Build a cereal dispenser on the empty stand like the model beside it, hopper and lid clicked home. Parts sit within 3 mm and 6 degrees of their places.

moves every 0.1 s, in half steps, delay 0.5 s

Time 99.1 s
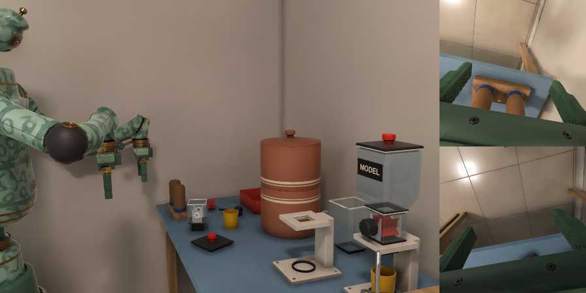C509 R410584546500600500470500595110e410535474 L417598646500600499470501595110e348567650

hold
L508500494
L520500483500504500500e517486499
L539500470500514500500e532478491
R498498499 L558502464500526500500
L564494451500534500500
L561478440501538498500
L552470435501534498500
L545474437500528500500
L535482448498518499500
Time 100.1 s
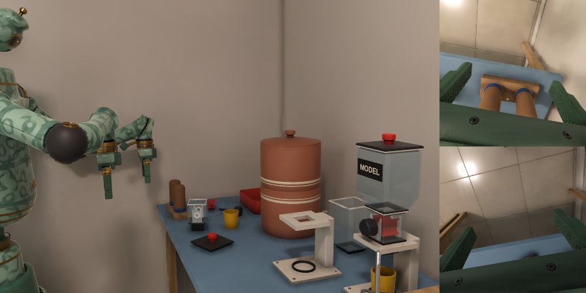C509 R410584546500600500470500595110e410535474 L423598642500600499477501597110e352565649

L529488463
L517494478501502498500
hold
hold
hold
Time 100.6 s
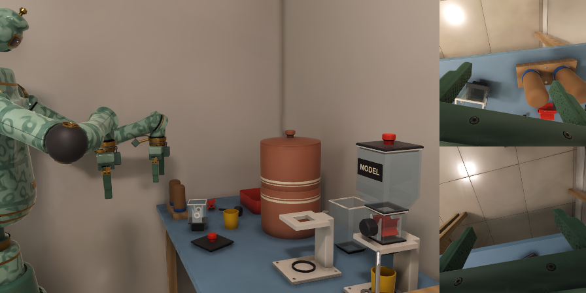C509 R410584546500600500470500595110e410535474 L437593626499600499506501600110e366554638

hold
hold
Le501494511
Le502482528
Le504474539
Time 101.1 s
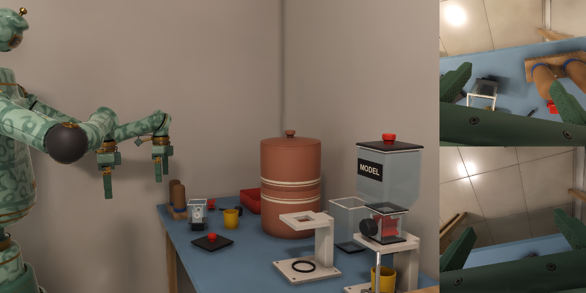C509 R410584546500600500470500595110e410535474 L440592622500600500508500600110e370551634

Le504468541
Le505466537
Le506462533
Le507460532
Le507458525
Le506458521
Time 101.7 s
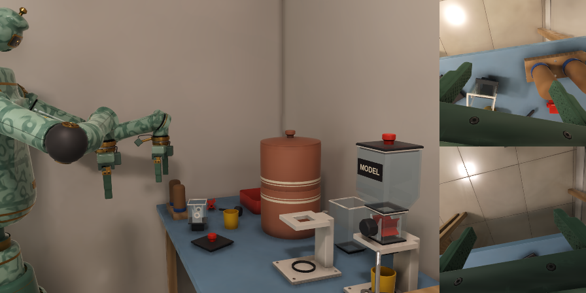C509 R410584546500600500470500595110e410535474 L440593622500600500508500600110e370546641

L498498499e507456517
L498500499497500501500e508454513
Le508462509
hold
hold
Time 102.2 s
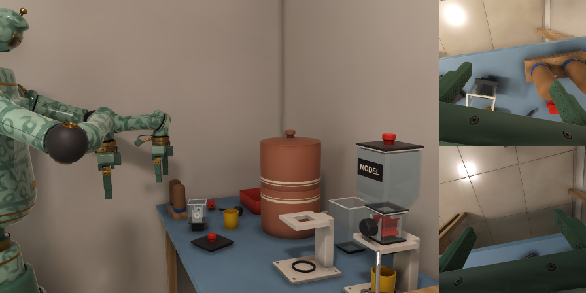C509 R410584546500600500470500595110e410535474 L440593622500600500508500600110e372538647

hold
hold
B503499500
B505497500
B507496500
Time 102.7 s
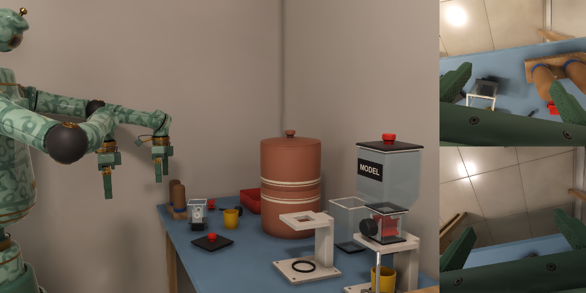C509 R410584546500600500470500595110e410535474 L440593622500600499508501600110e374528650

B510495500
B512494499
B514493499
B516492500
B518491500
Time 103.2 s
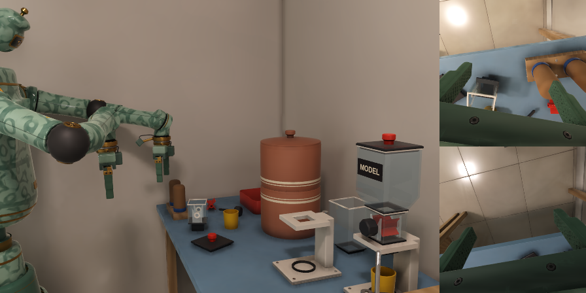C509 R412584546500600500470500595110e411535474 L442593622500600499508501600110e375528650

B519491500
R500500500 B521490499
B522489499
B523488500
B524488500
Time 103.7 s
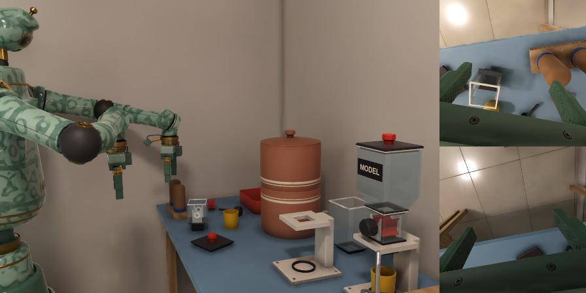C509 R420584544500600500470500595110e418535472 L450593621500600499508501600110e382528649

B525488499
B526487499
B526487500
B526487500
B526487499
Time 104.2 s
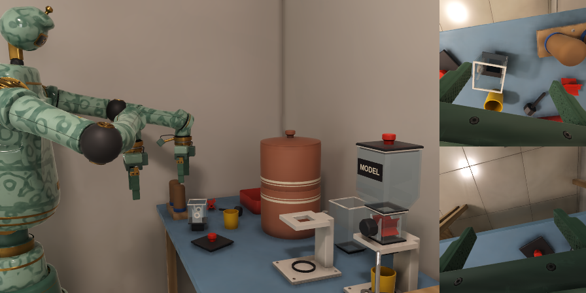C509 R433584542500600500470500596110e431535470 L463593618500600499509501600110e395528647

B526487499
B526488499
B525488500
B523488500
B522489500
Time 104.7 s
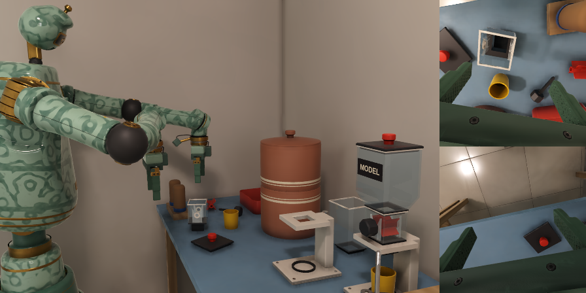C509 R448584539500600500471500596110e446535468 L479593616500600499509501600110e410528644

B521490499
B520490499
B518491499
B516492500
B514493500
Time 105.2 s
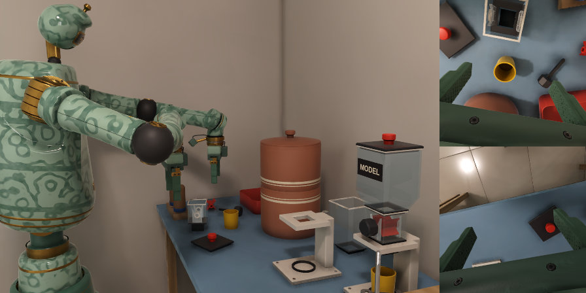C509 R463584537500600500471500596110e460535465 L493593613499600499509501600110e425528642

B512494500
B510495500
B508496500
B505497500
B503499500
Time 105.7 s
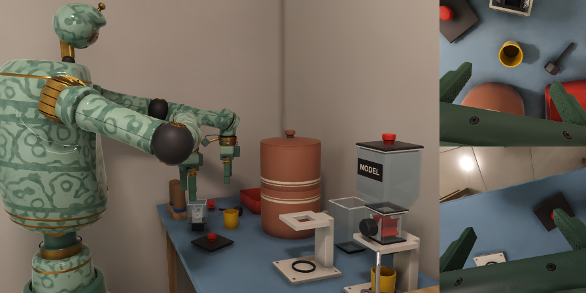C509 R474584535500600501471500596110e472535463 L504593611499600499509501600110e437528640

hold
hold
hold
hold
L480504498
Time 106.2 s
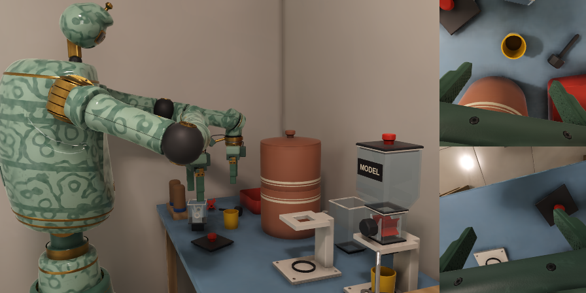C509 R479584534500600501471500596110e477535462 L509593610499600499509501600110e443528639

L458510499500500500485
L434514498500498500500
L413516495500496500500
L401520495500494500500
L399524495499494502500
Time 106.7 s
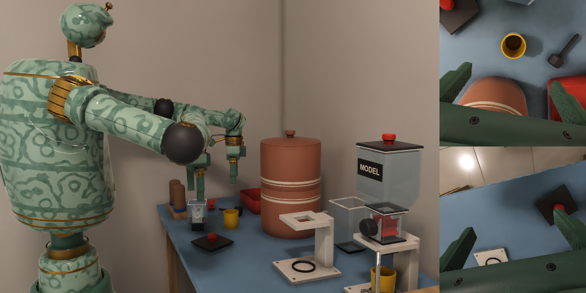C509 R479584534500600501471500596110e477535462 L509593610500600499509501600110e443528639

L407532495501496503500
L420538495501496503500
L446538497
L471532499
L490520499
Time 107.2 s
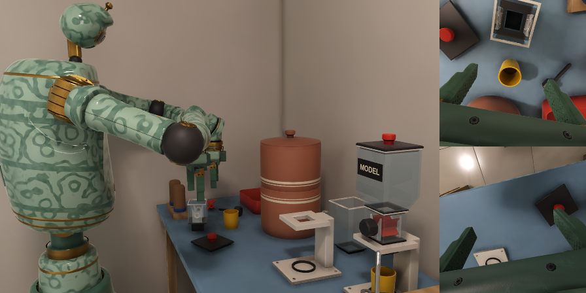C509 R479584534500600501471500596110e477535462 L488597610501600500506500600095e433530654

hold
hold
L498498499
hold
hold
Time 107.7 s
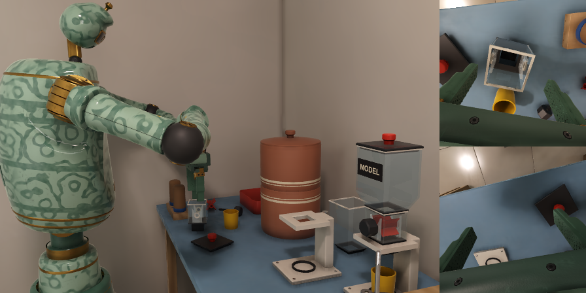C509 R479584534500600500471500596110e477535462 L474606609500600500504500600095e425535661

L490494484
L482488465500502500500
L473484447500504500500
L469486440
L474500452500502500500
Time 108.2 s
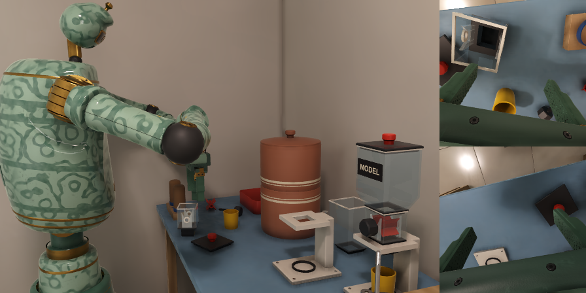C509 R479584534500600500471500596110e477535462 L474607609500600500504500600095e425535661

L484514470
L492512485
hold
hold
hold
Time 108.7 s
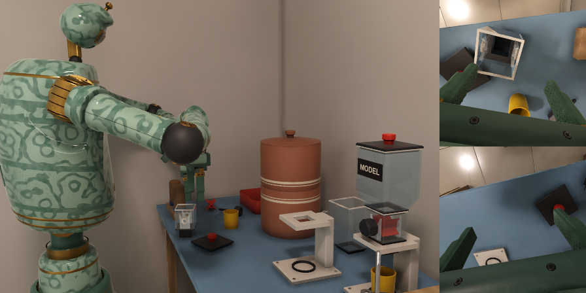C509 R479584534500600500471500596110e477535462 L468604598500600500506500600095e428534658

L496510492498502499500
L492522487
L490532486
L493536489
L496534494
L498528499
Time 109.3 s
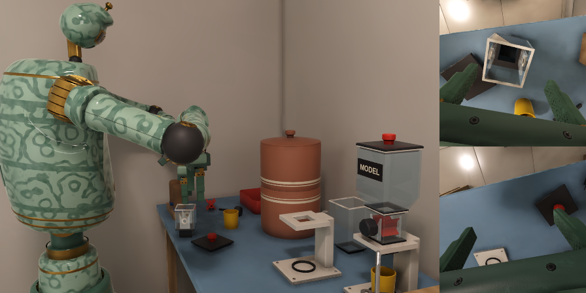C509 R479584534500600500471500596110e477535462 L466606595500600500506500600095e429536656

L499516502
L498504499
hold
L498498499500500500487
hold
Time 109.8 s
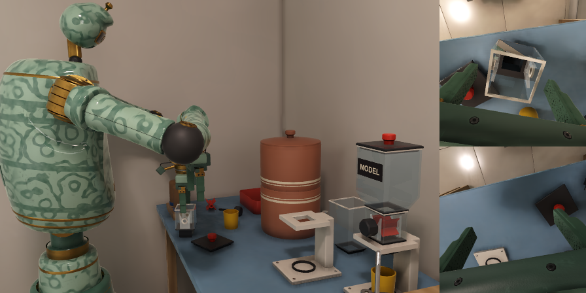C509 R479584534500600500471500596110e477535462 L465614592500600499507501600095e429541654

hold
hold
L500500500500500500479
hold
hold
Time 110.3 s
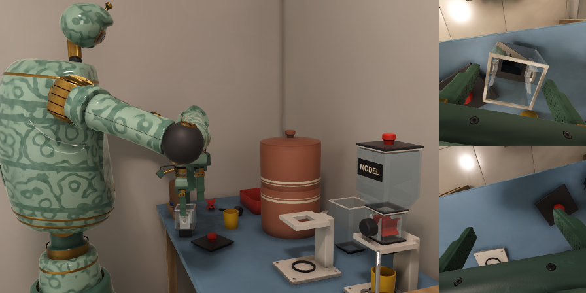C509 R479584534500600500471500596110e477535462 L464616592500600499507501600082e428543653

hold
L500500500500500500492
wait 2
L500488500
L500478500
L500482500
L500492500
hold
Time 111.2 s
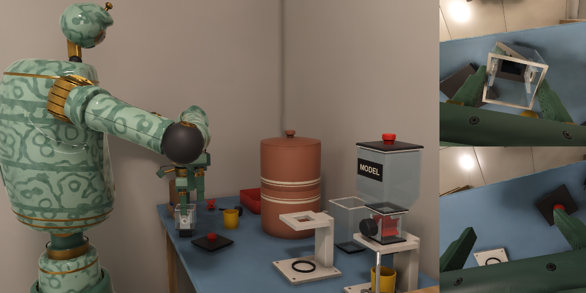C509 R479584534500600500471500596110e477535462 L465616592500600499507501600068e428543653

hold
L498498499
R498490499e503472499 L498488499e500488500
R498474499e505440497 L500474500e499470497
R498458499e503420499 L500458500e497454497
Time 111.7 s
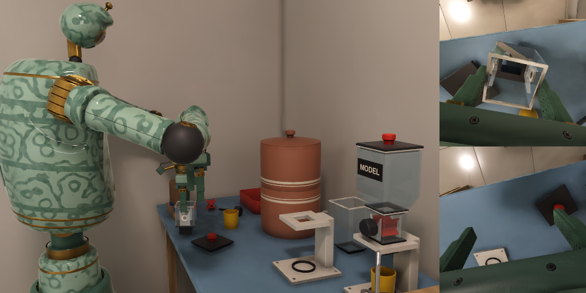C509 R479584534500600500471500596110e477535462 L465613592500600499507501600068e429541654

R499448497e501414498 L498448499e495446496
R501446498e498420499 L498446499e495444496
R500452500e496430501 L500452500e495448496
R498460499e496438501 L500458500e493454496
R498460499e496440501 L498460499e493456496
R500460500e495442503 L498460499e493456496
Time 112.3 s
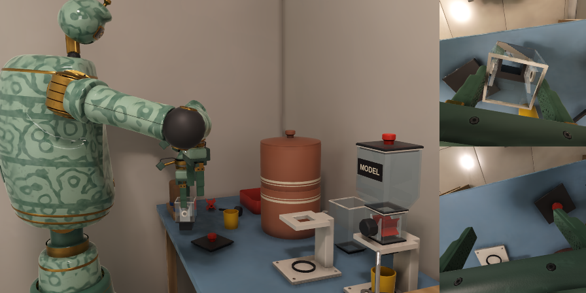C509 R478579534500600501471500596110e478524462 L465608592500600499507501600068e428535653

R500458500e495438503 L498458499e495454496
R498462499e497440503 L498462499e495458496
R500474500e496448505 L500474500e494466494
R500490500e499468504 Le496482494
hold
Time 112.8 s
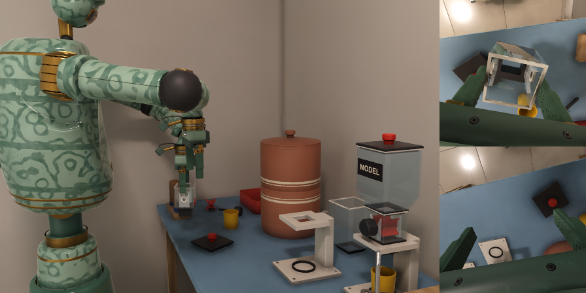C509 R478566534500600501471500596110e477505462 L465595592500600499507501600068e427521652

hold
hold
hold
B500500499
B503498492
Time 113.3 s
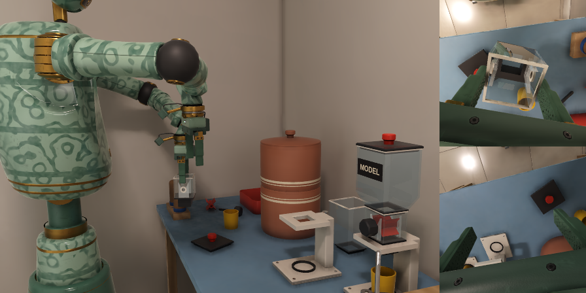C509 R479559534500600501471499596110e476491463 L465588592500600499507501600068e425512651

B507494481
B512489467
B516485455
B520482446
B522480439
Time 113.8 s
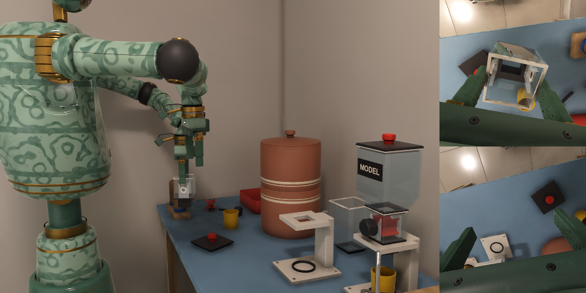C509 R479559534500600501471499596110e476491463 L465588592500600499507501600068e426512651

B523478433
B524477430
B524477431
B523478435
B521480440
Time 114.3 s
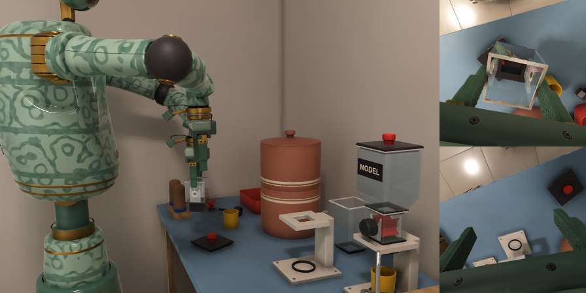C509 R485559516500600501484499599110e473491446 L478588576500600499520501598068e447512639

B519483448
B515486458
B511490470
B506494483
hold
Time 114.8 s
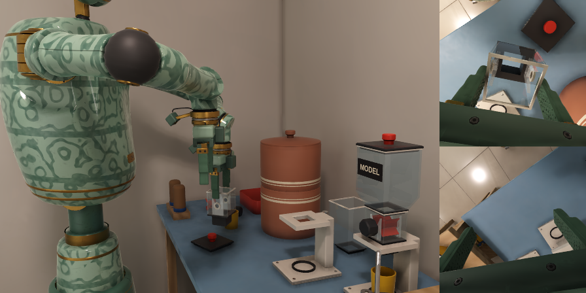C509 R489559478500600501511499599110e457491411 L500588537499600500546501589068e489512603

hold
hold
hold
hold
hold
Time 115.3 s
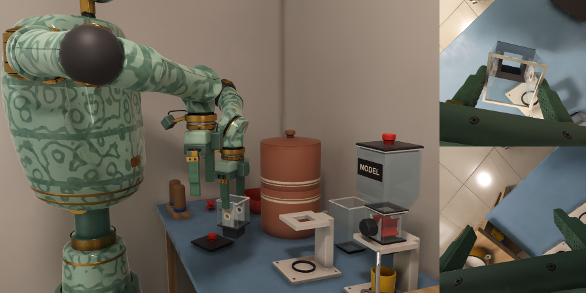C509 R488559461500600501523499597110e450491401 L505588518499600500556501583068e500512589

hold
L517492499
L537482497
L557470493501506503500
L569458488501516504500
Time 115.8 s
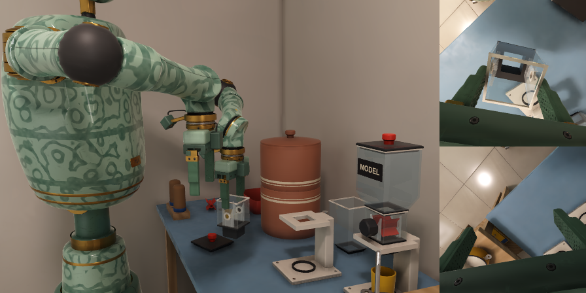C509 R488559461500600501523499597110e450491401 L505588519499600499556501583068e500512589

L576446485501528504500
L578438485501538504500
L581438490501544503500
L585442498500546500500
L591454506497548495500
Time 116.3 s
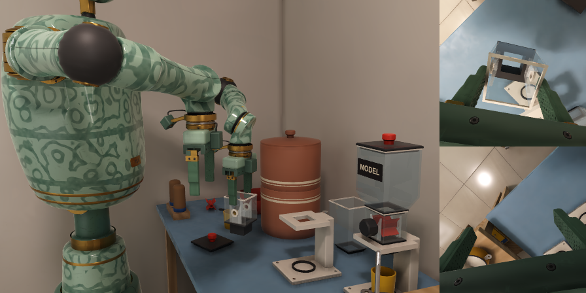C509 R488559462500600500523499597110e450491401 L512585518498600500557501582068e501510588

L595468512496546492500
L588494514496538492500
L576518512497530495500
L546532508499518496500
L519532506
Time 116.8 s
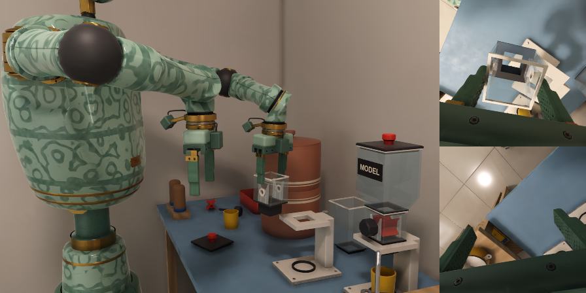C509 R488559462500600500523499597110e450491401 L534570515495600502582503557068e504503578

L505520504
hold
hold
L498500499
hold
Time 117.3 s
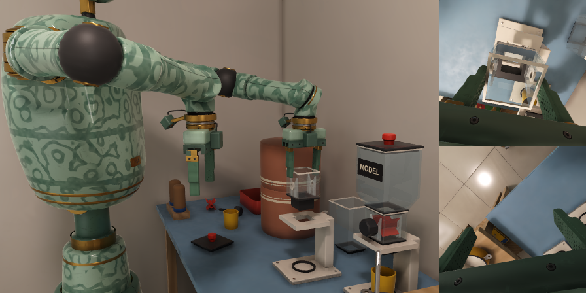C509 R488559461500600501523499597110e450491401 L554570518499600500596501529068e502505567

hold
L498516499
L498532499499502502500
L497540501
L500538500
L500536500
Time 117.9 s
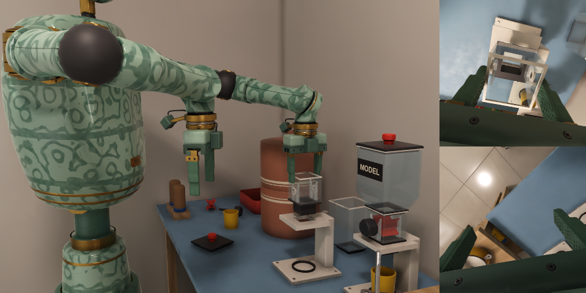C509 R488559462500600501523499597110e450491401 L555572518500600500596500529068e502505567

L500530500
L498518499
L497506501
hold
hold
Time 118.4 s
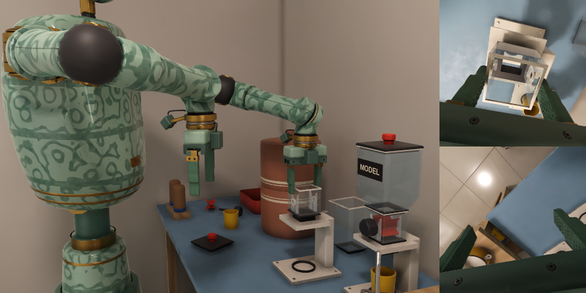C509 R488559462500600500523499597110e450491401 L555581518498600500596502528068e500509563

L499502502500500500518
hold
hold
hold
L498494499
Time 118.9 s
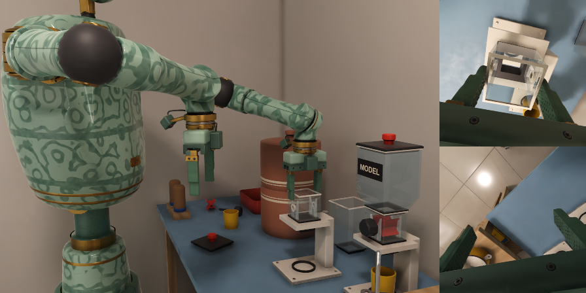C509 R488559462501600501523499597110e450491401 L555584518499600500596501528068e499511561

L498478499
L500460500
L496444507
L487438515
L466458540e514480593
L445488566e506490619
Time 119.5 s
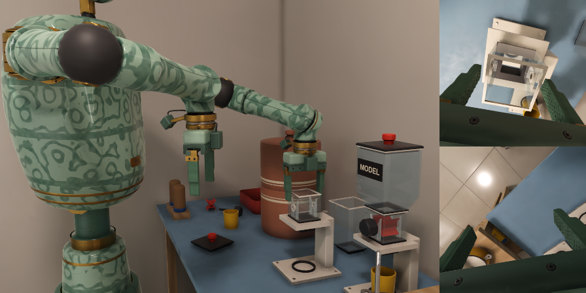C509 R488559462500600501523499597110e450491401 L554584518499600500596501528086e499511561

L434516580
L434532582
L436542580501502503500
L439546579501504503473
L442546582
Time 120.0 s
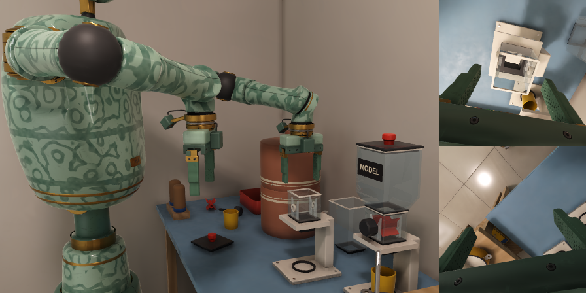C509 R488559461500600501523499597110e450491401 L550572524500600500596500528086e503506582

L444546583501502503460
L446544583504504501472
L448542584502504501484
L451540587502504501500
L452538590
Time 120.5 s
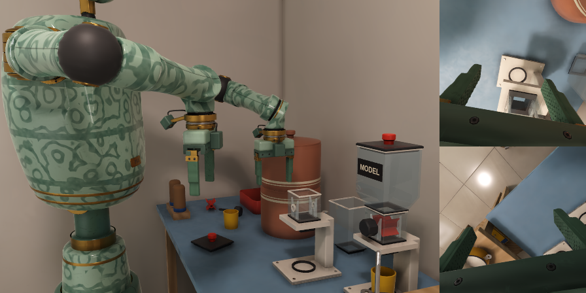C509 R488559462500600501523499597110e450491401 L535580543500600500596500527084e498509603

L456534591502504501500
L458532592500504500500
L460530592500504500500
L461528595500504500500
L463526597500504500500
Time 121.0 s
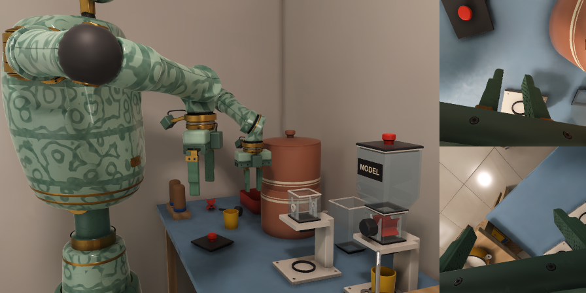C509 R488559462500600501523499597110e450491401 L521593568500600502597500523028e484512627

L464524598
L467522597500504500500
L468520599500504500500
L470520600498504499500
L472518600498504499500
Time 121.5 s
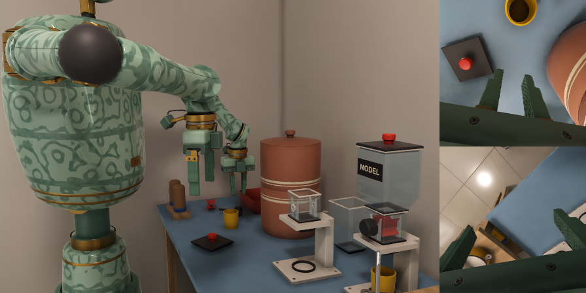C509 R488559462500600501523499597110e450491401 L510602593500600502598500520028e469508641

L472518600498504499500
L474518601500504500500
L476520600500504500500
L476520600500504500500
L476524600498504499500
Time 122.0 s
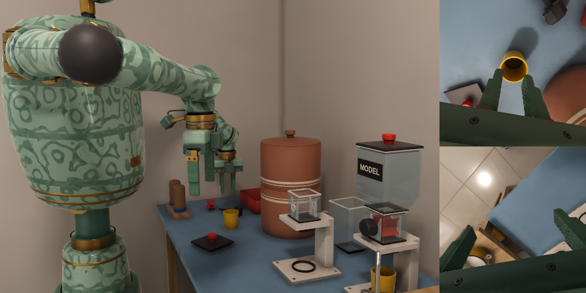C509 R488559462500600501523499597110e450491401 L503607617500600501599500517028e460502648

L476526600
L477528591
L481530580
L486528556
L492524533500502500500
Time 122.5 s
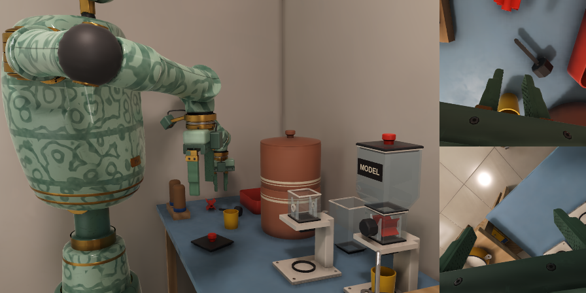C509 R488559462500600501523499597110e450491401 L496613644500600500599500513028e454498652

L495514515
hold
L500500500
hold
L501502498
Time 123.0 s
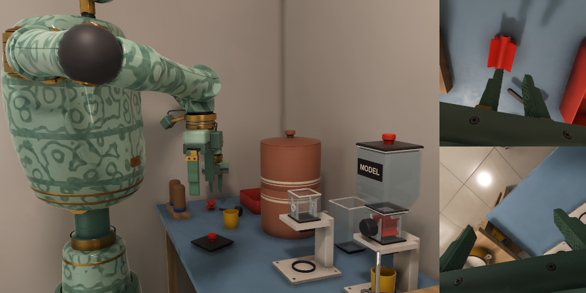C509 R488559462500600501523499597110e450491401 L491621666500600499599500513028e454505650

L499512497
L496522499
L497530501
L499532502503500499500
L500530500
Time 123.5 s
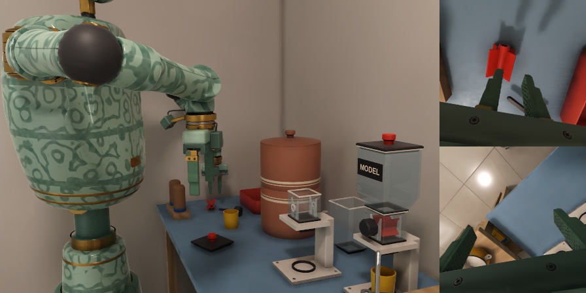C509 R488559462500600500523499597110e450491401 L490623669500600499599500512028e454507649

L500522500
L498512499
hold
hold
L500500500500500500488
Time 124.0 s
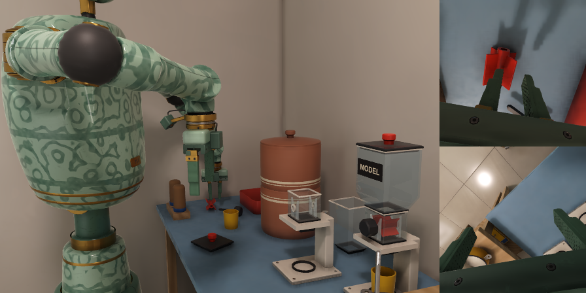C509 R488559462500600500523499597110e450491401 L490630668501600500599499512028e455513647

hold
hold
hold
hold
hold
hold
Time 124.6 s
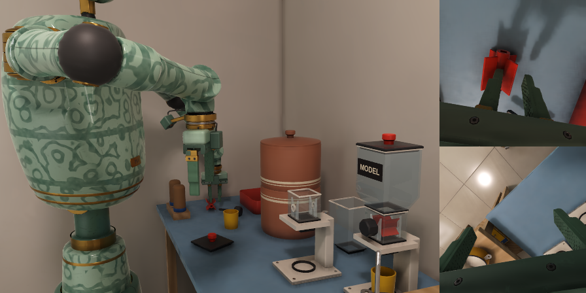C509 R488559462500600500523499597110e450491401 L490632668501600500599499512028e456517645

hold
L501496503498500499500
L503494503496500499491
L504496501
L503502499
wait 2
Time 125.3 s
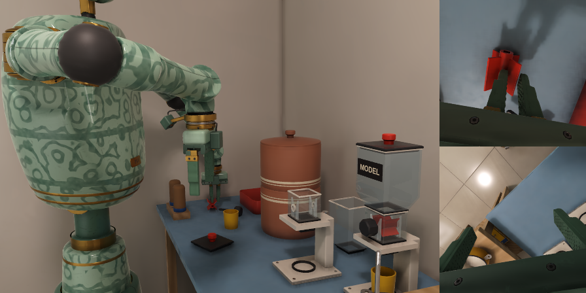C509 R488559462500600500523499597110e450491401 L490632668501600500599499512016e456517645

L499496497
L499488497500500500500
L501484498
L501484498
L501488498
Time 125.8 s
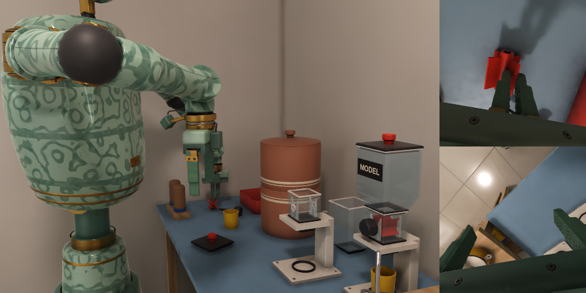C509 R488559462500600501523499597110e450491401 L490631669501600499599500512009e456517645

L501494498498500499495
L500498500
hold
hold
hold
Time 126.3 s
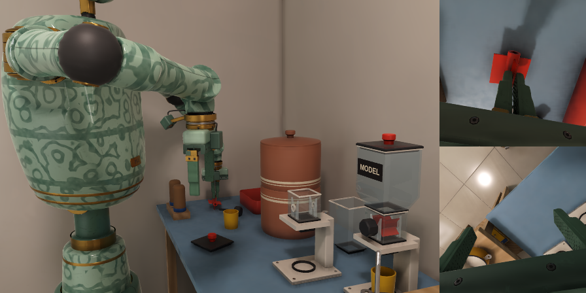C509 R488559462500600500523499597110e450491401 L490628669500600499599500512004e455513647

L500482500
L503460497500498500500
L519442485500496500500
L539436469500492500500
L553442448500482500500
L555452427499472502500
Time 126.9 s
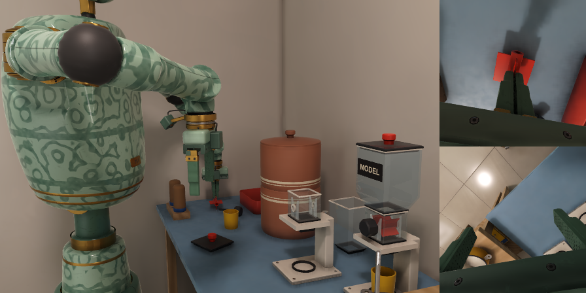C509 R488559462500600501523499597110e450491401 L490627669501600498599500512002e455513647

L551462413497460501500
L542468408497450501500
L532470401497444501500
L527468397498442499500
L522468398500442500500
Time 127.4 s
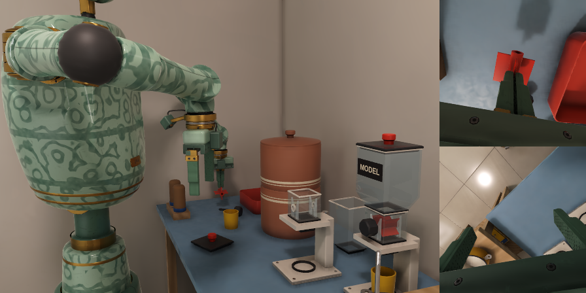C509 R488559462500600500523499597110e450491401 L498614662501600499598499519002e454501651

L518468399497442501500
L516466398497442501500
L516466398497444501500
L514466397498444499500e530506484
L514464397498444499500
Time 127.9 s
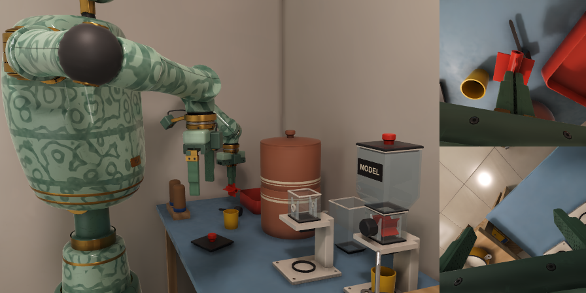C509 R488559462500600500523499597110e450491401 L509604637501600498580501559002e456499651

L513462399498444499500
L515462400497444501500
L517460401497446501500
L517458401500448500500
L519458401500452500500
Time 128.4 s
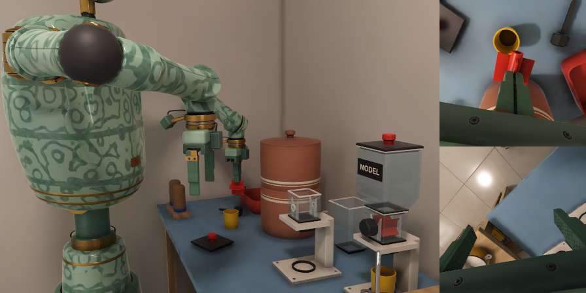C509 R488559462500600500523499597110e450491401 L513595610502600497540502591002e462500648

L520458404500458500500
L524458405499470502500
L529458404499482502500
L531456405
L534456408500500500500
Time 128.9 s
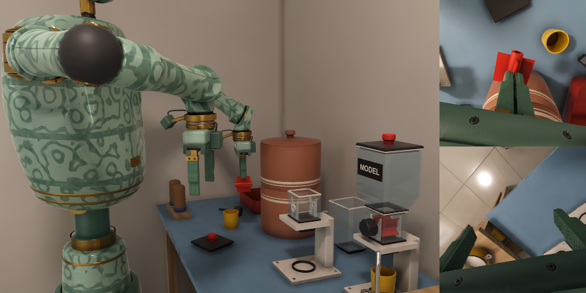C509 R488559462500600500523499597110e450491401 L518583580503600498487503599002e477505637

L539458410
L545458412500502500500
L551460413500504500500
L556462417
L565468422500502500500
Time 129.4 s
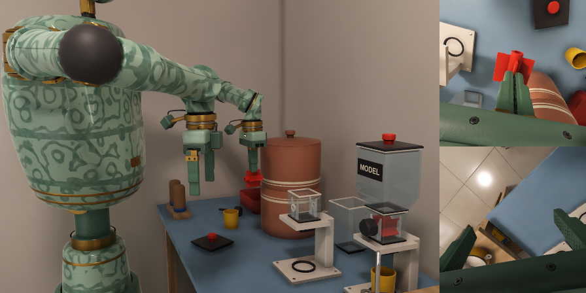C509 R488559462500600500523499597110e450491401 L524573557502600498468502595002e490506622

L572476426500502500500
L575494436
L571512449
L547528471
L522532490
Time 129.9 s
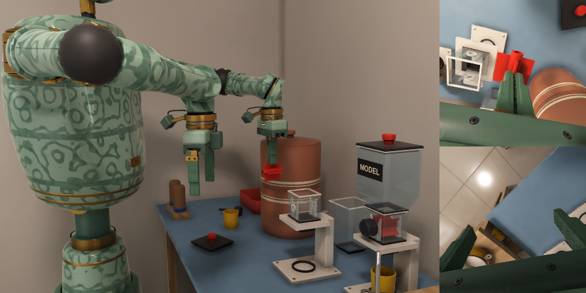C509 R488559462500600500523499597110e450491401 L536562533501600499470501596002e501502599

L508522501
hold
hold
hold
L499512502
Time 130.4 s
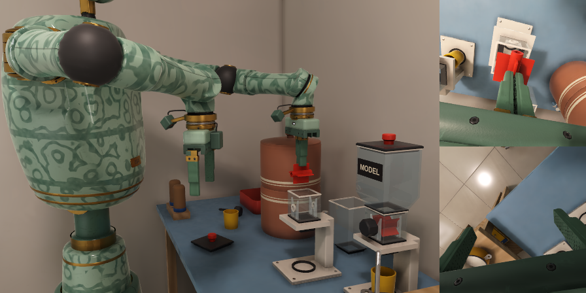C509 R488559461500600500523499597110e450491401 L553562518500600499471501596002e504502572

L501524503
L502530501
L500528500
L498528499
L499524502
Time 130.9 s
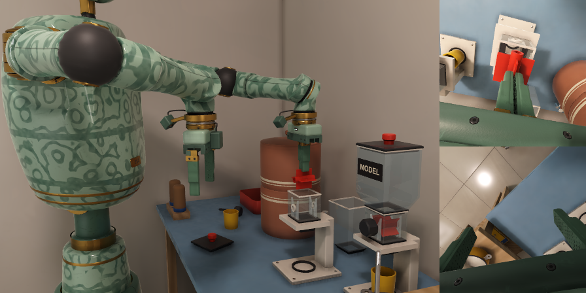C509 R488559462500600501523499597110e450491401 L555565518501600499471501596002e503503570

L500514500
hold
hold
hold
L499498502502500501500
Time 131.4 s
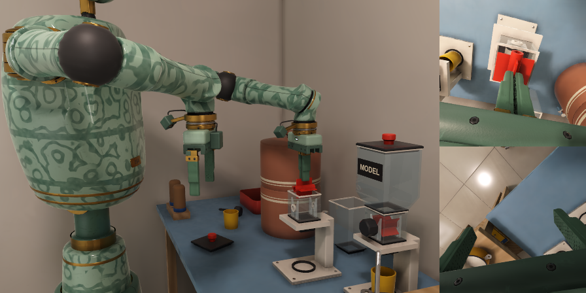C509 R488559462500600501523499597110e450491401 L555572518501600499471501596002e502507568

L499500502
L498514499
L498528499
L500534500
L500534500
L500532500
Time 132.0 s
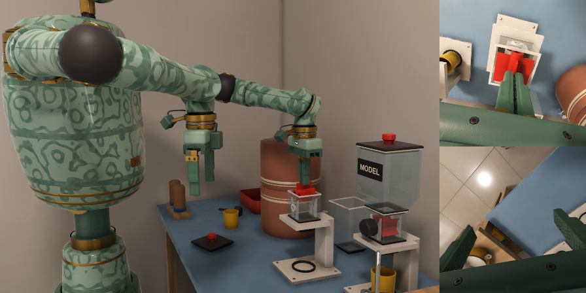C509 R488559462500600501523499597110e450491401 L555574518501600499471501596002e502507567

L499528502
L500516500
L500506500500500500515
hold
L498500499
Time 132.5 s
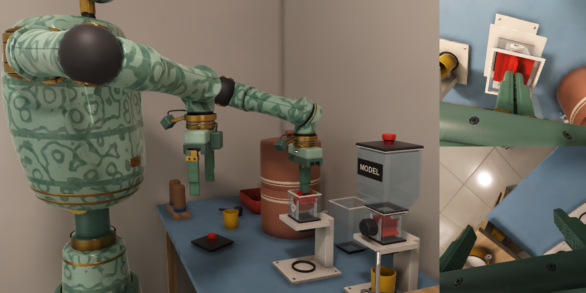C509 R488559462500600500523499597110e450491401 L555581518501600500471500596002e500510564

hold
L499496502
L499484502
L500468500
L500456500
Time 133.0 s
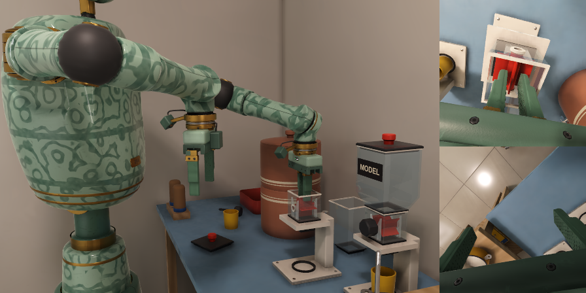C509 R488559462500600501523499597110e450491401 L555585518500600500471500596017e499512561

L498452499
L497458501e510476520
L500468500
L500482500500500500500
hold
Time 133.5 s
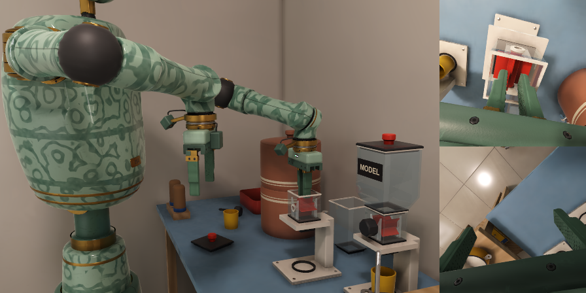C509 R488559462500600501523499597110e450491401 L555582518501600500471500596017e500511563

hold
hold
L494486511
L488474525
L473476550
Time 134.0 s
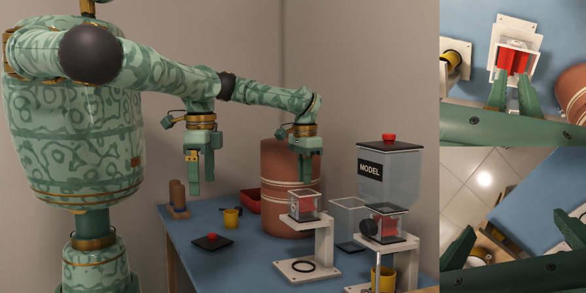C509 R488559462500600501523499597110e450491401 L555573518501600500471501596017e502506567

L457488570500502500500
L444502583499506502500
L439512585501508503500
L439522585501512503500
L440530584501516503527
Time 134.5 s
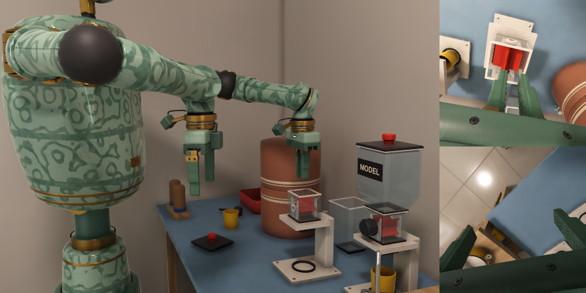C509 R488559461500600501523499597110e450491401 L553569521501600500471501596017e503505572

L440534584501518503500
L441536584504518501540
L448538584502518501523
L452540585501518503500
L455542587501518503500
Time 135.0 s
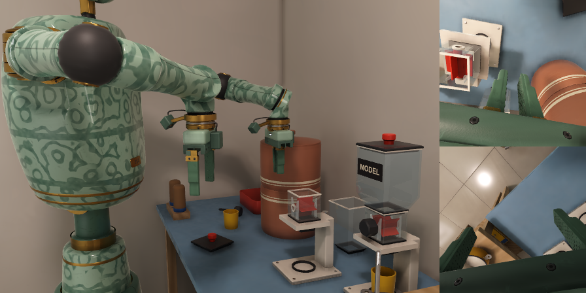C509 R488559462500600501523499597110e450491401 L538573545501600500480500598022e498507606

L457542587502518501500
L461542588502518501500
L467542590500518500500
L471542591500518500500
L474542593500520500500
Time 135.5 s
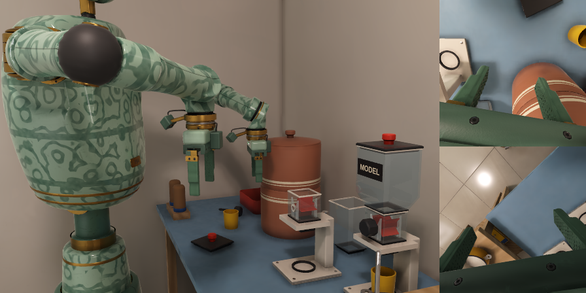C509 R488559462500600501523499597110e450491401 L524583568501600501497499600067e485509627

L479542592500520500500
L483540593500518500500
L487540594499518502500
L490542596497518501500
L493544594498518499500
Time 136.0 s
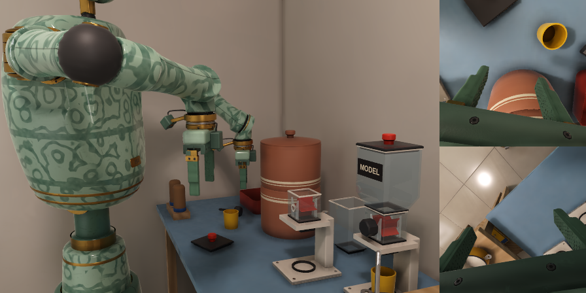C509 R488559462500600501523499597110e450491401 L516594590501600502513498599067e473508638

L497544594500518500500
L500546592500516500500
L503550589500512500500
L505556577500508500500
L506556561
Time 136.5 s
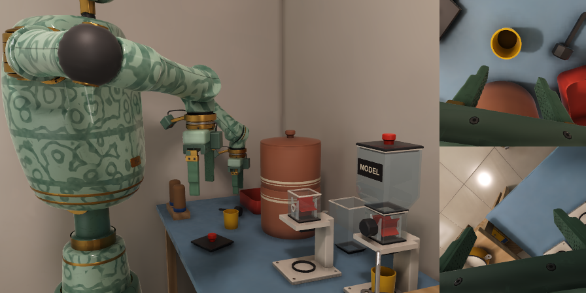C509 R488559462500600501523499597110e450491401 L513606616501600500530500596067e464506645

L503550537
L503538518501502498500
L501520504
L500506500
hold
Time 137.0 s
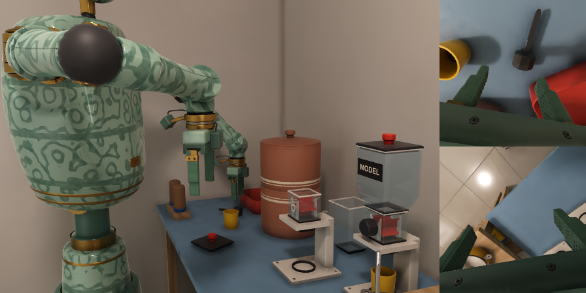C509 R488559462501600501523499597110e450491401 L513620638500600499540501592067e463511644

hold
hold
hold
L499512497
L497528497501500503500
L497538497
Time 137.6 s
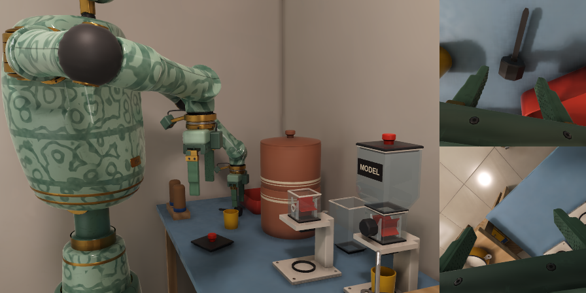C509 R488559462500600500523499597110e450491401 L514627642501600499540500591067e465518640

L500540500
L500536500
L500528500
L500516500
hold
hold
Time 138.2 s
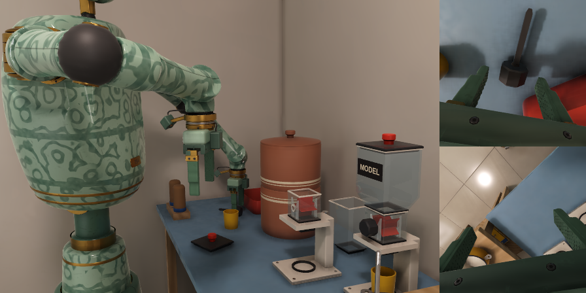C509 R488559462500600500523499597110e450491401 L513632642500600500541500591067e466522637

L500498500500500500486
hold
hold
hold
L500500500500500500460
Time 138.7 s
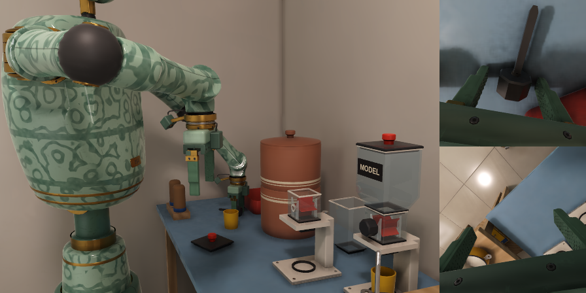C509 R488559462500600500523499597110e450491401 L513639641500600500540500591067e467529631

L500500500500500500460
L500500500500500500490
L498500499500500500490
L498500499500500500490
hold
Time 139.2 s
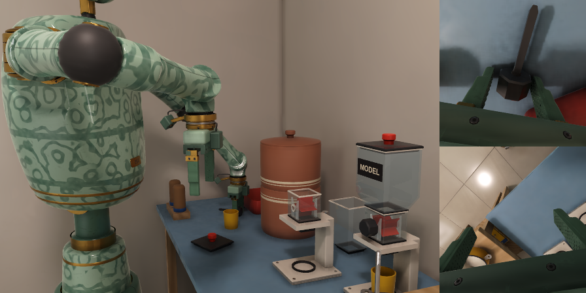C509 R488559462500600500523499597110e450491401 L514638641500600500540501591053e467528631

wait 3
L500480500e503476516
L501460496
L499440483501504498500
L495428465501508498500
L496428440503518499500
L496436421505528497500
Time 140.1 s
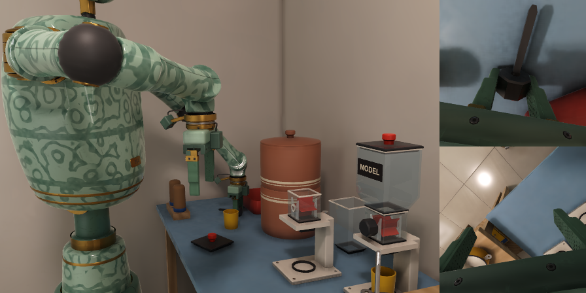C509 R488559462500600500523499597110e450491401 L514637641500600500541500591038e467527633

L497448411508540494500
L498456409509550490500
L498464409510554489500
L497468411508556488500
L497472411506556487500
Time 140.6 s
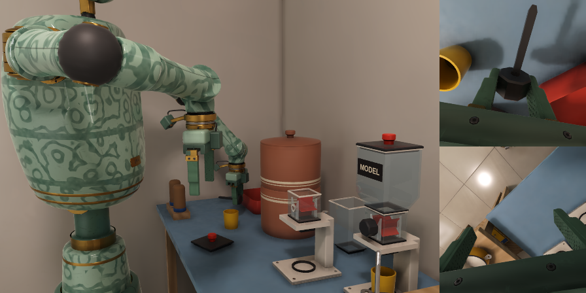C509 R488559462500600500523499597110e450491401 L513622632502600502549497587038e465513642

L498474409506556487500
L496474406505556485500
L496474406503556484500
L494474408501556484500e518510485
L495474406500556485500
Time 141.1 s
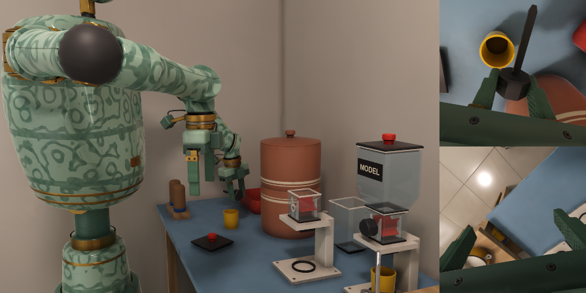C509 R488559462500600500523499597110e450491401 L512611608514599507583484554038e465509644

L495472406499556485500
L495472404497556484500
L495474404497556484500
L496476402495556484500
L498476401492556485500
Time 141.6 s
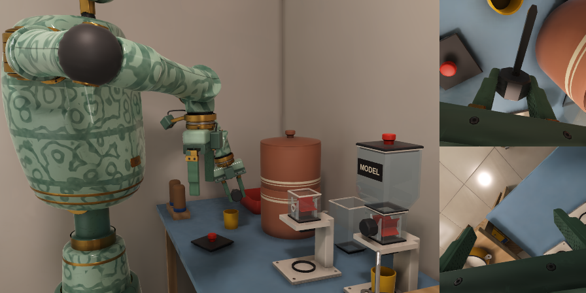C509 R488559462500600500523499597110e450491401 L511604583531595499595470505038e468512641

L500476401492556485500
L500480401490554486500
L503482400487554487500e538500462
L508486397487556489500
L512488397487554489500
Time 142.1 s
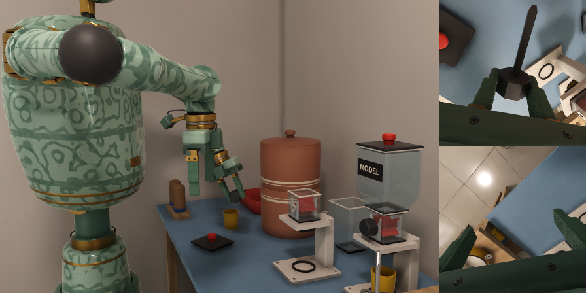C509 R488559462500600500523499597110e450491401 L510597557538590477580456459038e473516635

L520494397488546492500
L528500400489538494500
L539504412492526498500
L548506429496514499500
L547504458498506499500
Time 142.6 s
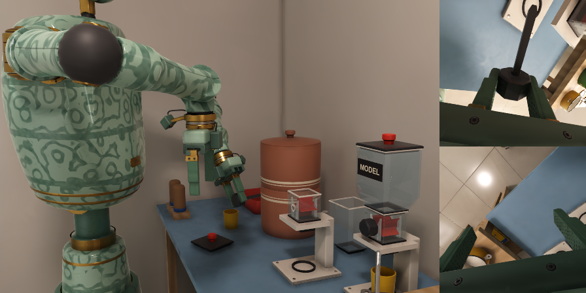C509 R488559462501600500523499597110e450491401 L511592530530582451544442431038e483518624

L539502483
L521500498
hold
hold
L500500500
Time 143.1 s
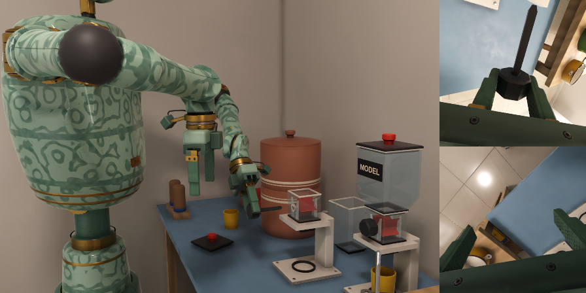C509 R488559461500600500523499597110e450491401 L520593506518577439523436427038e495516604

hold
hold
L509498505501500498500
L518496508
L520496509
L520498509
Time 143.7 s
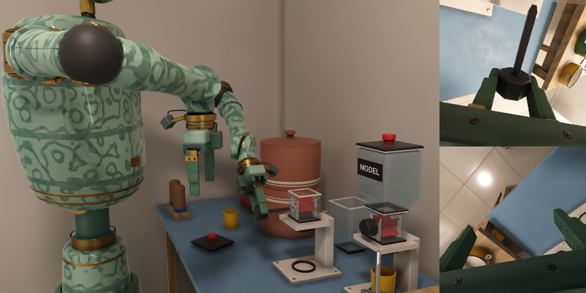C509 R488559462500600501523499597110e450491401 L524593505518577438523436427038e498513600

L522498509
L519498506
L511498504
hold
L502498501501500498500
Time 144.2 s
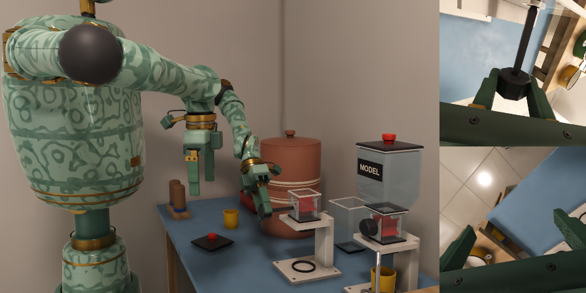C509 R488559462500600501523499597110e450491401 L527593507519577439522436427038e498511599

hold
L499500502
hold
hold
L508500502502500501500
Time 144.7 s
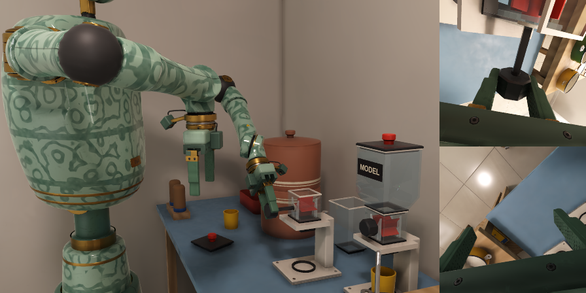C509 R488559462500600501523499597110e450491401 L531593508519577439522436427038e500509598

L519500506506500502500
L521498507515500505500e518462464
L517500507523500507500e518462457
L512500508529500509500
L511500510533500508500
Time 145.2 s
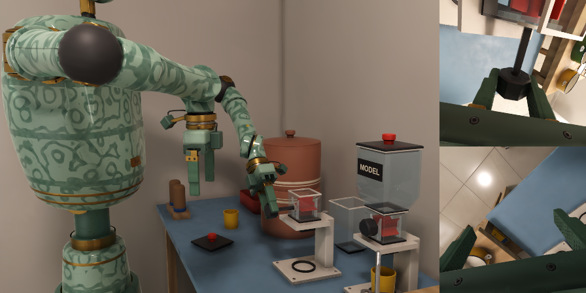C509 R488559462500600501523499597110e450491401 L531593508519577439522436426038e500509598

L510500507535500509500
L511500506534500511500
L510500507532500510500
L510498507532500510500
L510498507533500508500
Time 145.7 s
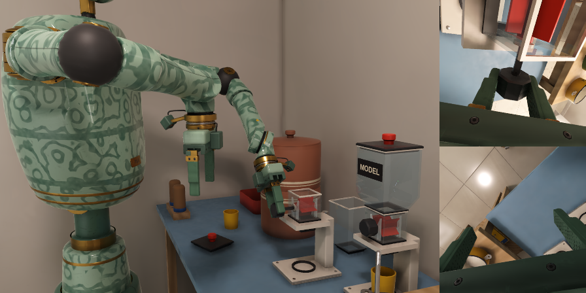C509 R488559462500600500523499597110e450491401 L536593510514588454525452416038e504500587

L510498507531500508500
L512500508525500506500
L513500506519500506500
L513498506511500504500
L515498507
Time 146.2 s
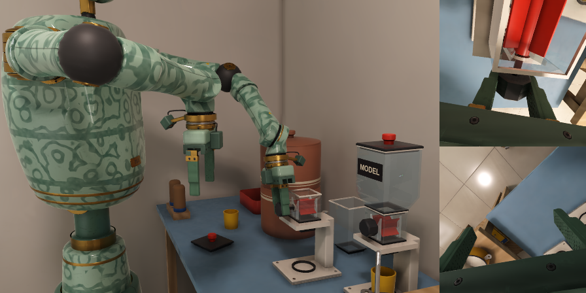C509 R488559462500600500523499597110e450491401 L539594512506598480528479406038e504499575

L509498505503500499500
hold
hold
L500500500500500500516
hold
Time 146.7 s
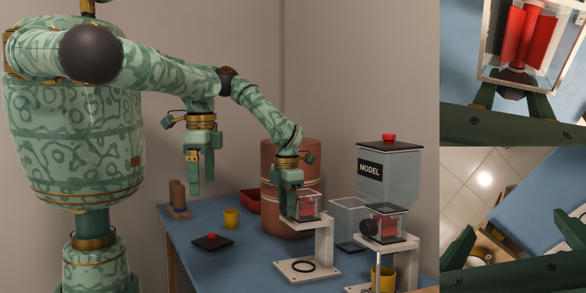C509 R488559462500600500523499597110e450491401 L542594514500600501529501404038e502503562

hold
hold
hold
L500486500
L500468500e508470509
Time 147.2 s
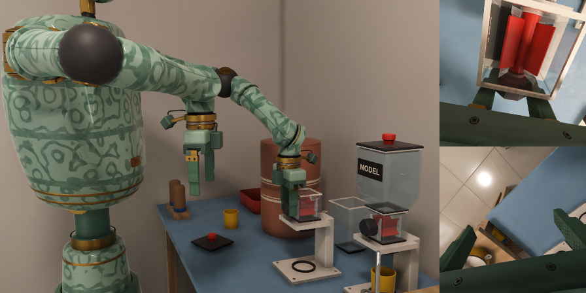C509 R488559462500600501523499597110e450491401 L544594514501600502529502404046e502503561

L497448503e513452519
L494436506e512442527
L474440521497492503500e513440550
L449452547496480507500e513450584
L432474560494466511500e506464599
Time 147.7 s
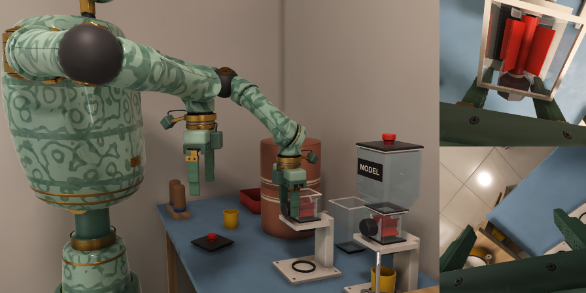C509 R488559462500600501523499597110e450491401 L544593514500600502529502404054e502503562

L427496563491454514528e500476592
L432508556489446515500e495492587
L440514548487444515500e488512589
L446516544485444514500
L451518543484444512500
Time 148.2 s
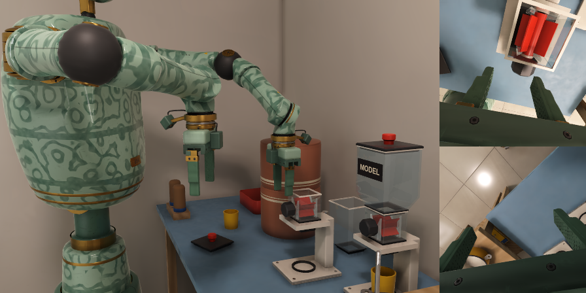C509 R488559461500600501523499597110e450491401 L538579519499600500535501406054e505488574

L451522543484444512500e470522587
L455520542482444509500e463528589
L457520541481444507500e457526587
L459522543482444505500e446536590
L461522544480444502500
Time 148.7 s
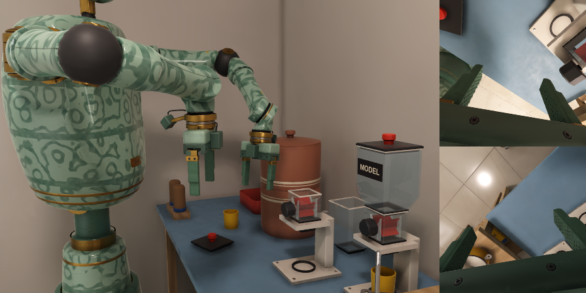C509 R488559461501600501523499597110e450491401 L522580533490599486574498433082e503487598

L464522547481444500500
L466524548482446498500
L468524548482446496500
L470526549483444494500
L473526552483444494500
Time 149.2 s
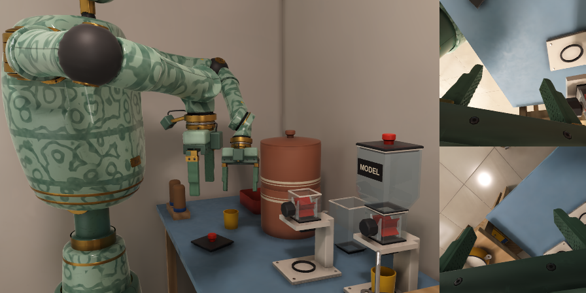C509 R488559462500600501523499597110e450491401 L509587546498593464599497485082e489496626

L476528555482444492500
L477528558485444489500
L479528560485444487500
L481528559485444487500
L483532560486444485500
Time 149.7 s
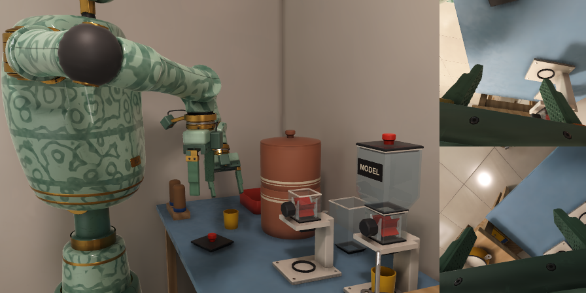C509 R488559462500600501523499597110e450491401 L501593558519586453595496531082e474502640

L482532562488444484500
L484532564488444484500
L485534567491444482500
L487542574493444483500
L488550582495446484500e474552481
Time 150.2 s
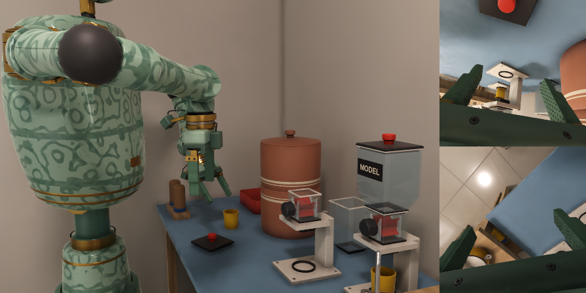C509 R488559462500600501523499597110e450491401 L496600573549577459566497575082e455509648

L492556584496456486500e479546481
L496558577499472489500e485536482
L504550560502484494500
L509538537
L509522518
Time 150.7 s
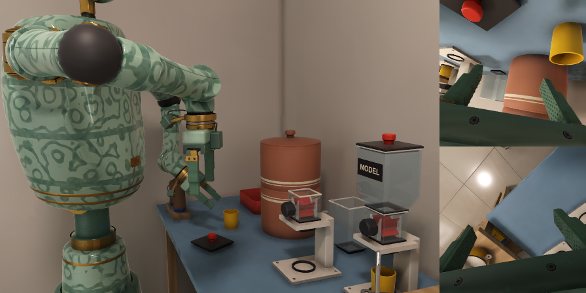C509 R488559462500600501523499597110e450491401 L492610591575564485520500598082e446519647

L504508508
hold
hold
L503502499
L513508500499500502500
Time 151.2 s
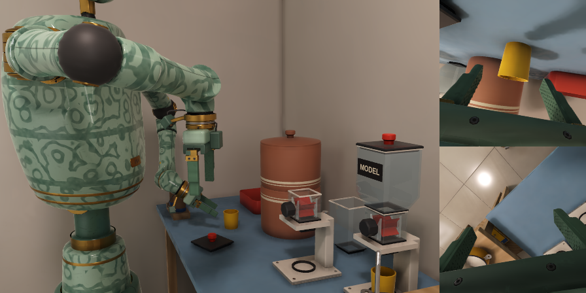C509 R488559462501600501523499597110e450491401 L492623609582558503496501600082e443528643

L525516500
L534522500
L535526501
L535526503
L534524500
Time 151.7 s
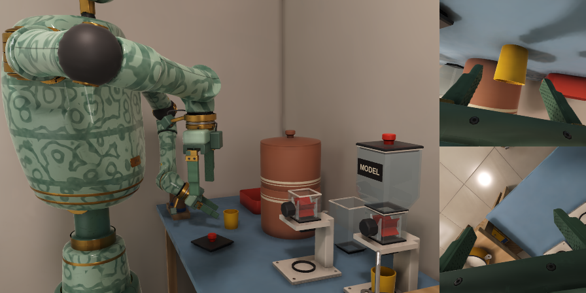C509 R488559462500600500523499597110e450491401 L493625610581558503496500600082e443529643

L531522502
L527518502
L515510500
hold
hold
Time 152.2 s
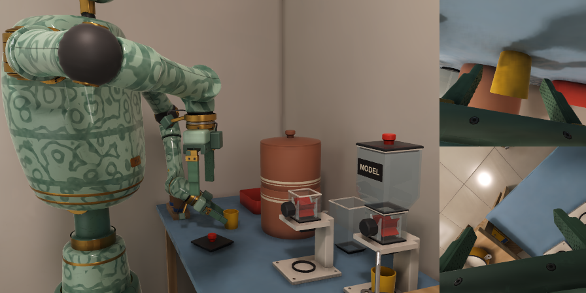C509 R488559462500600500523499597110e450491401 L501631610581559503496501600082e445533639

L498500499498500499486
hold
hold
L500498500
L500498500500500500480
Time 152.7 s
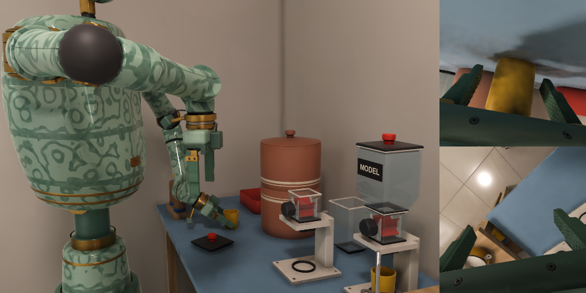C509 R488559462500600500523499597110e450491401 L507635610581559503496501600082e447536635

hold
hold
hold
L500500500500500500494
hold
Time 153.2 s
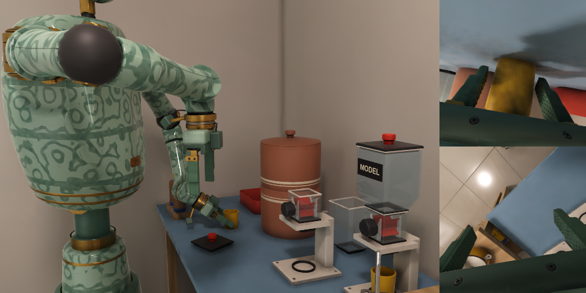C509 R488559462500600501523499597110e450491401 L507635610581559502496501600055e447536635

hold
L498482499
L494464500501500503500
L477452499500500513500e509446538
L455450496498500527500
L428456494498500539500
L408464492499500548500
L406472491497500547500
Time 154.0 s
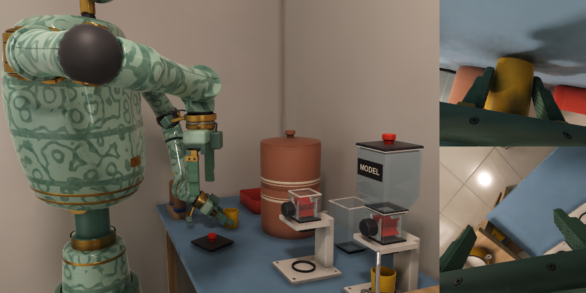C509 R488559462500600501523499597110e450491401 L507632610581559502496501600053e447535636

L416476492497500541500
L439480493498500525500
L459484495501500511500
L479492500
hold
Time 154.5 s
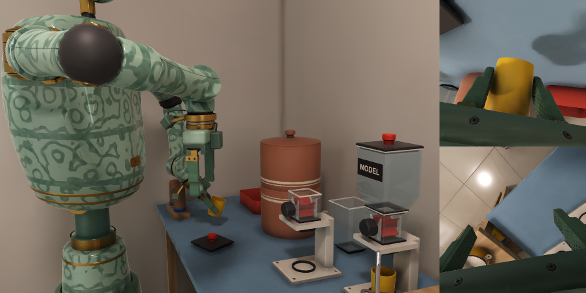C509 R488559462500600500523499597110e450491401 L490621609559581502496501600053e448518647

L498500499
hold
B500500499
B503500492
B508500480
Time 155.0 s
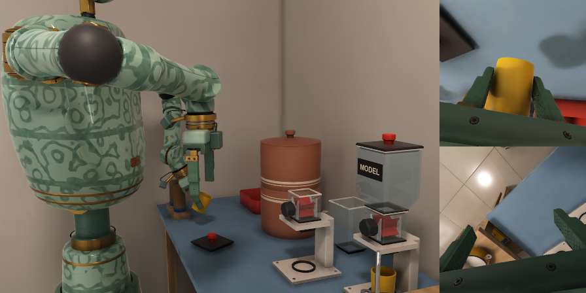C509 R488559462500600500523499597110e450491401 L478617608545589501496501600053e448510651

B513499465
B518498451
B522498440
B525498433
B526497428
B527497426
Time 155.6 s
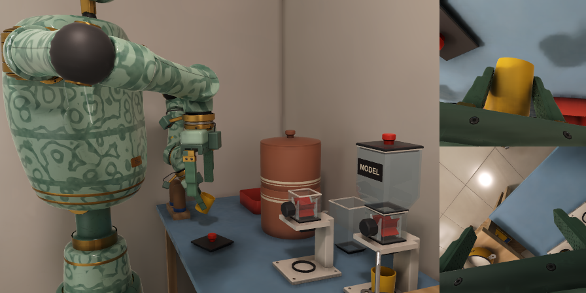C509 R487559458501600500527500596110e448491400 L483617604546589499500501600053e453510649

B526497428
B525498433
B522498441
B518498452
B513499465
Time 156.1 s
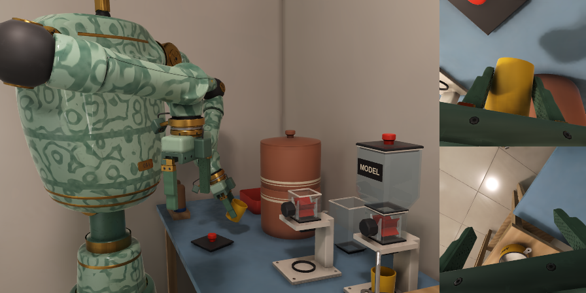C509 R481559435501600500549500587110e431491388 L512617578544589489524501597053e491510631

B507500480
hold
hold
hold
hold
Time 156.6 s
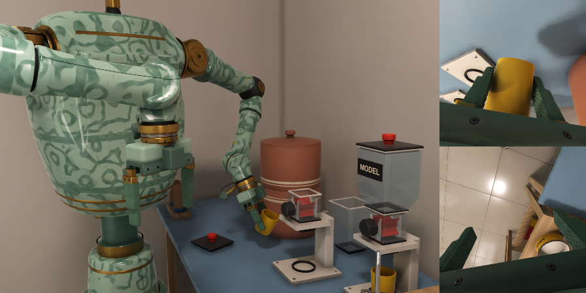C509 R471559416501600500567499574110e410491381 L533617548540589480544500590053e525510603

hold
hold
hold
L499510485497500495500
L496522465494502487500
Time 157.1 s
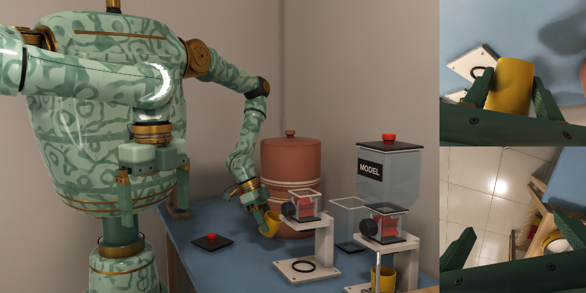C509 R470559414501600500569499573110e407491381 L534617546540589478546501589053e530510598

L497530451485504474500
L498532441477504461500
L505532439475500454500
L511530445476498457500
L519524460483498469500
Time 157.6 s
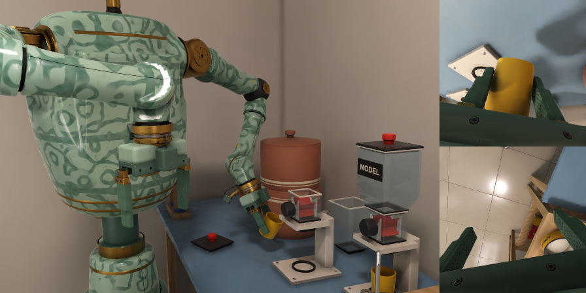C509 R470559414501600500568499573110e407491381 L534619543542588477546501589053e529511598

L522516476490498484500
L516508488496500494500
L506502496499500497500
hold
hold
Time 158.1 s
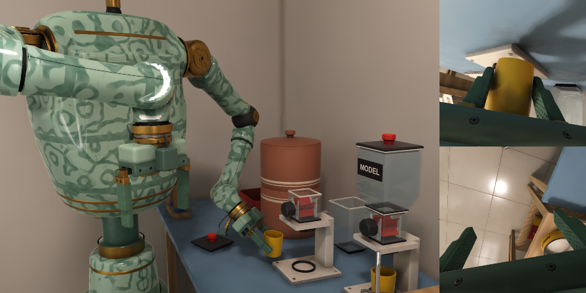C509 R470559414501600500568499573110e407491381 L536627529568563462547501588053e519533591

L514500494503500505500
L530502484504500508500e525490487
L541502477504500508500
L543502476503500505500
L546500475501500504500
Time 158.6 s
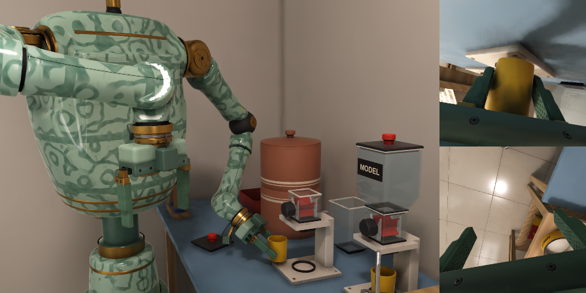C509 R470559414501600500568499573110e407491381 L538629526572558461547502588053e516538588

L545500477
L538500479
L531500483
L523502488
L516508495
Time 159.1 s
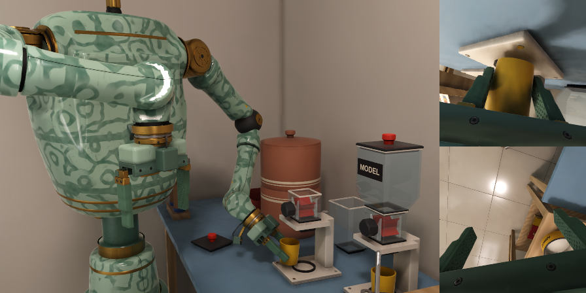C509 R470559414501600500568499573110e407491381 L549629521568563463547502588053e522536584

L512512495
L505510497504500506500
L497506501
L495504503
hold
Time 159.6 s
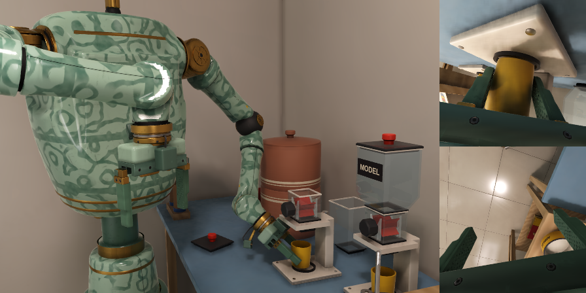C509 R470559415501600500568499573110e407491381 L554630518570560461547502588053e522538582

hold
L497502501500500500520
hold
hold
hold
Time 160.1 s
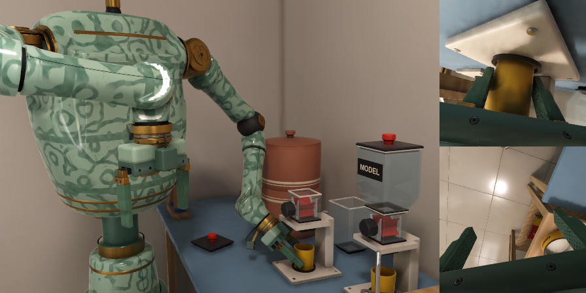C509 R470559414501600500569499573110e407491381 L556632517568563463547502588053e523538580

L495498503
L482494511
L465490518e499490516
L452486525
L447482529499500502500
L438474535503502505500
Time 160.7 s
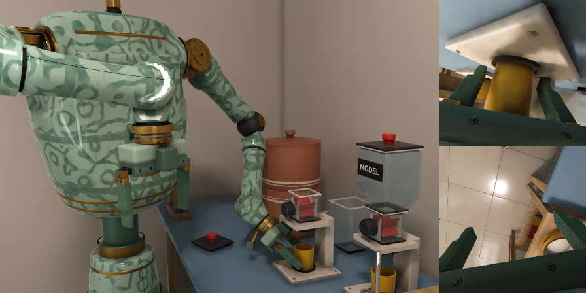C509 R470559414501600500568499573110e407491381 L555632517568563463547502588073e523538580

L434464536507504511500
L445444533515508524500
L462426528524512537500
L481422519532516546500
L496426511535518547527
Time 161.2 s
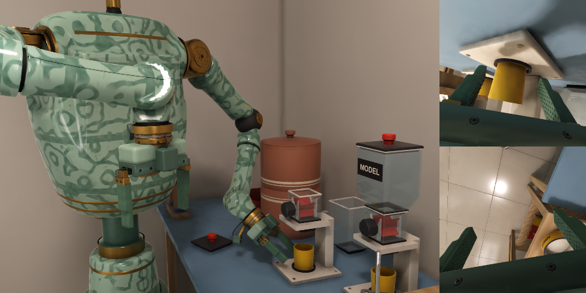C509 R470559414501600500568499573110e407491381 L544628523567564463547502588073e521536585

L508428509536518545500
L512430508536516545526
L520430509537518543500
L528428511537520541500
L540424519540522540500
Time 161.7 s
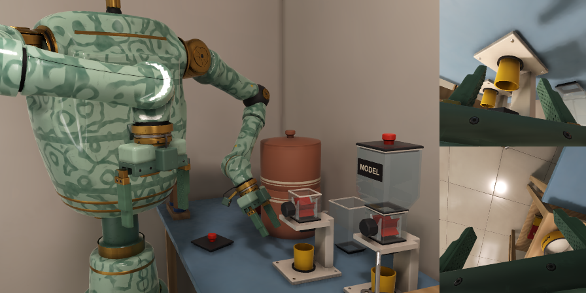C509 R470559414501600500569499573110e407491381 L534612531542587473556499583073e529517595

L552424527540524538500
L568436537536528532500
L584454546528532524500
L597476550519532514500
L604494548508532507500e511498485
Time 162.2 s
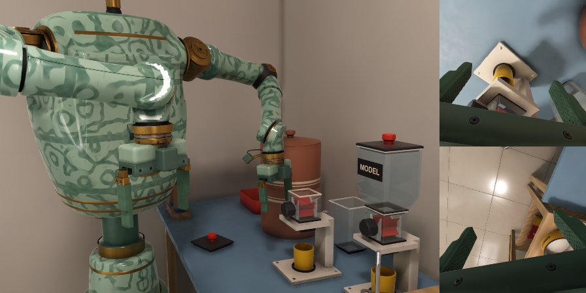C509 R470559414501600500568499573110e407491381 L539593534504600502570496571110e535500595

L606506542492526498500e503494497
L609512533478518491500e499494504
L610520525470512488500
L612526517466508487500
L603536512470504488500
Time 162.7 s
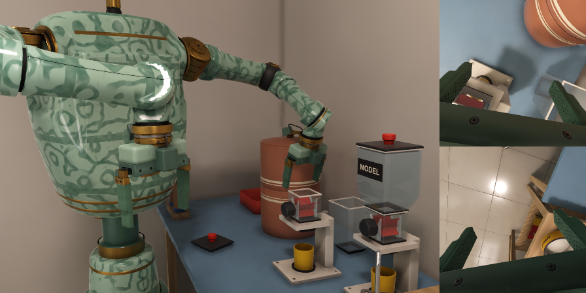C509 R470559414501600500568499573110e407491381 L560581545487595529588497548110e539499591

L590544508476502490500
L562546503486502491500
L534542500494500494500
L515526500
hold
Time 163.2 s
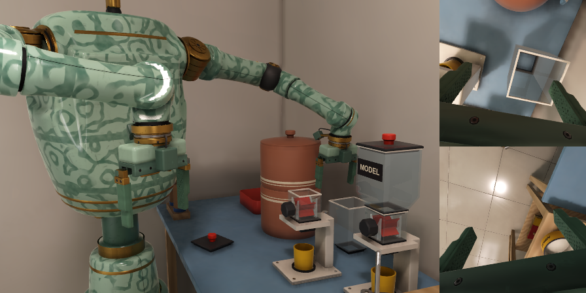C509 R470559414501600500568499573110e407491381 L589587552496600509593501536110e540499590

hold
hold
L500512500
L501526498
L501534498498502499500
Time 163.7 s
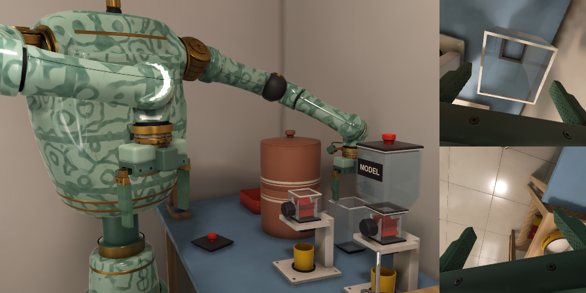C509 R470559414501600500568499573110e407491381 L600596553499600500593501536110e542508582

L502536501
L500532500
L500526500
L499514502
hold
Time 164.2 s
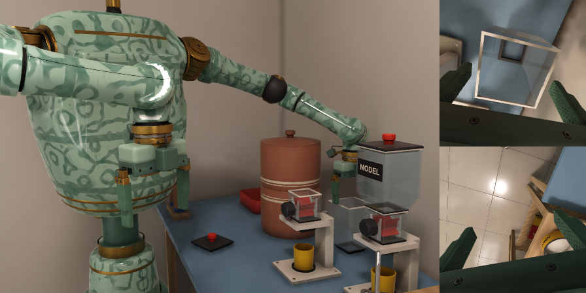C509 R470559414501600500568499573110e407491381 L600600553500600500594500535110e542510581

hold
hold
L500500500500500500460
L500500500500500500460
L498498499500500500460
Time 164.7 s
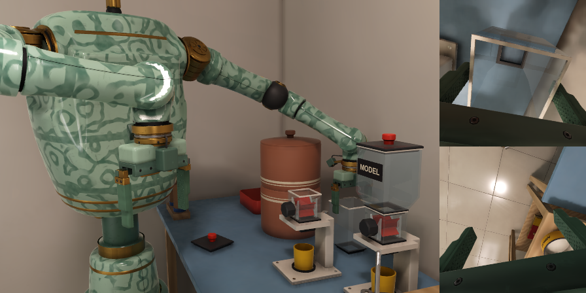C509 R470559414501600500568499573110e407491381 L600607553500600499594500535110e542515577

L498498499500500500490
L500498500500500500490
L500498500500500500490
hold
hold
hold
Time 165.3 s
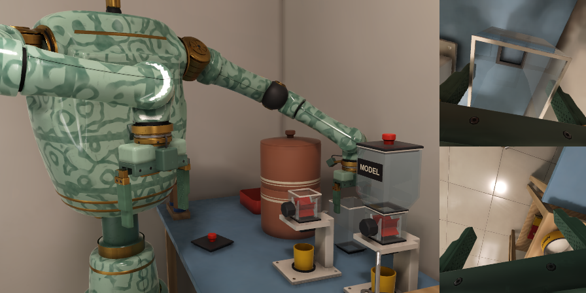C509 R470559414501600500568499573110e407491381 L600607553500600499594500535100e542515577

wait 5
L498476499
L499452497
L496426492
L494408486498504499500
L491396474496508499500
L488394465496510501500
L486398453496510501500
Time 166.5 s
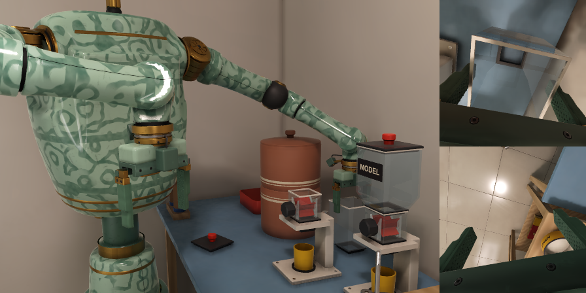C509 R470559414501600500568499573110e407491381 L600604553500600499594500535100e542511580

L482402444496510501500
L477404440496508501500
L471406438496508501500
L459412438
L447416443500502500500
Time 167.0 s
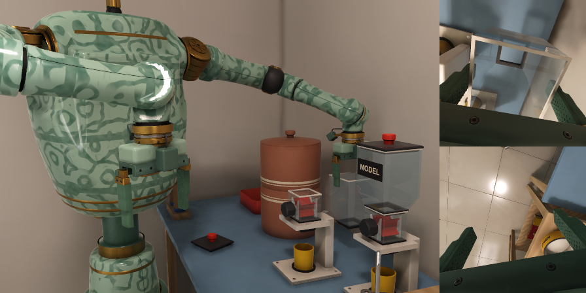C509 R470559414501600500568499573110e407491381 L598582548501600498595500530100e541501587

L432424451502498501500
L419434459502496501500
L408446466502496501500
L400456470504496501500
L400476472503496503500
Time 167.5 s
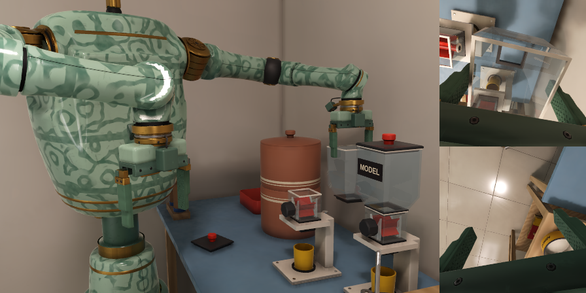C509 R470559414501600500569499573110e407491381 L591557533501600495597501524100e541495589

L410494473501496503500
L437514480
L466524487
L485520493
hold
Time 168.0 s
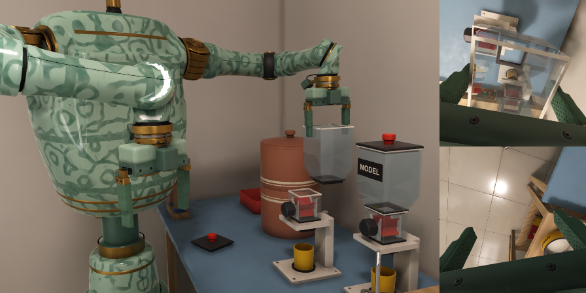C509 R470559414501600500568499573110e407491381 L569540523502600498596499527100e540490591

hold
hold
L499504502
L499512502
L499514502
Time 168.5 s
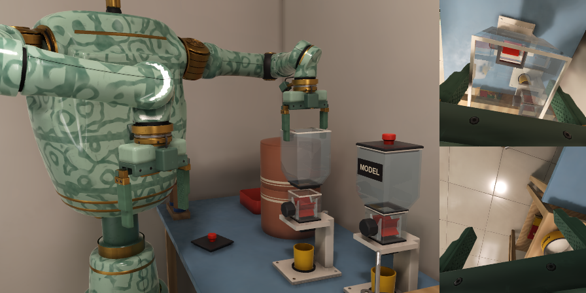C509 R470559414501600500568499573110e407491381 L555543518501600498596500528100e540491591

L500514500
L500514500
L499512502
L499506502
hold
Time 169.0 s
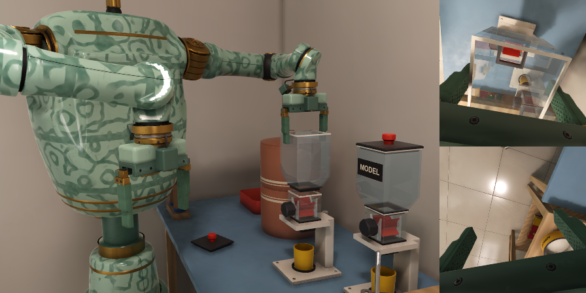C509 R470559414501600500568499573110e407491381 L555545518500600498596500528100e540491591

hold
L498506499
L498512499
L500514500
L500522500
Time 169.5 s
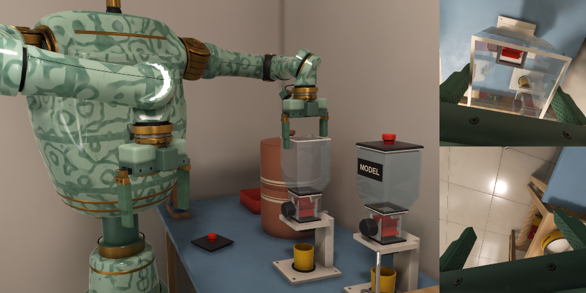C509 R470559414501600500569499573110e407491381 L555549518500600498596500528100e540492591

L499528502
L499532502
L499532502
L499530502
L499524502
L499514502
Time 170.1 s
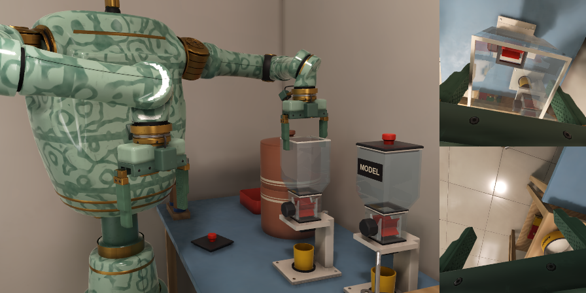C509 R469559414501600500568499573110e407491381 L555549518501600499596500528100e540493590

L499506502
L499496502
L499488502
L499482502
L498484499
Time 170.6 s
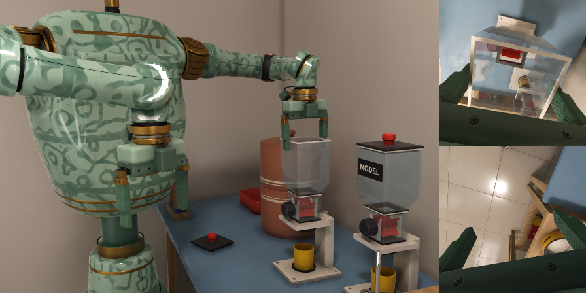C509 R469559414501600500568499573110e407491381 L555549518501600498596500528100e540493591

L498492499
hold
hold
L499502502
L497506501
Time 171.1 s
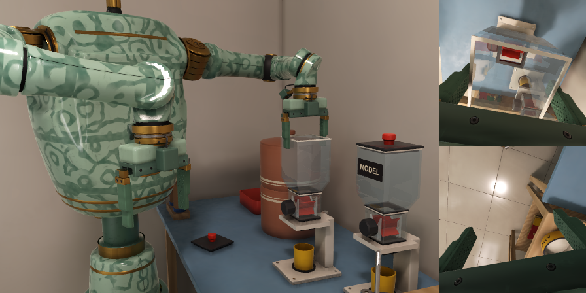C509 R470559414501600500568499573110e407491381 L555547518500600498596500528100e540492591

L498508499
L498506499
L500504500
L499500502500500500510
hold
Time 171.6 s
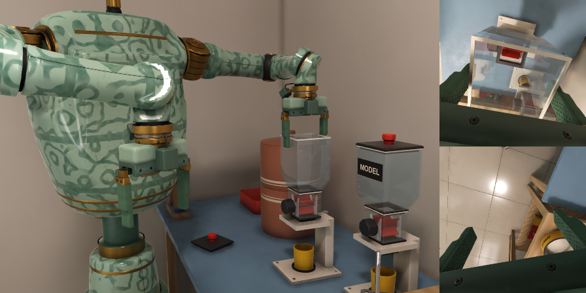C509 R470559414501600500568499573110e407491381 L555548518501600498596500528100e540492591

hold
L500500500
L500498500
L498480499
L498460499
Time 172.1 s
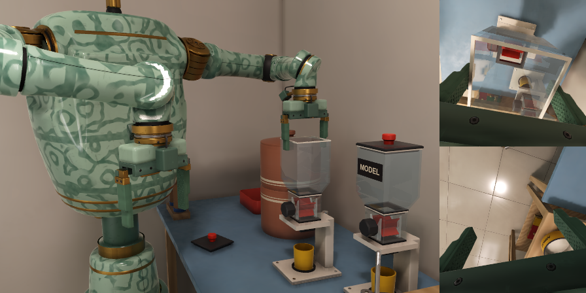C509 R470559414501600500568499573110e407491381 L555549518501600498596500528110e540492591

L494446498
L485440495
L456442486501500504500
L429448473499500510500e516490478
L411466463496500513500
L402486458494500517500
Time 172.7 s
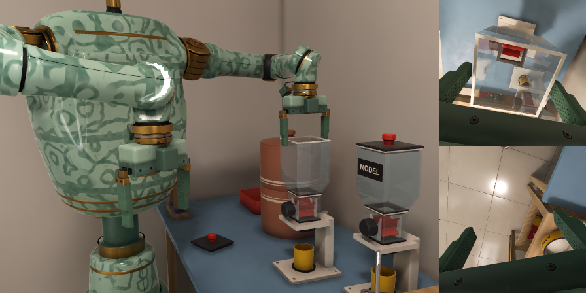C509 R470559414501600500568499573110e407491381 L555545518501600498596500528110e540491591

L398510457495500523500
L400530459493500527473
L404550465491500529500
L410562473491500529460
L418574486491500529472
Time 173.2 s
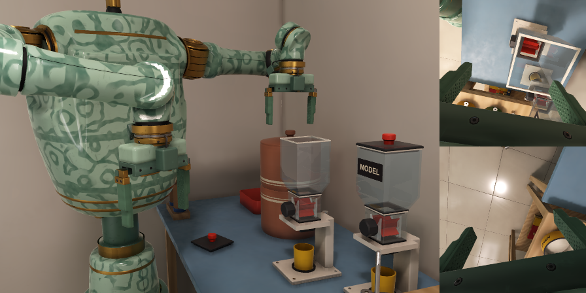C509 R470559414501600500568499573110e407491381 L542531513495600497596505528110e543489587

L425582497491500527500
L436588509493502523500
L443590520494504517500
L452590533496504511500
L459588543498504508500
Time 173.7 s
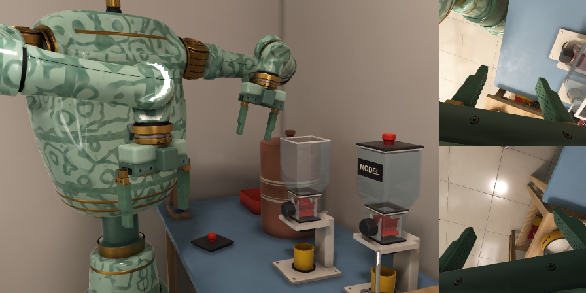C509 R470559414501600500568499573110e407491381 L516540504473596491592528527065e546496579

L466586554499504502500
L472584562501504496500
L475578570504506489500
L480574575506506483500
L484568581505504478500
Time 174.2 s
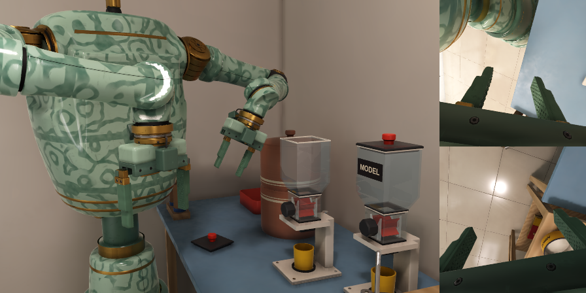C509 R470559414501600500568499573110e407491381 L499566508455588487585547523055e540507586

L487566586505504477500
L490562589506504475500
L494558591507502471500
L494554591505502470500
L494554591505500472500
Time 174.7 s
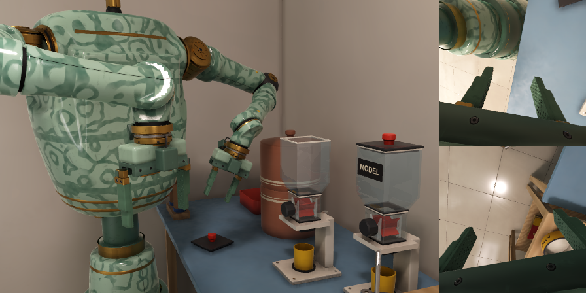C509 R470559414501600500568499573110e407491381 L493586524460591491589541520055e535507593

L494556591504500476500
L494560584504502480500
L494564572503502484500
L496566553502500488500
L498556533
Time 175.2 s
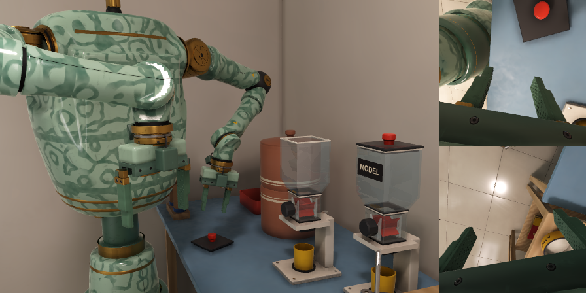C509 R470559414501600500568499573110e407491381 L490603548483598497596518520055e530505599

L500542515
L501522503
hold
hold
hold
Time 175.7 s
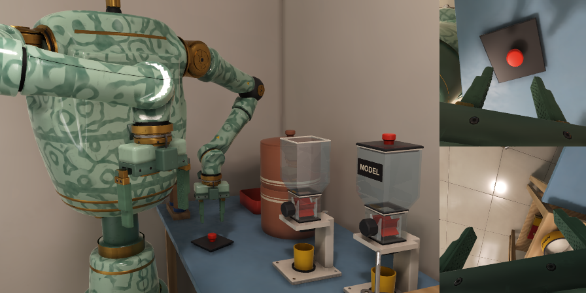C509 R470559414501600500568499573110e407491381 L488620568499600499598501520055e524511602

L498512499
L498526499
L498534499
L498534499
L498530499
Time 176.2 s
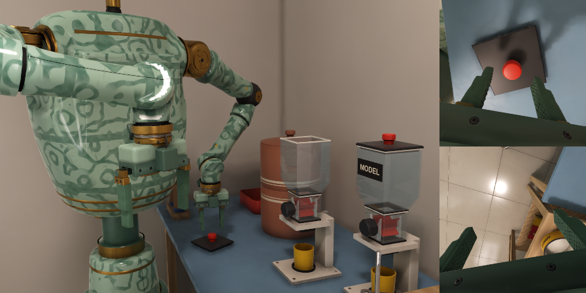C509 R470559414501600500568499573110e407491381 L488626570500600500598500520055e523515602

L499524502
L500514500
L500504500
hold
L500500500500500500488
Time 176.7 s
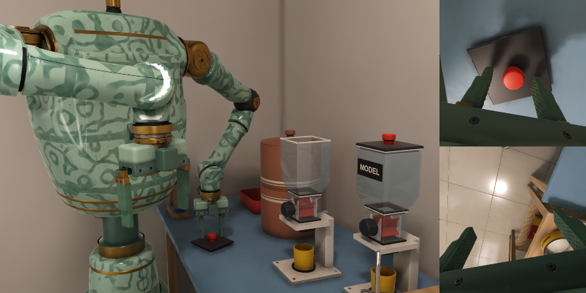C509 R470559414501600500568499573110e407491381 L487633570500600500598500520055e521520600

hold
hold
hold
L499498502500500500460
L499498502500500500460
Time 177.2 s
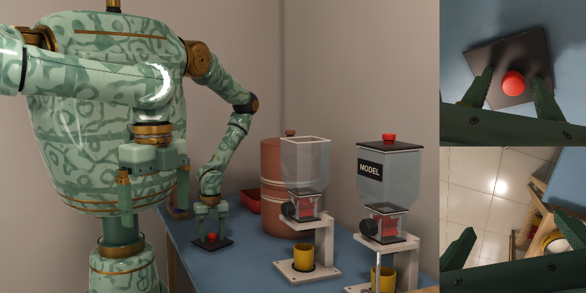C509 R470559414501600500568499573110e407491381 L487636569500600500598500520055e520522600

L500500500500500500490
L500500500501500498490
L500500500501500498490
hold
hold
hold
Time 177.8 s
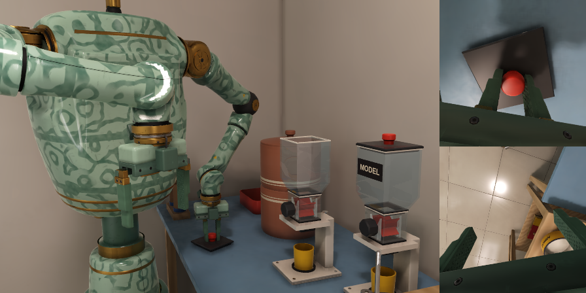C509 R470559414501600500568499573110e407491381 L487636570500600500598500520028e520522600

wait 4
L500502500
hold
hold
L501482498
L503460490500500500500
L512442468499502502500
L523434447499502504500
L528430431500504506500
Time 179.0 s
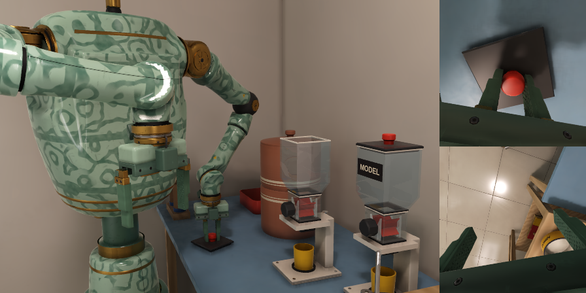C509 R470559414501600500568499573110e407491381 L487636570500600500598500520028e520522600

L531428424500506506500
L530426419499510508500
L528426421500512513500
L526426420500514513500
L528424421500514513500e529490474
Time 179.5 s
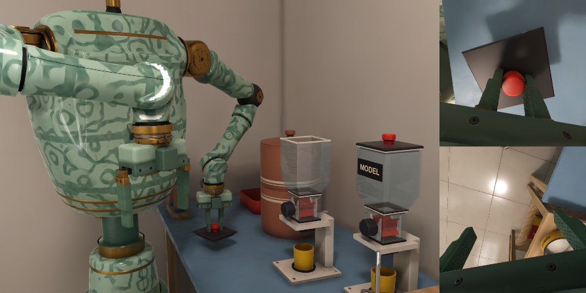C509 R470559414501600500569499573110e407491381 L491623562498600500598502519028e524516600

L527422423500516513500
L526420424502516513500
L526418426503514511500
L525418428501514509500
L526416431500514506500
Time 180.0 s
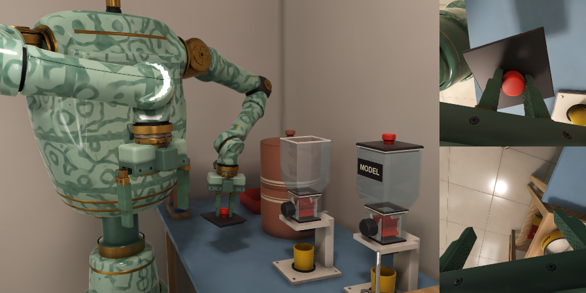C509 R470559414501600500568499573110e407491381 L499603541489599501599511509028e531510597

L530414432501512504500
L533410437499512502500
L533408441498512499500
L536406446499512496500
L541406452500510494500
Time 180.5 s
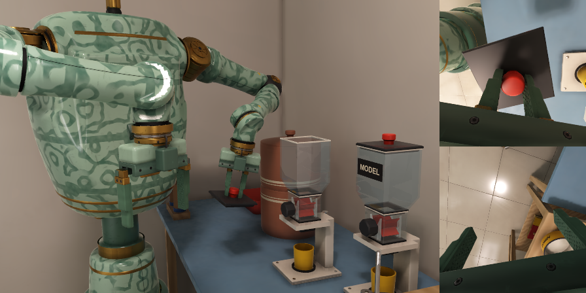C509 R470559414501600500568499573110e407491381 L506581522480598504598520495028e538509588

L544404462498510493500
L549402472497508491500
L557402485495508488500
L564406497495506488500
L572418517495504488500
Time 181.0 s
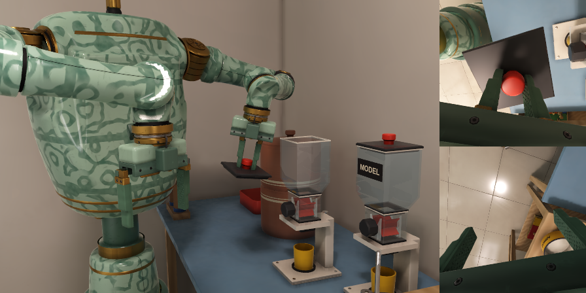C509 R470559414501600500568499573110e407491381 L515557506482598506597519484028e547506574

L579434534495502490500
L585460550497500491500
L585486561497498491500
L576520558499498491500
L561544547
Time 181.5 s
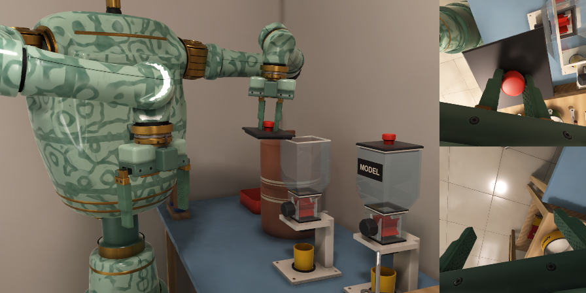C509 R470559414501600500568499573110e407491381 L530532502491600504597509477028e551493569

L537550529
L515544511499500497500
L503526503
hold
hold
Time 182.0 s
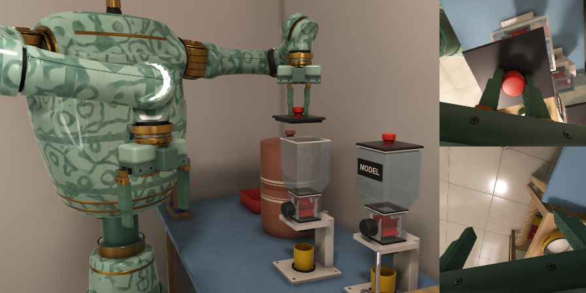C509 R470559414501600500568499573110e407491381 L551528515499600500597501477028e544488585

hold
hold
hold
L498498499
hold
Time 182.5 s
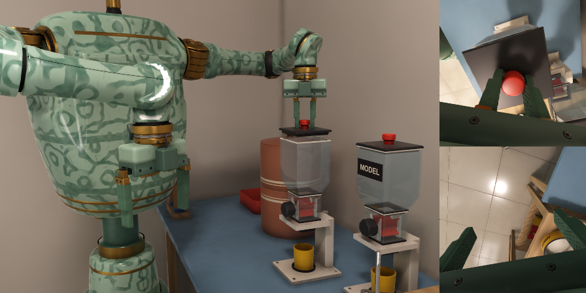C509 R470559414501600500568499573110e407491381 L555535518500600500597500477028e542489589

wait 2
L499504502
L501510504
L501514504
L499514502
L499514502
L500514500
L500508500
hold
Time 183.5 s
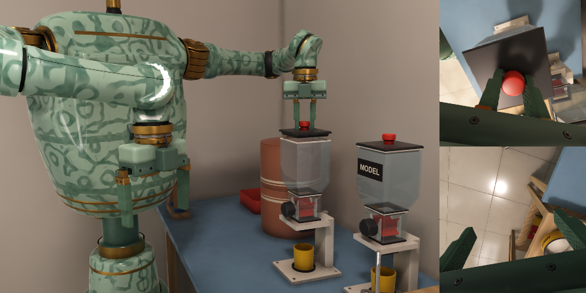C509 R470559414501600500568499573110e407491381 L555537518500600500597500477028e541490589

hold
L497506501
L499512502
L499516502
L499522502502500501500
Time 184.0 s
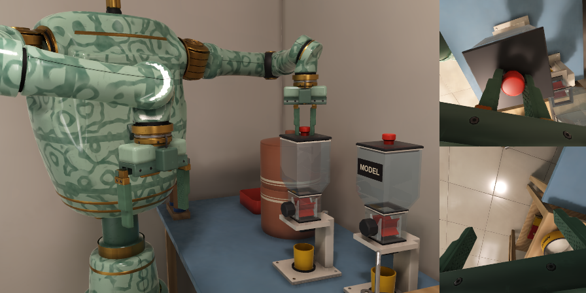C509 R470559414501600500568499573110e407491381 L555540518500600500597500477028e541490590

L499526502
L499530502
L499532502
hold
L499524502
L499514502
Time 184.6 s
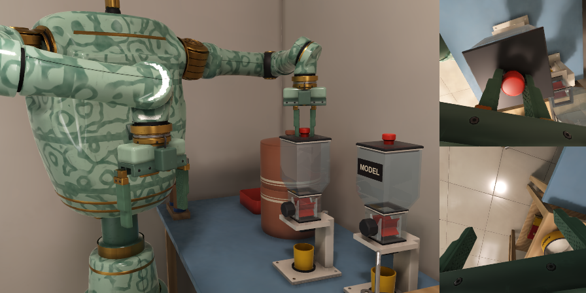C509 R470559414501600500569499573110e407491381 L555541518500600500597500477028e541490590

L499506502
L497496501
L497488501
L497482501
L497484501
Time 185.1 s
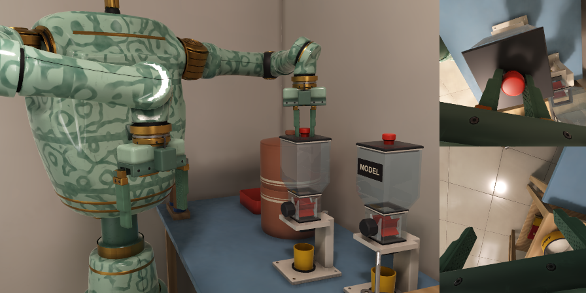C509 R469559414501600500568499573110e407491381 L555541518501600500597499477028e541491590

hold
hold
hold
L497502501
L497506501
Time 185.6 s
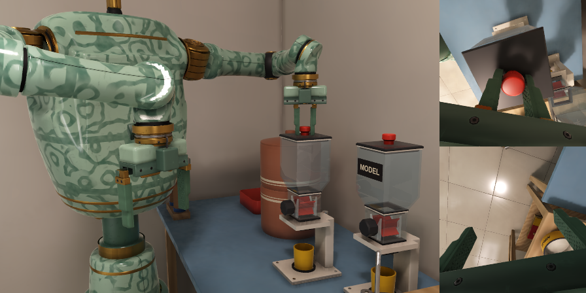C509 R470559414501600500568499573110e407491381 L555539518501600500597500477028e541490590

L497508501
L497508501
L498502499
L498498499501500503518
L497498501
L499500502
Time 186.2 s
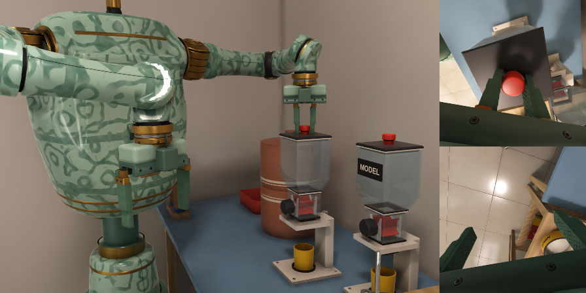C509 R470559414501600500568499573110e407491381 L555539518501600500597499477028e541490590

hold
L500496500
L500480500
L498460499
L498442499
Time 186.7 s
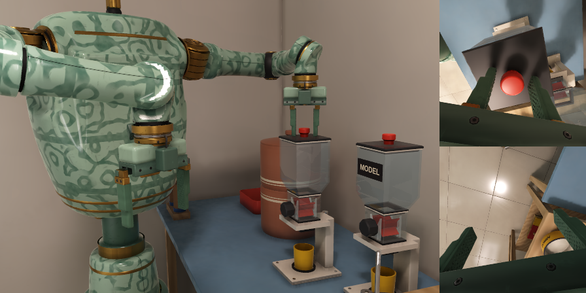C509 R470559414501600500568499573110e407491381 L555540518500600501597500477046e541490590

L500428500
L500418500
L500416500500500500500
L500432500
L500452500
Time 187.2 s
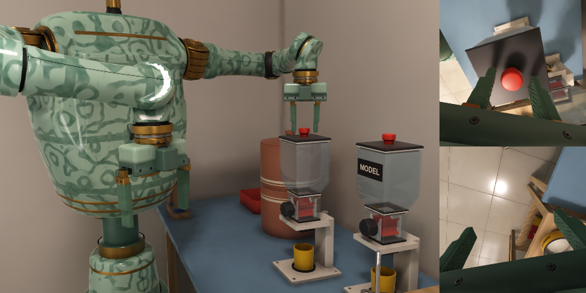C509 R470559414501600500568499573110e407491381 L555536518500600501597501477046e541490589

L498476499
hold
L499500502
L499500502
hold
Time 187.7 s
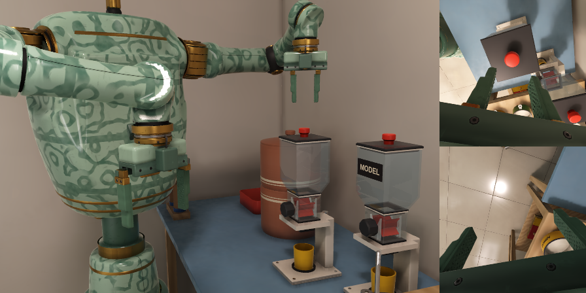C509 R470559414501600500568499573110e407491381 L555516518500600500597500477046e544485586

hold
B500498503
B499491513
B498481528
B497472543
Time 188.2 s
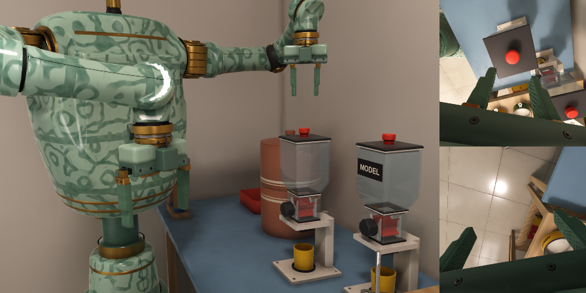C509 R470559414501600500568499573110e407491381 L555513518500600501597500477046e544484585

B496464554
B496457563
B497453570
B497451574
B496451573
B496453570
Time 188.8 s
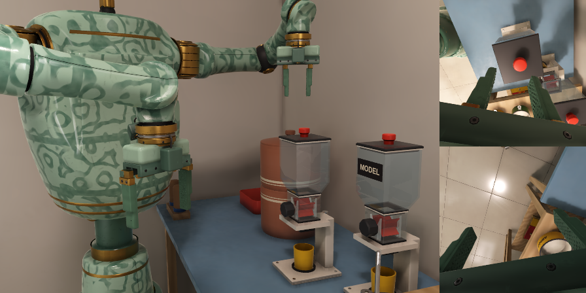C509 R472559413501600500563500578110e412491375 L549513523500600501599500484046e533484589

B497458563
B497464554
B497472541
B498481528
B499491513
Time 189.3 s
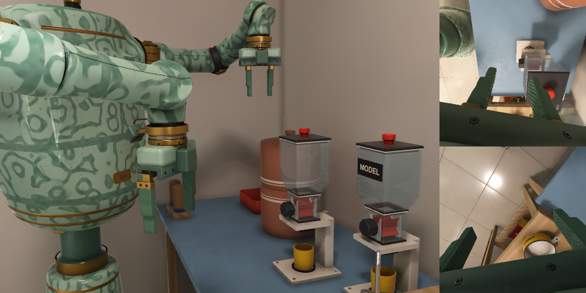C509 R477559409501600500541499591110e429491357 L524513536500600501599500510046e491484595

hold
hold
hold
hold
L506516489
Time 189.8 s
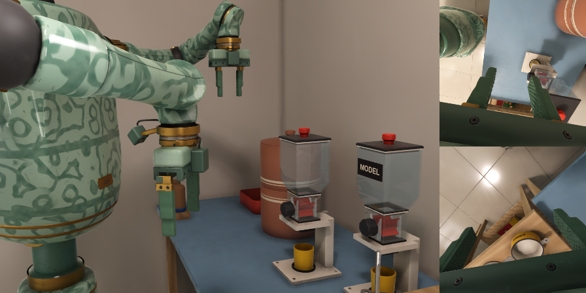C509 R482559407501600501524499597110e444491347 L504513540500600501596500528046e462484593

L517536478499496497500
L530556466497486491500
L537568455493474483508
L541572452490464474500
L540572454490456467500
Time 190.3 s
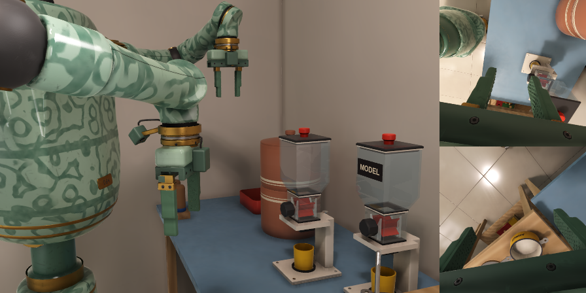C509 R482559408500600500523499597110e445491347 L504513540499600501596500529046e461484593

L537570455491452463500
L537568457493450464500
L536568459497450463500
L533570462501450463500
L531570464503450463500
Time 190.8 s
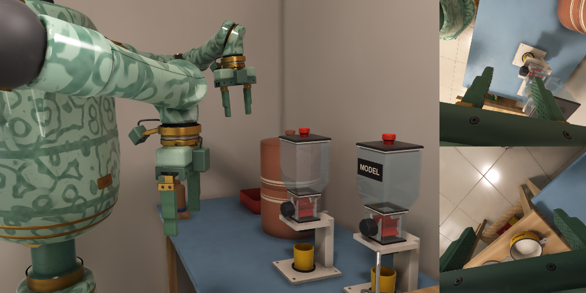C509 R482559408500600501523499597110e444491347 L512528531511599497589492545054e465491590

L528568465506450462500
L526570466510450463500
L525570468514450464500
L526570471517450466500
L526572473519452468500
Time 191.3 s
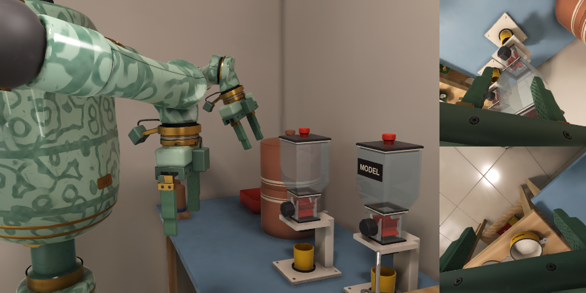C509 R482559408500600500523499597110e445491347 L522547520542591505554471579054e471503584

L526574477516462476500
L529574482514474483500
L527558494507486490500
L522538503
L513518506
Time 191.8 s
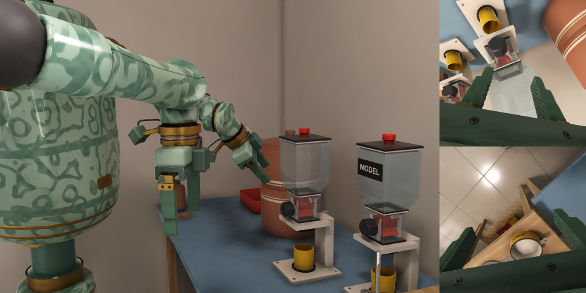C509 R482559408500600500523499597110e445491347 L529567511558572537501453588054e481522561

L503506503500500500500
hold
hold
L495496503490500499500
L492492506478498497500
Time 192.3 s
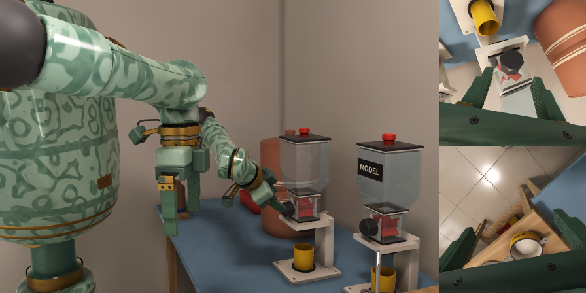C509 R482559408500600500523499597110e445491347 L537584508557560557476446581054e483532543

L489492507466498495500
L492494506459498491500e491478560
L498496506466500489500e492478552
L502500507478500491500
L503502505489500494500
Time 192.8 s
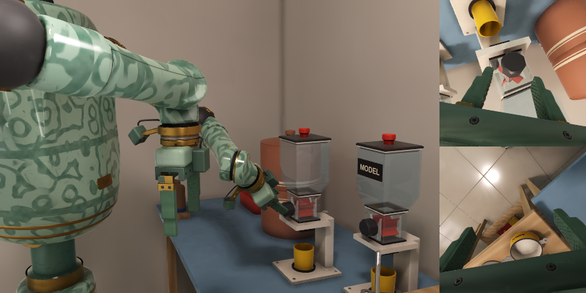C509 R482559407500600501523499597110e444491347 L537584508557561555476449582054e483531544

hold
hold
hold
hold
hold
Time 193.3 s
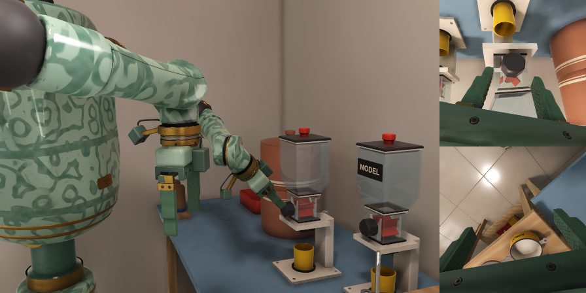C509 R482559408500600501523499597110e444491347 L536583510561570536472476593054e480527557

L499498502
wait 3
L508510507496500499500
L517522512492498498500
L522528516492498498500
L523528514
L522524511
L518520510
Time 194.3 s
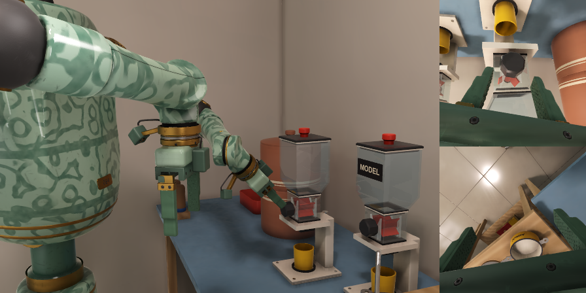C509 R482559408500600501523499597110e445491347 L536583510562570535472478593054e480527559

L510510507
hold
hold
hold
L500500500
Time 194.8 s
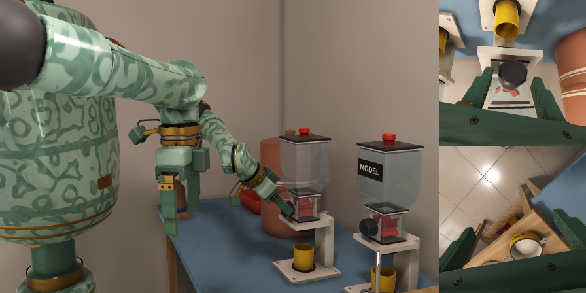C509 R482559408500600500523499597110e444491347 L542590513562571533471482594054e480527559

L500500500500500500460
L500500500500500500460
L498498499500500500460
L498498499500500500490
L500500500500500500490
L500500500500500500490
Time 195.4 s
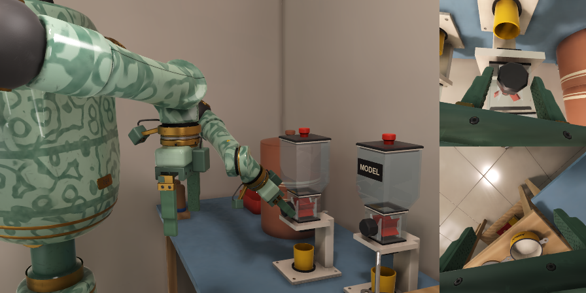C509 R482559408500600501523499597110e444491347 L543591514563571533471482594054e480527558

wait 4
L500498500492500498500
L502498501487502494500
L501498503482502492500
L501498503480500491500
L504498501482500492500
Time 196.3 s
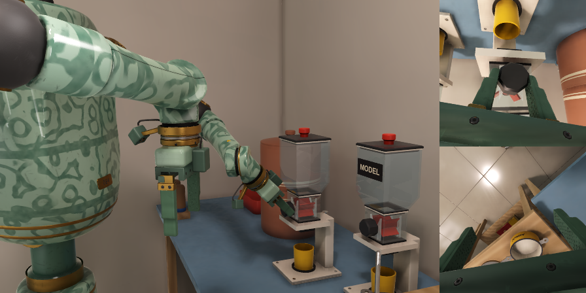C509 R482559408500600501523499597110e445491347 L543591514562571533471482594038e480527558

L504500501488500492500
L504500501493500496500
L504498501
hold
L499498502
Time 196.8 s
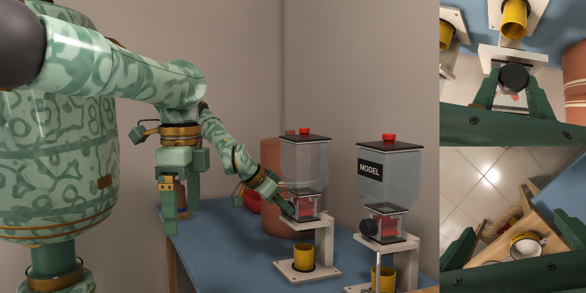C509 R482559408500600501523499597110e444491347 L544591514566571524471496595038e477526563

hold
hold
hold
L500498500501500498516
hold
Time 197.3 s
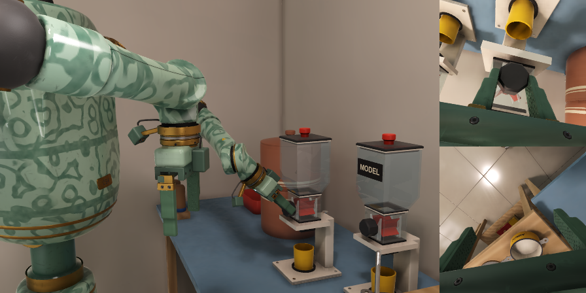C509 R482559408500600501523499597110e444491347 L544591514568571519470503596038e476526565

hold
hold
L492492498e503492503
L479478493
L463466490
L449458483
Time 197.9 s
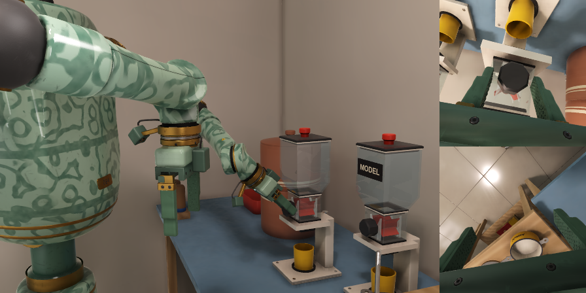C509 R482559408500600501523499597110e445491347 L544591515569570519471503596054e476526565

L437456480
L426460476
L428470477e491510501
L445476482
L468486490
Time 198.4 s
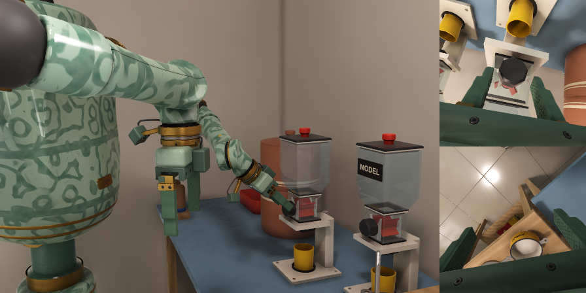C509 R482559408500600501523499597110e445491347 L540587513569570519471503596054e476524567

L487496496
hold
hold
hold
hold
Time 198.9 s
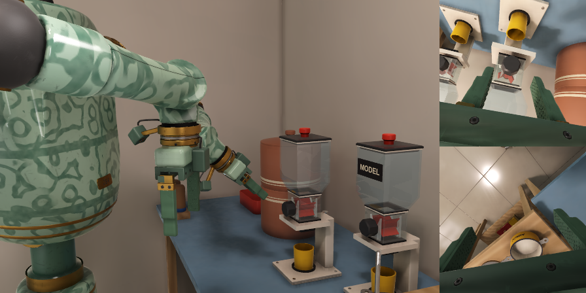C509 R482559408500600501523499597110e444491347 L523577508569570519471503596054e473526569

hold
hold
hold
hold
hold
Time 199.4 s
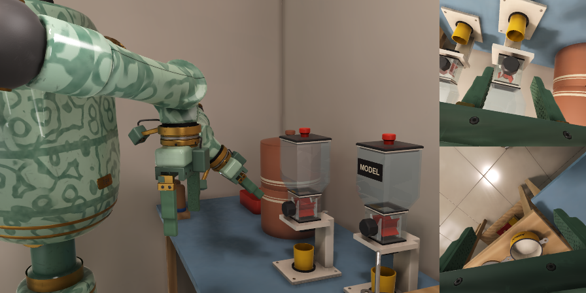C509 R482559408500600501523499597110e445491347 L521577507569570519471503596054e473527568

hold
hold
hold
hold
hold
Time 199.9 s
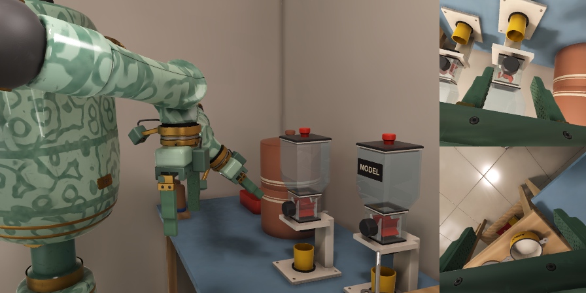C509 R482559408500600501523499597110e444491347 L521577508569570519471503596054e473527568

done
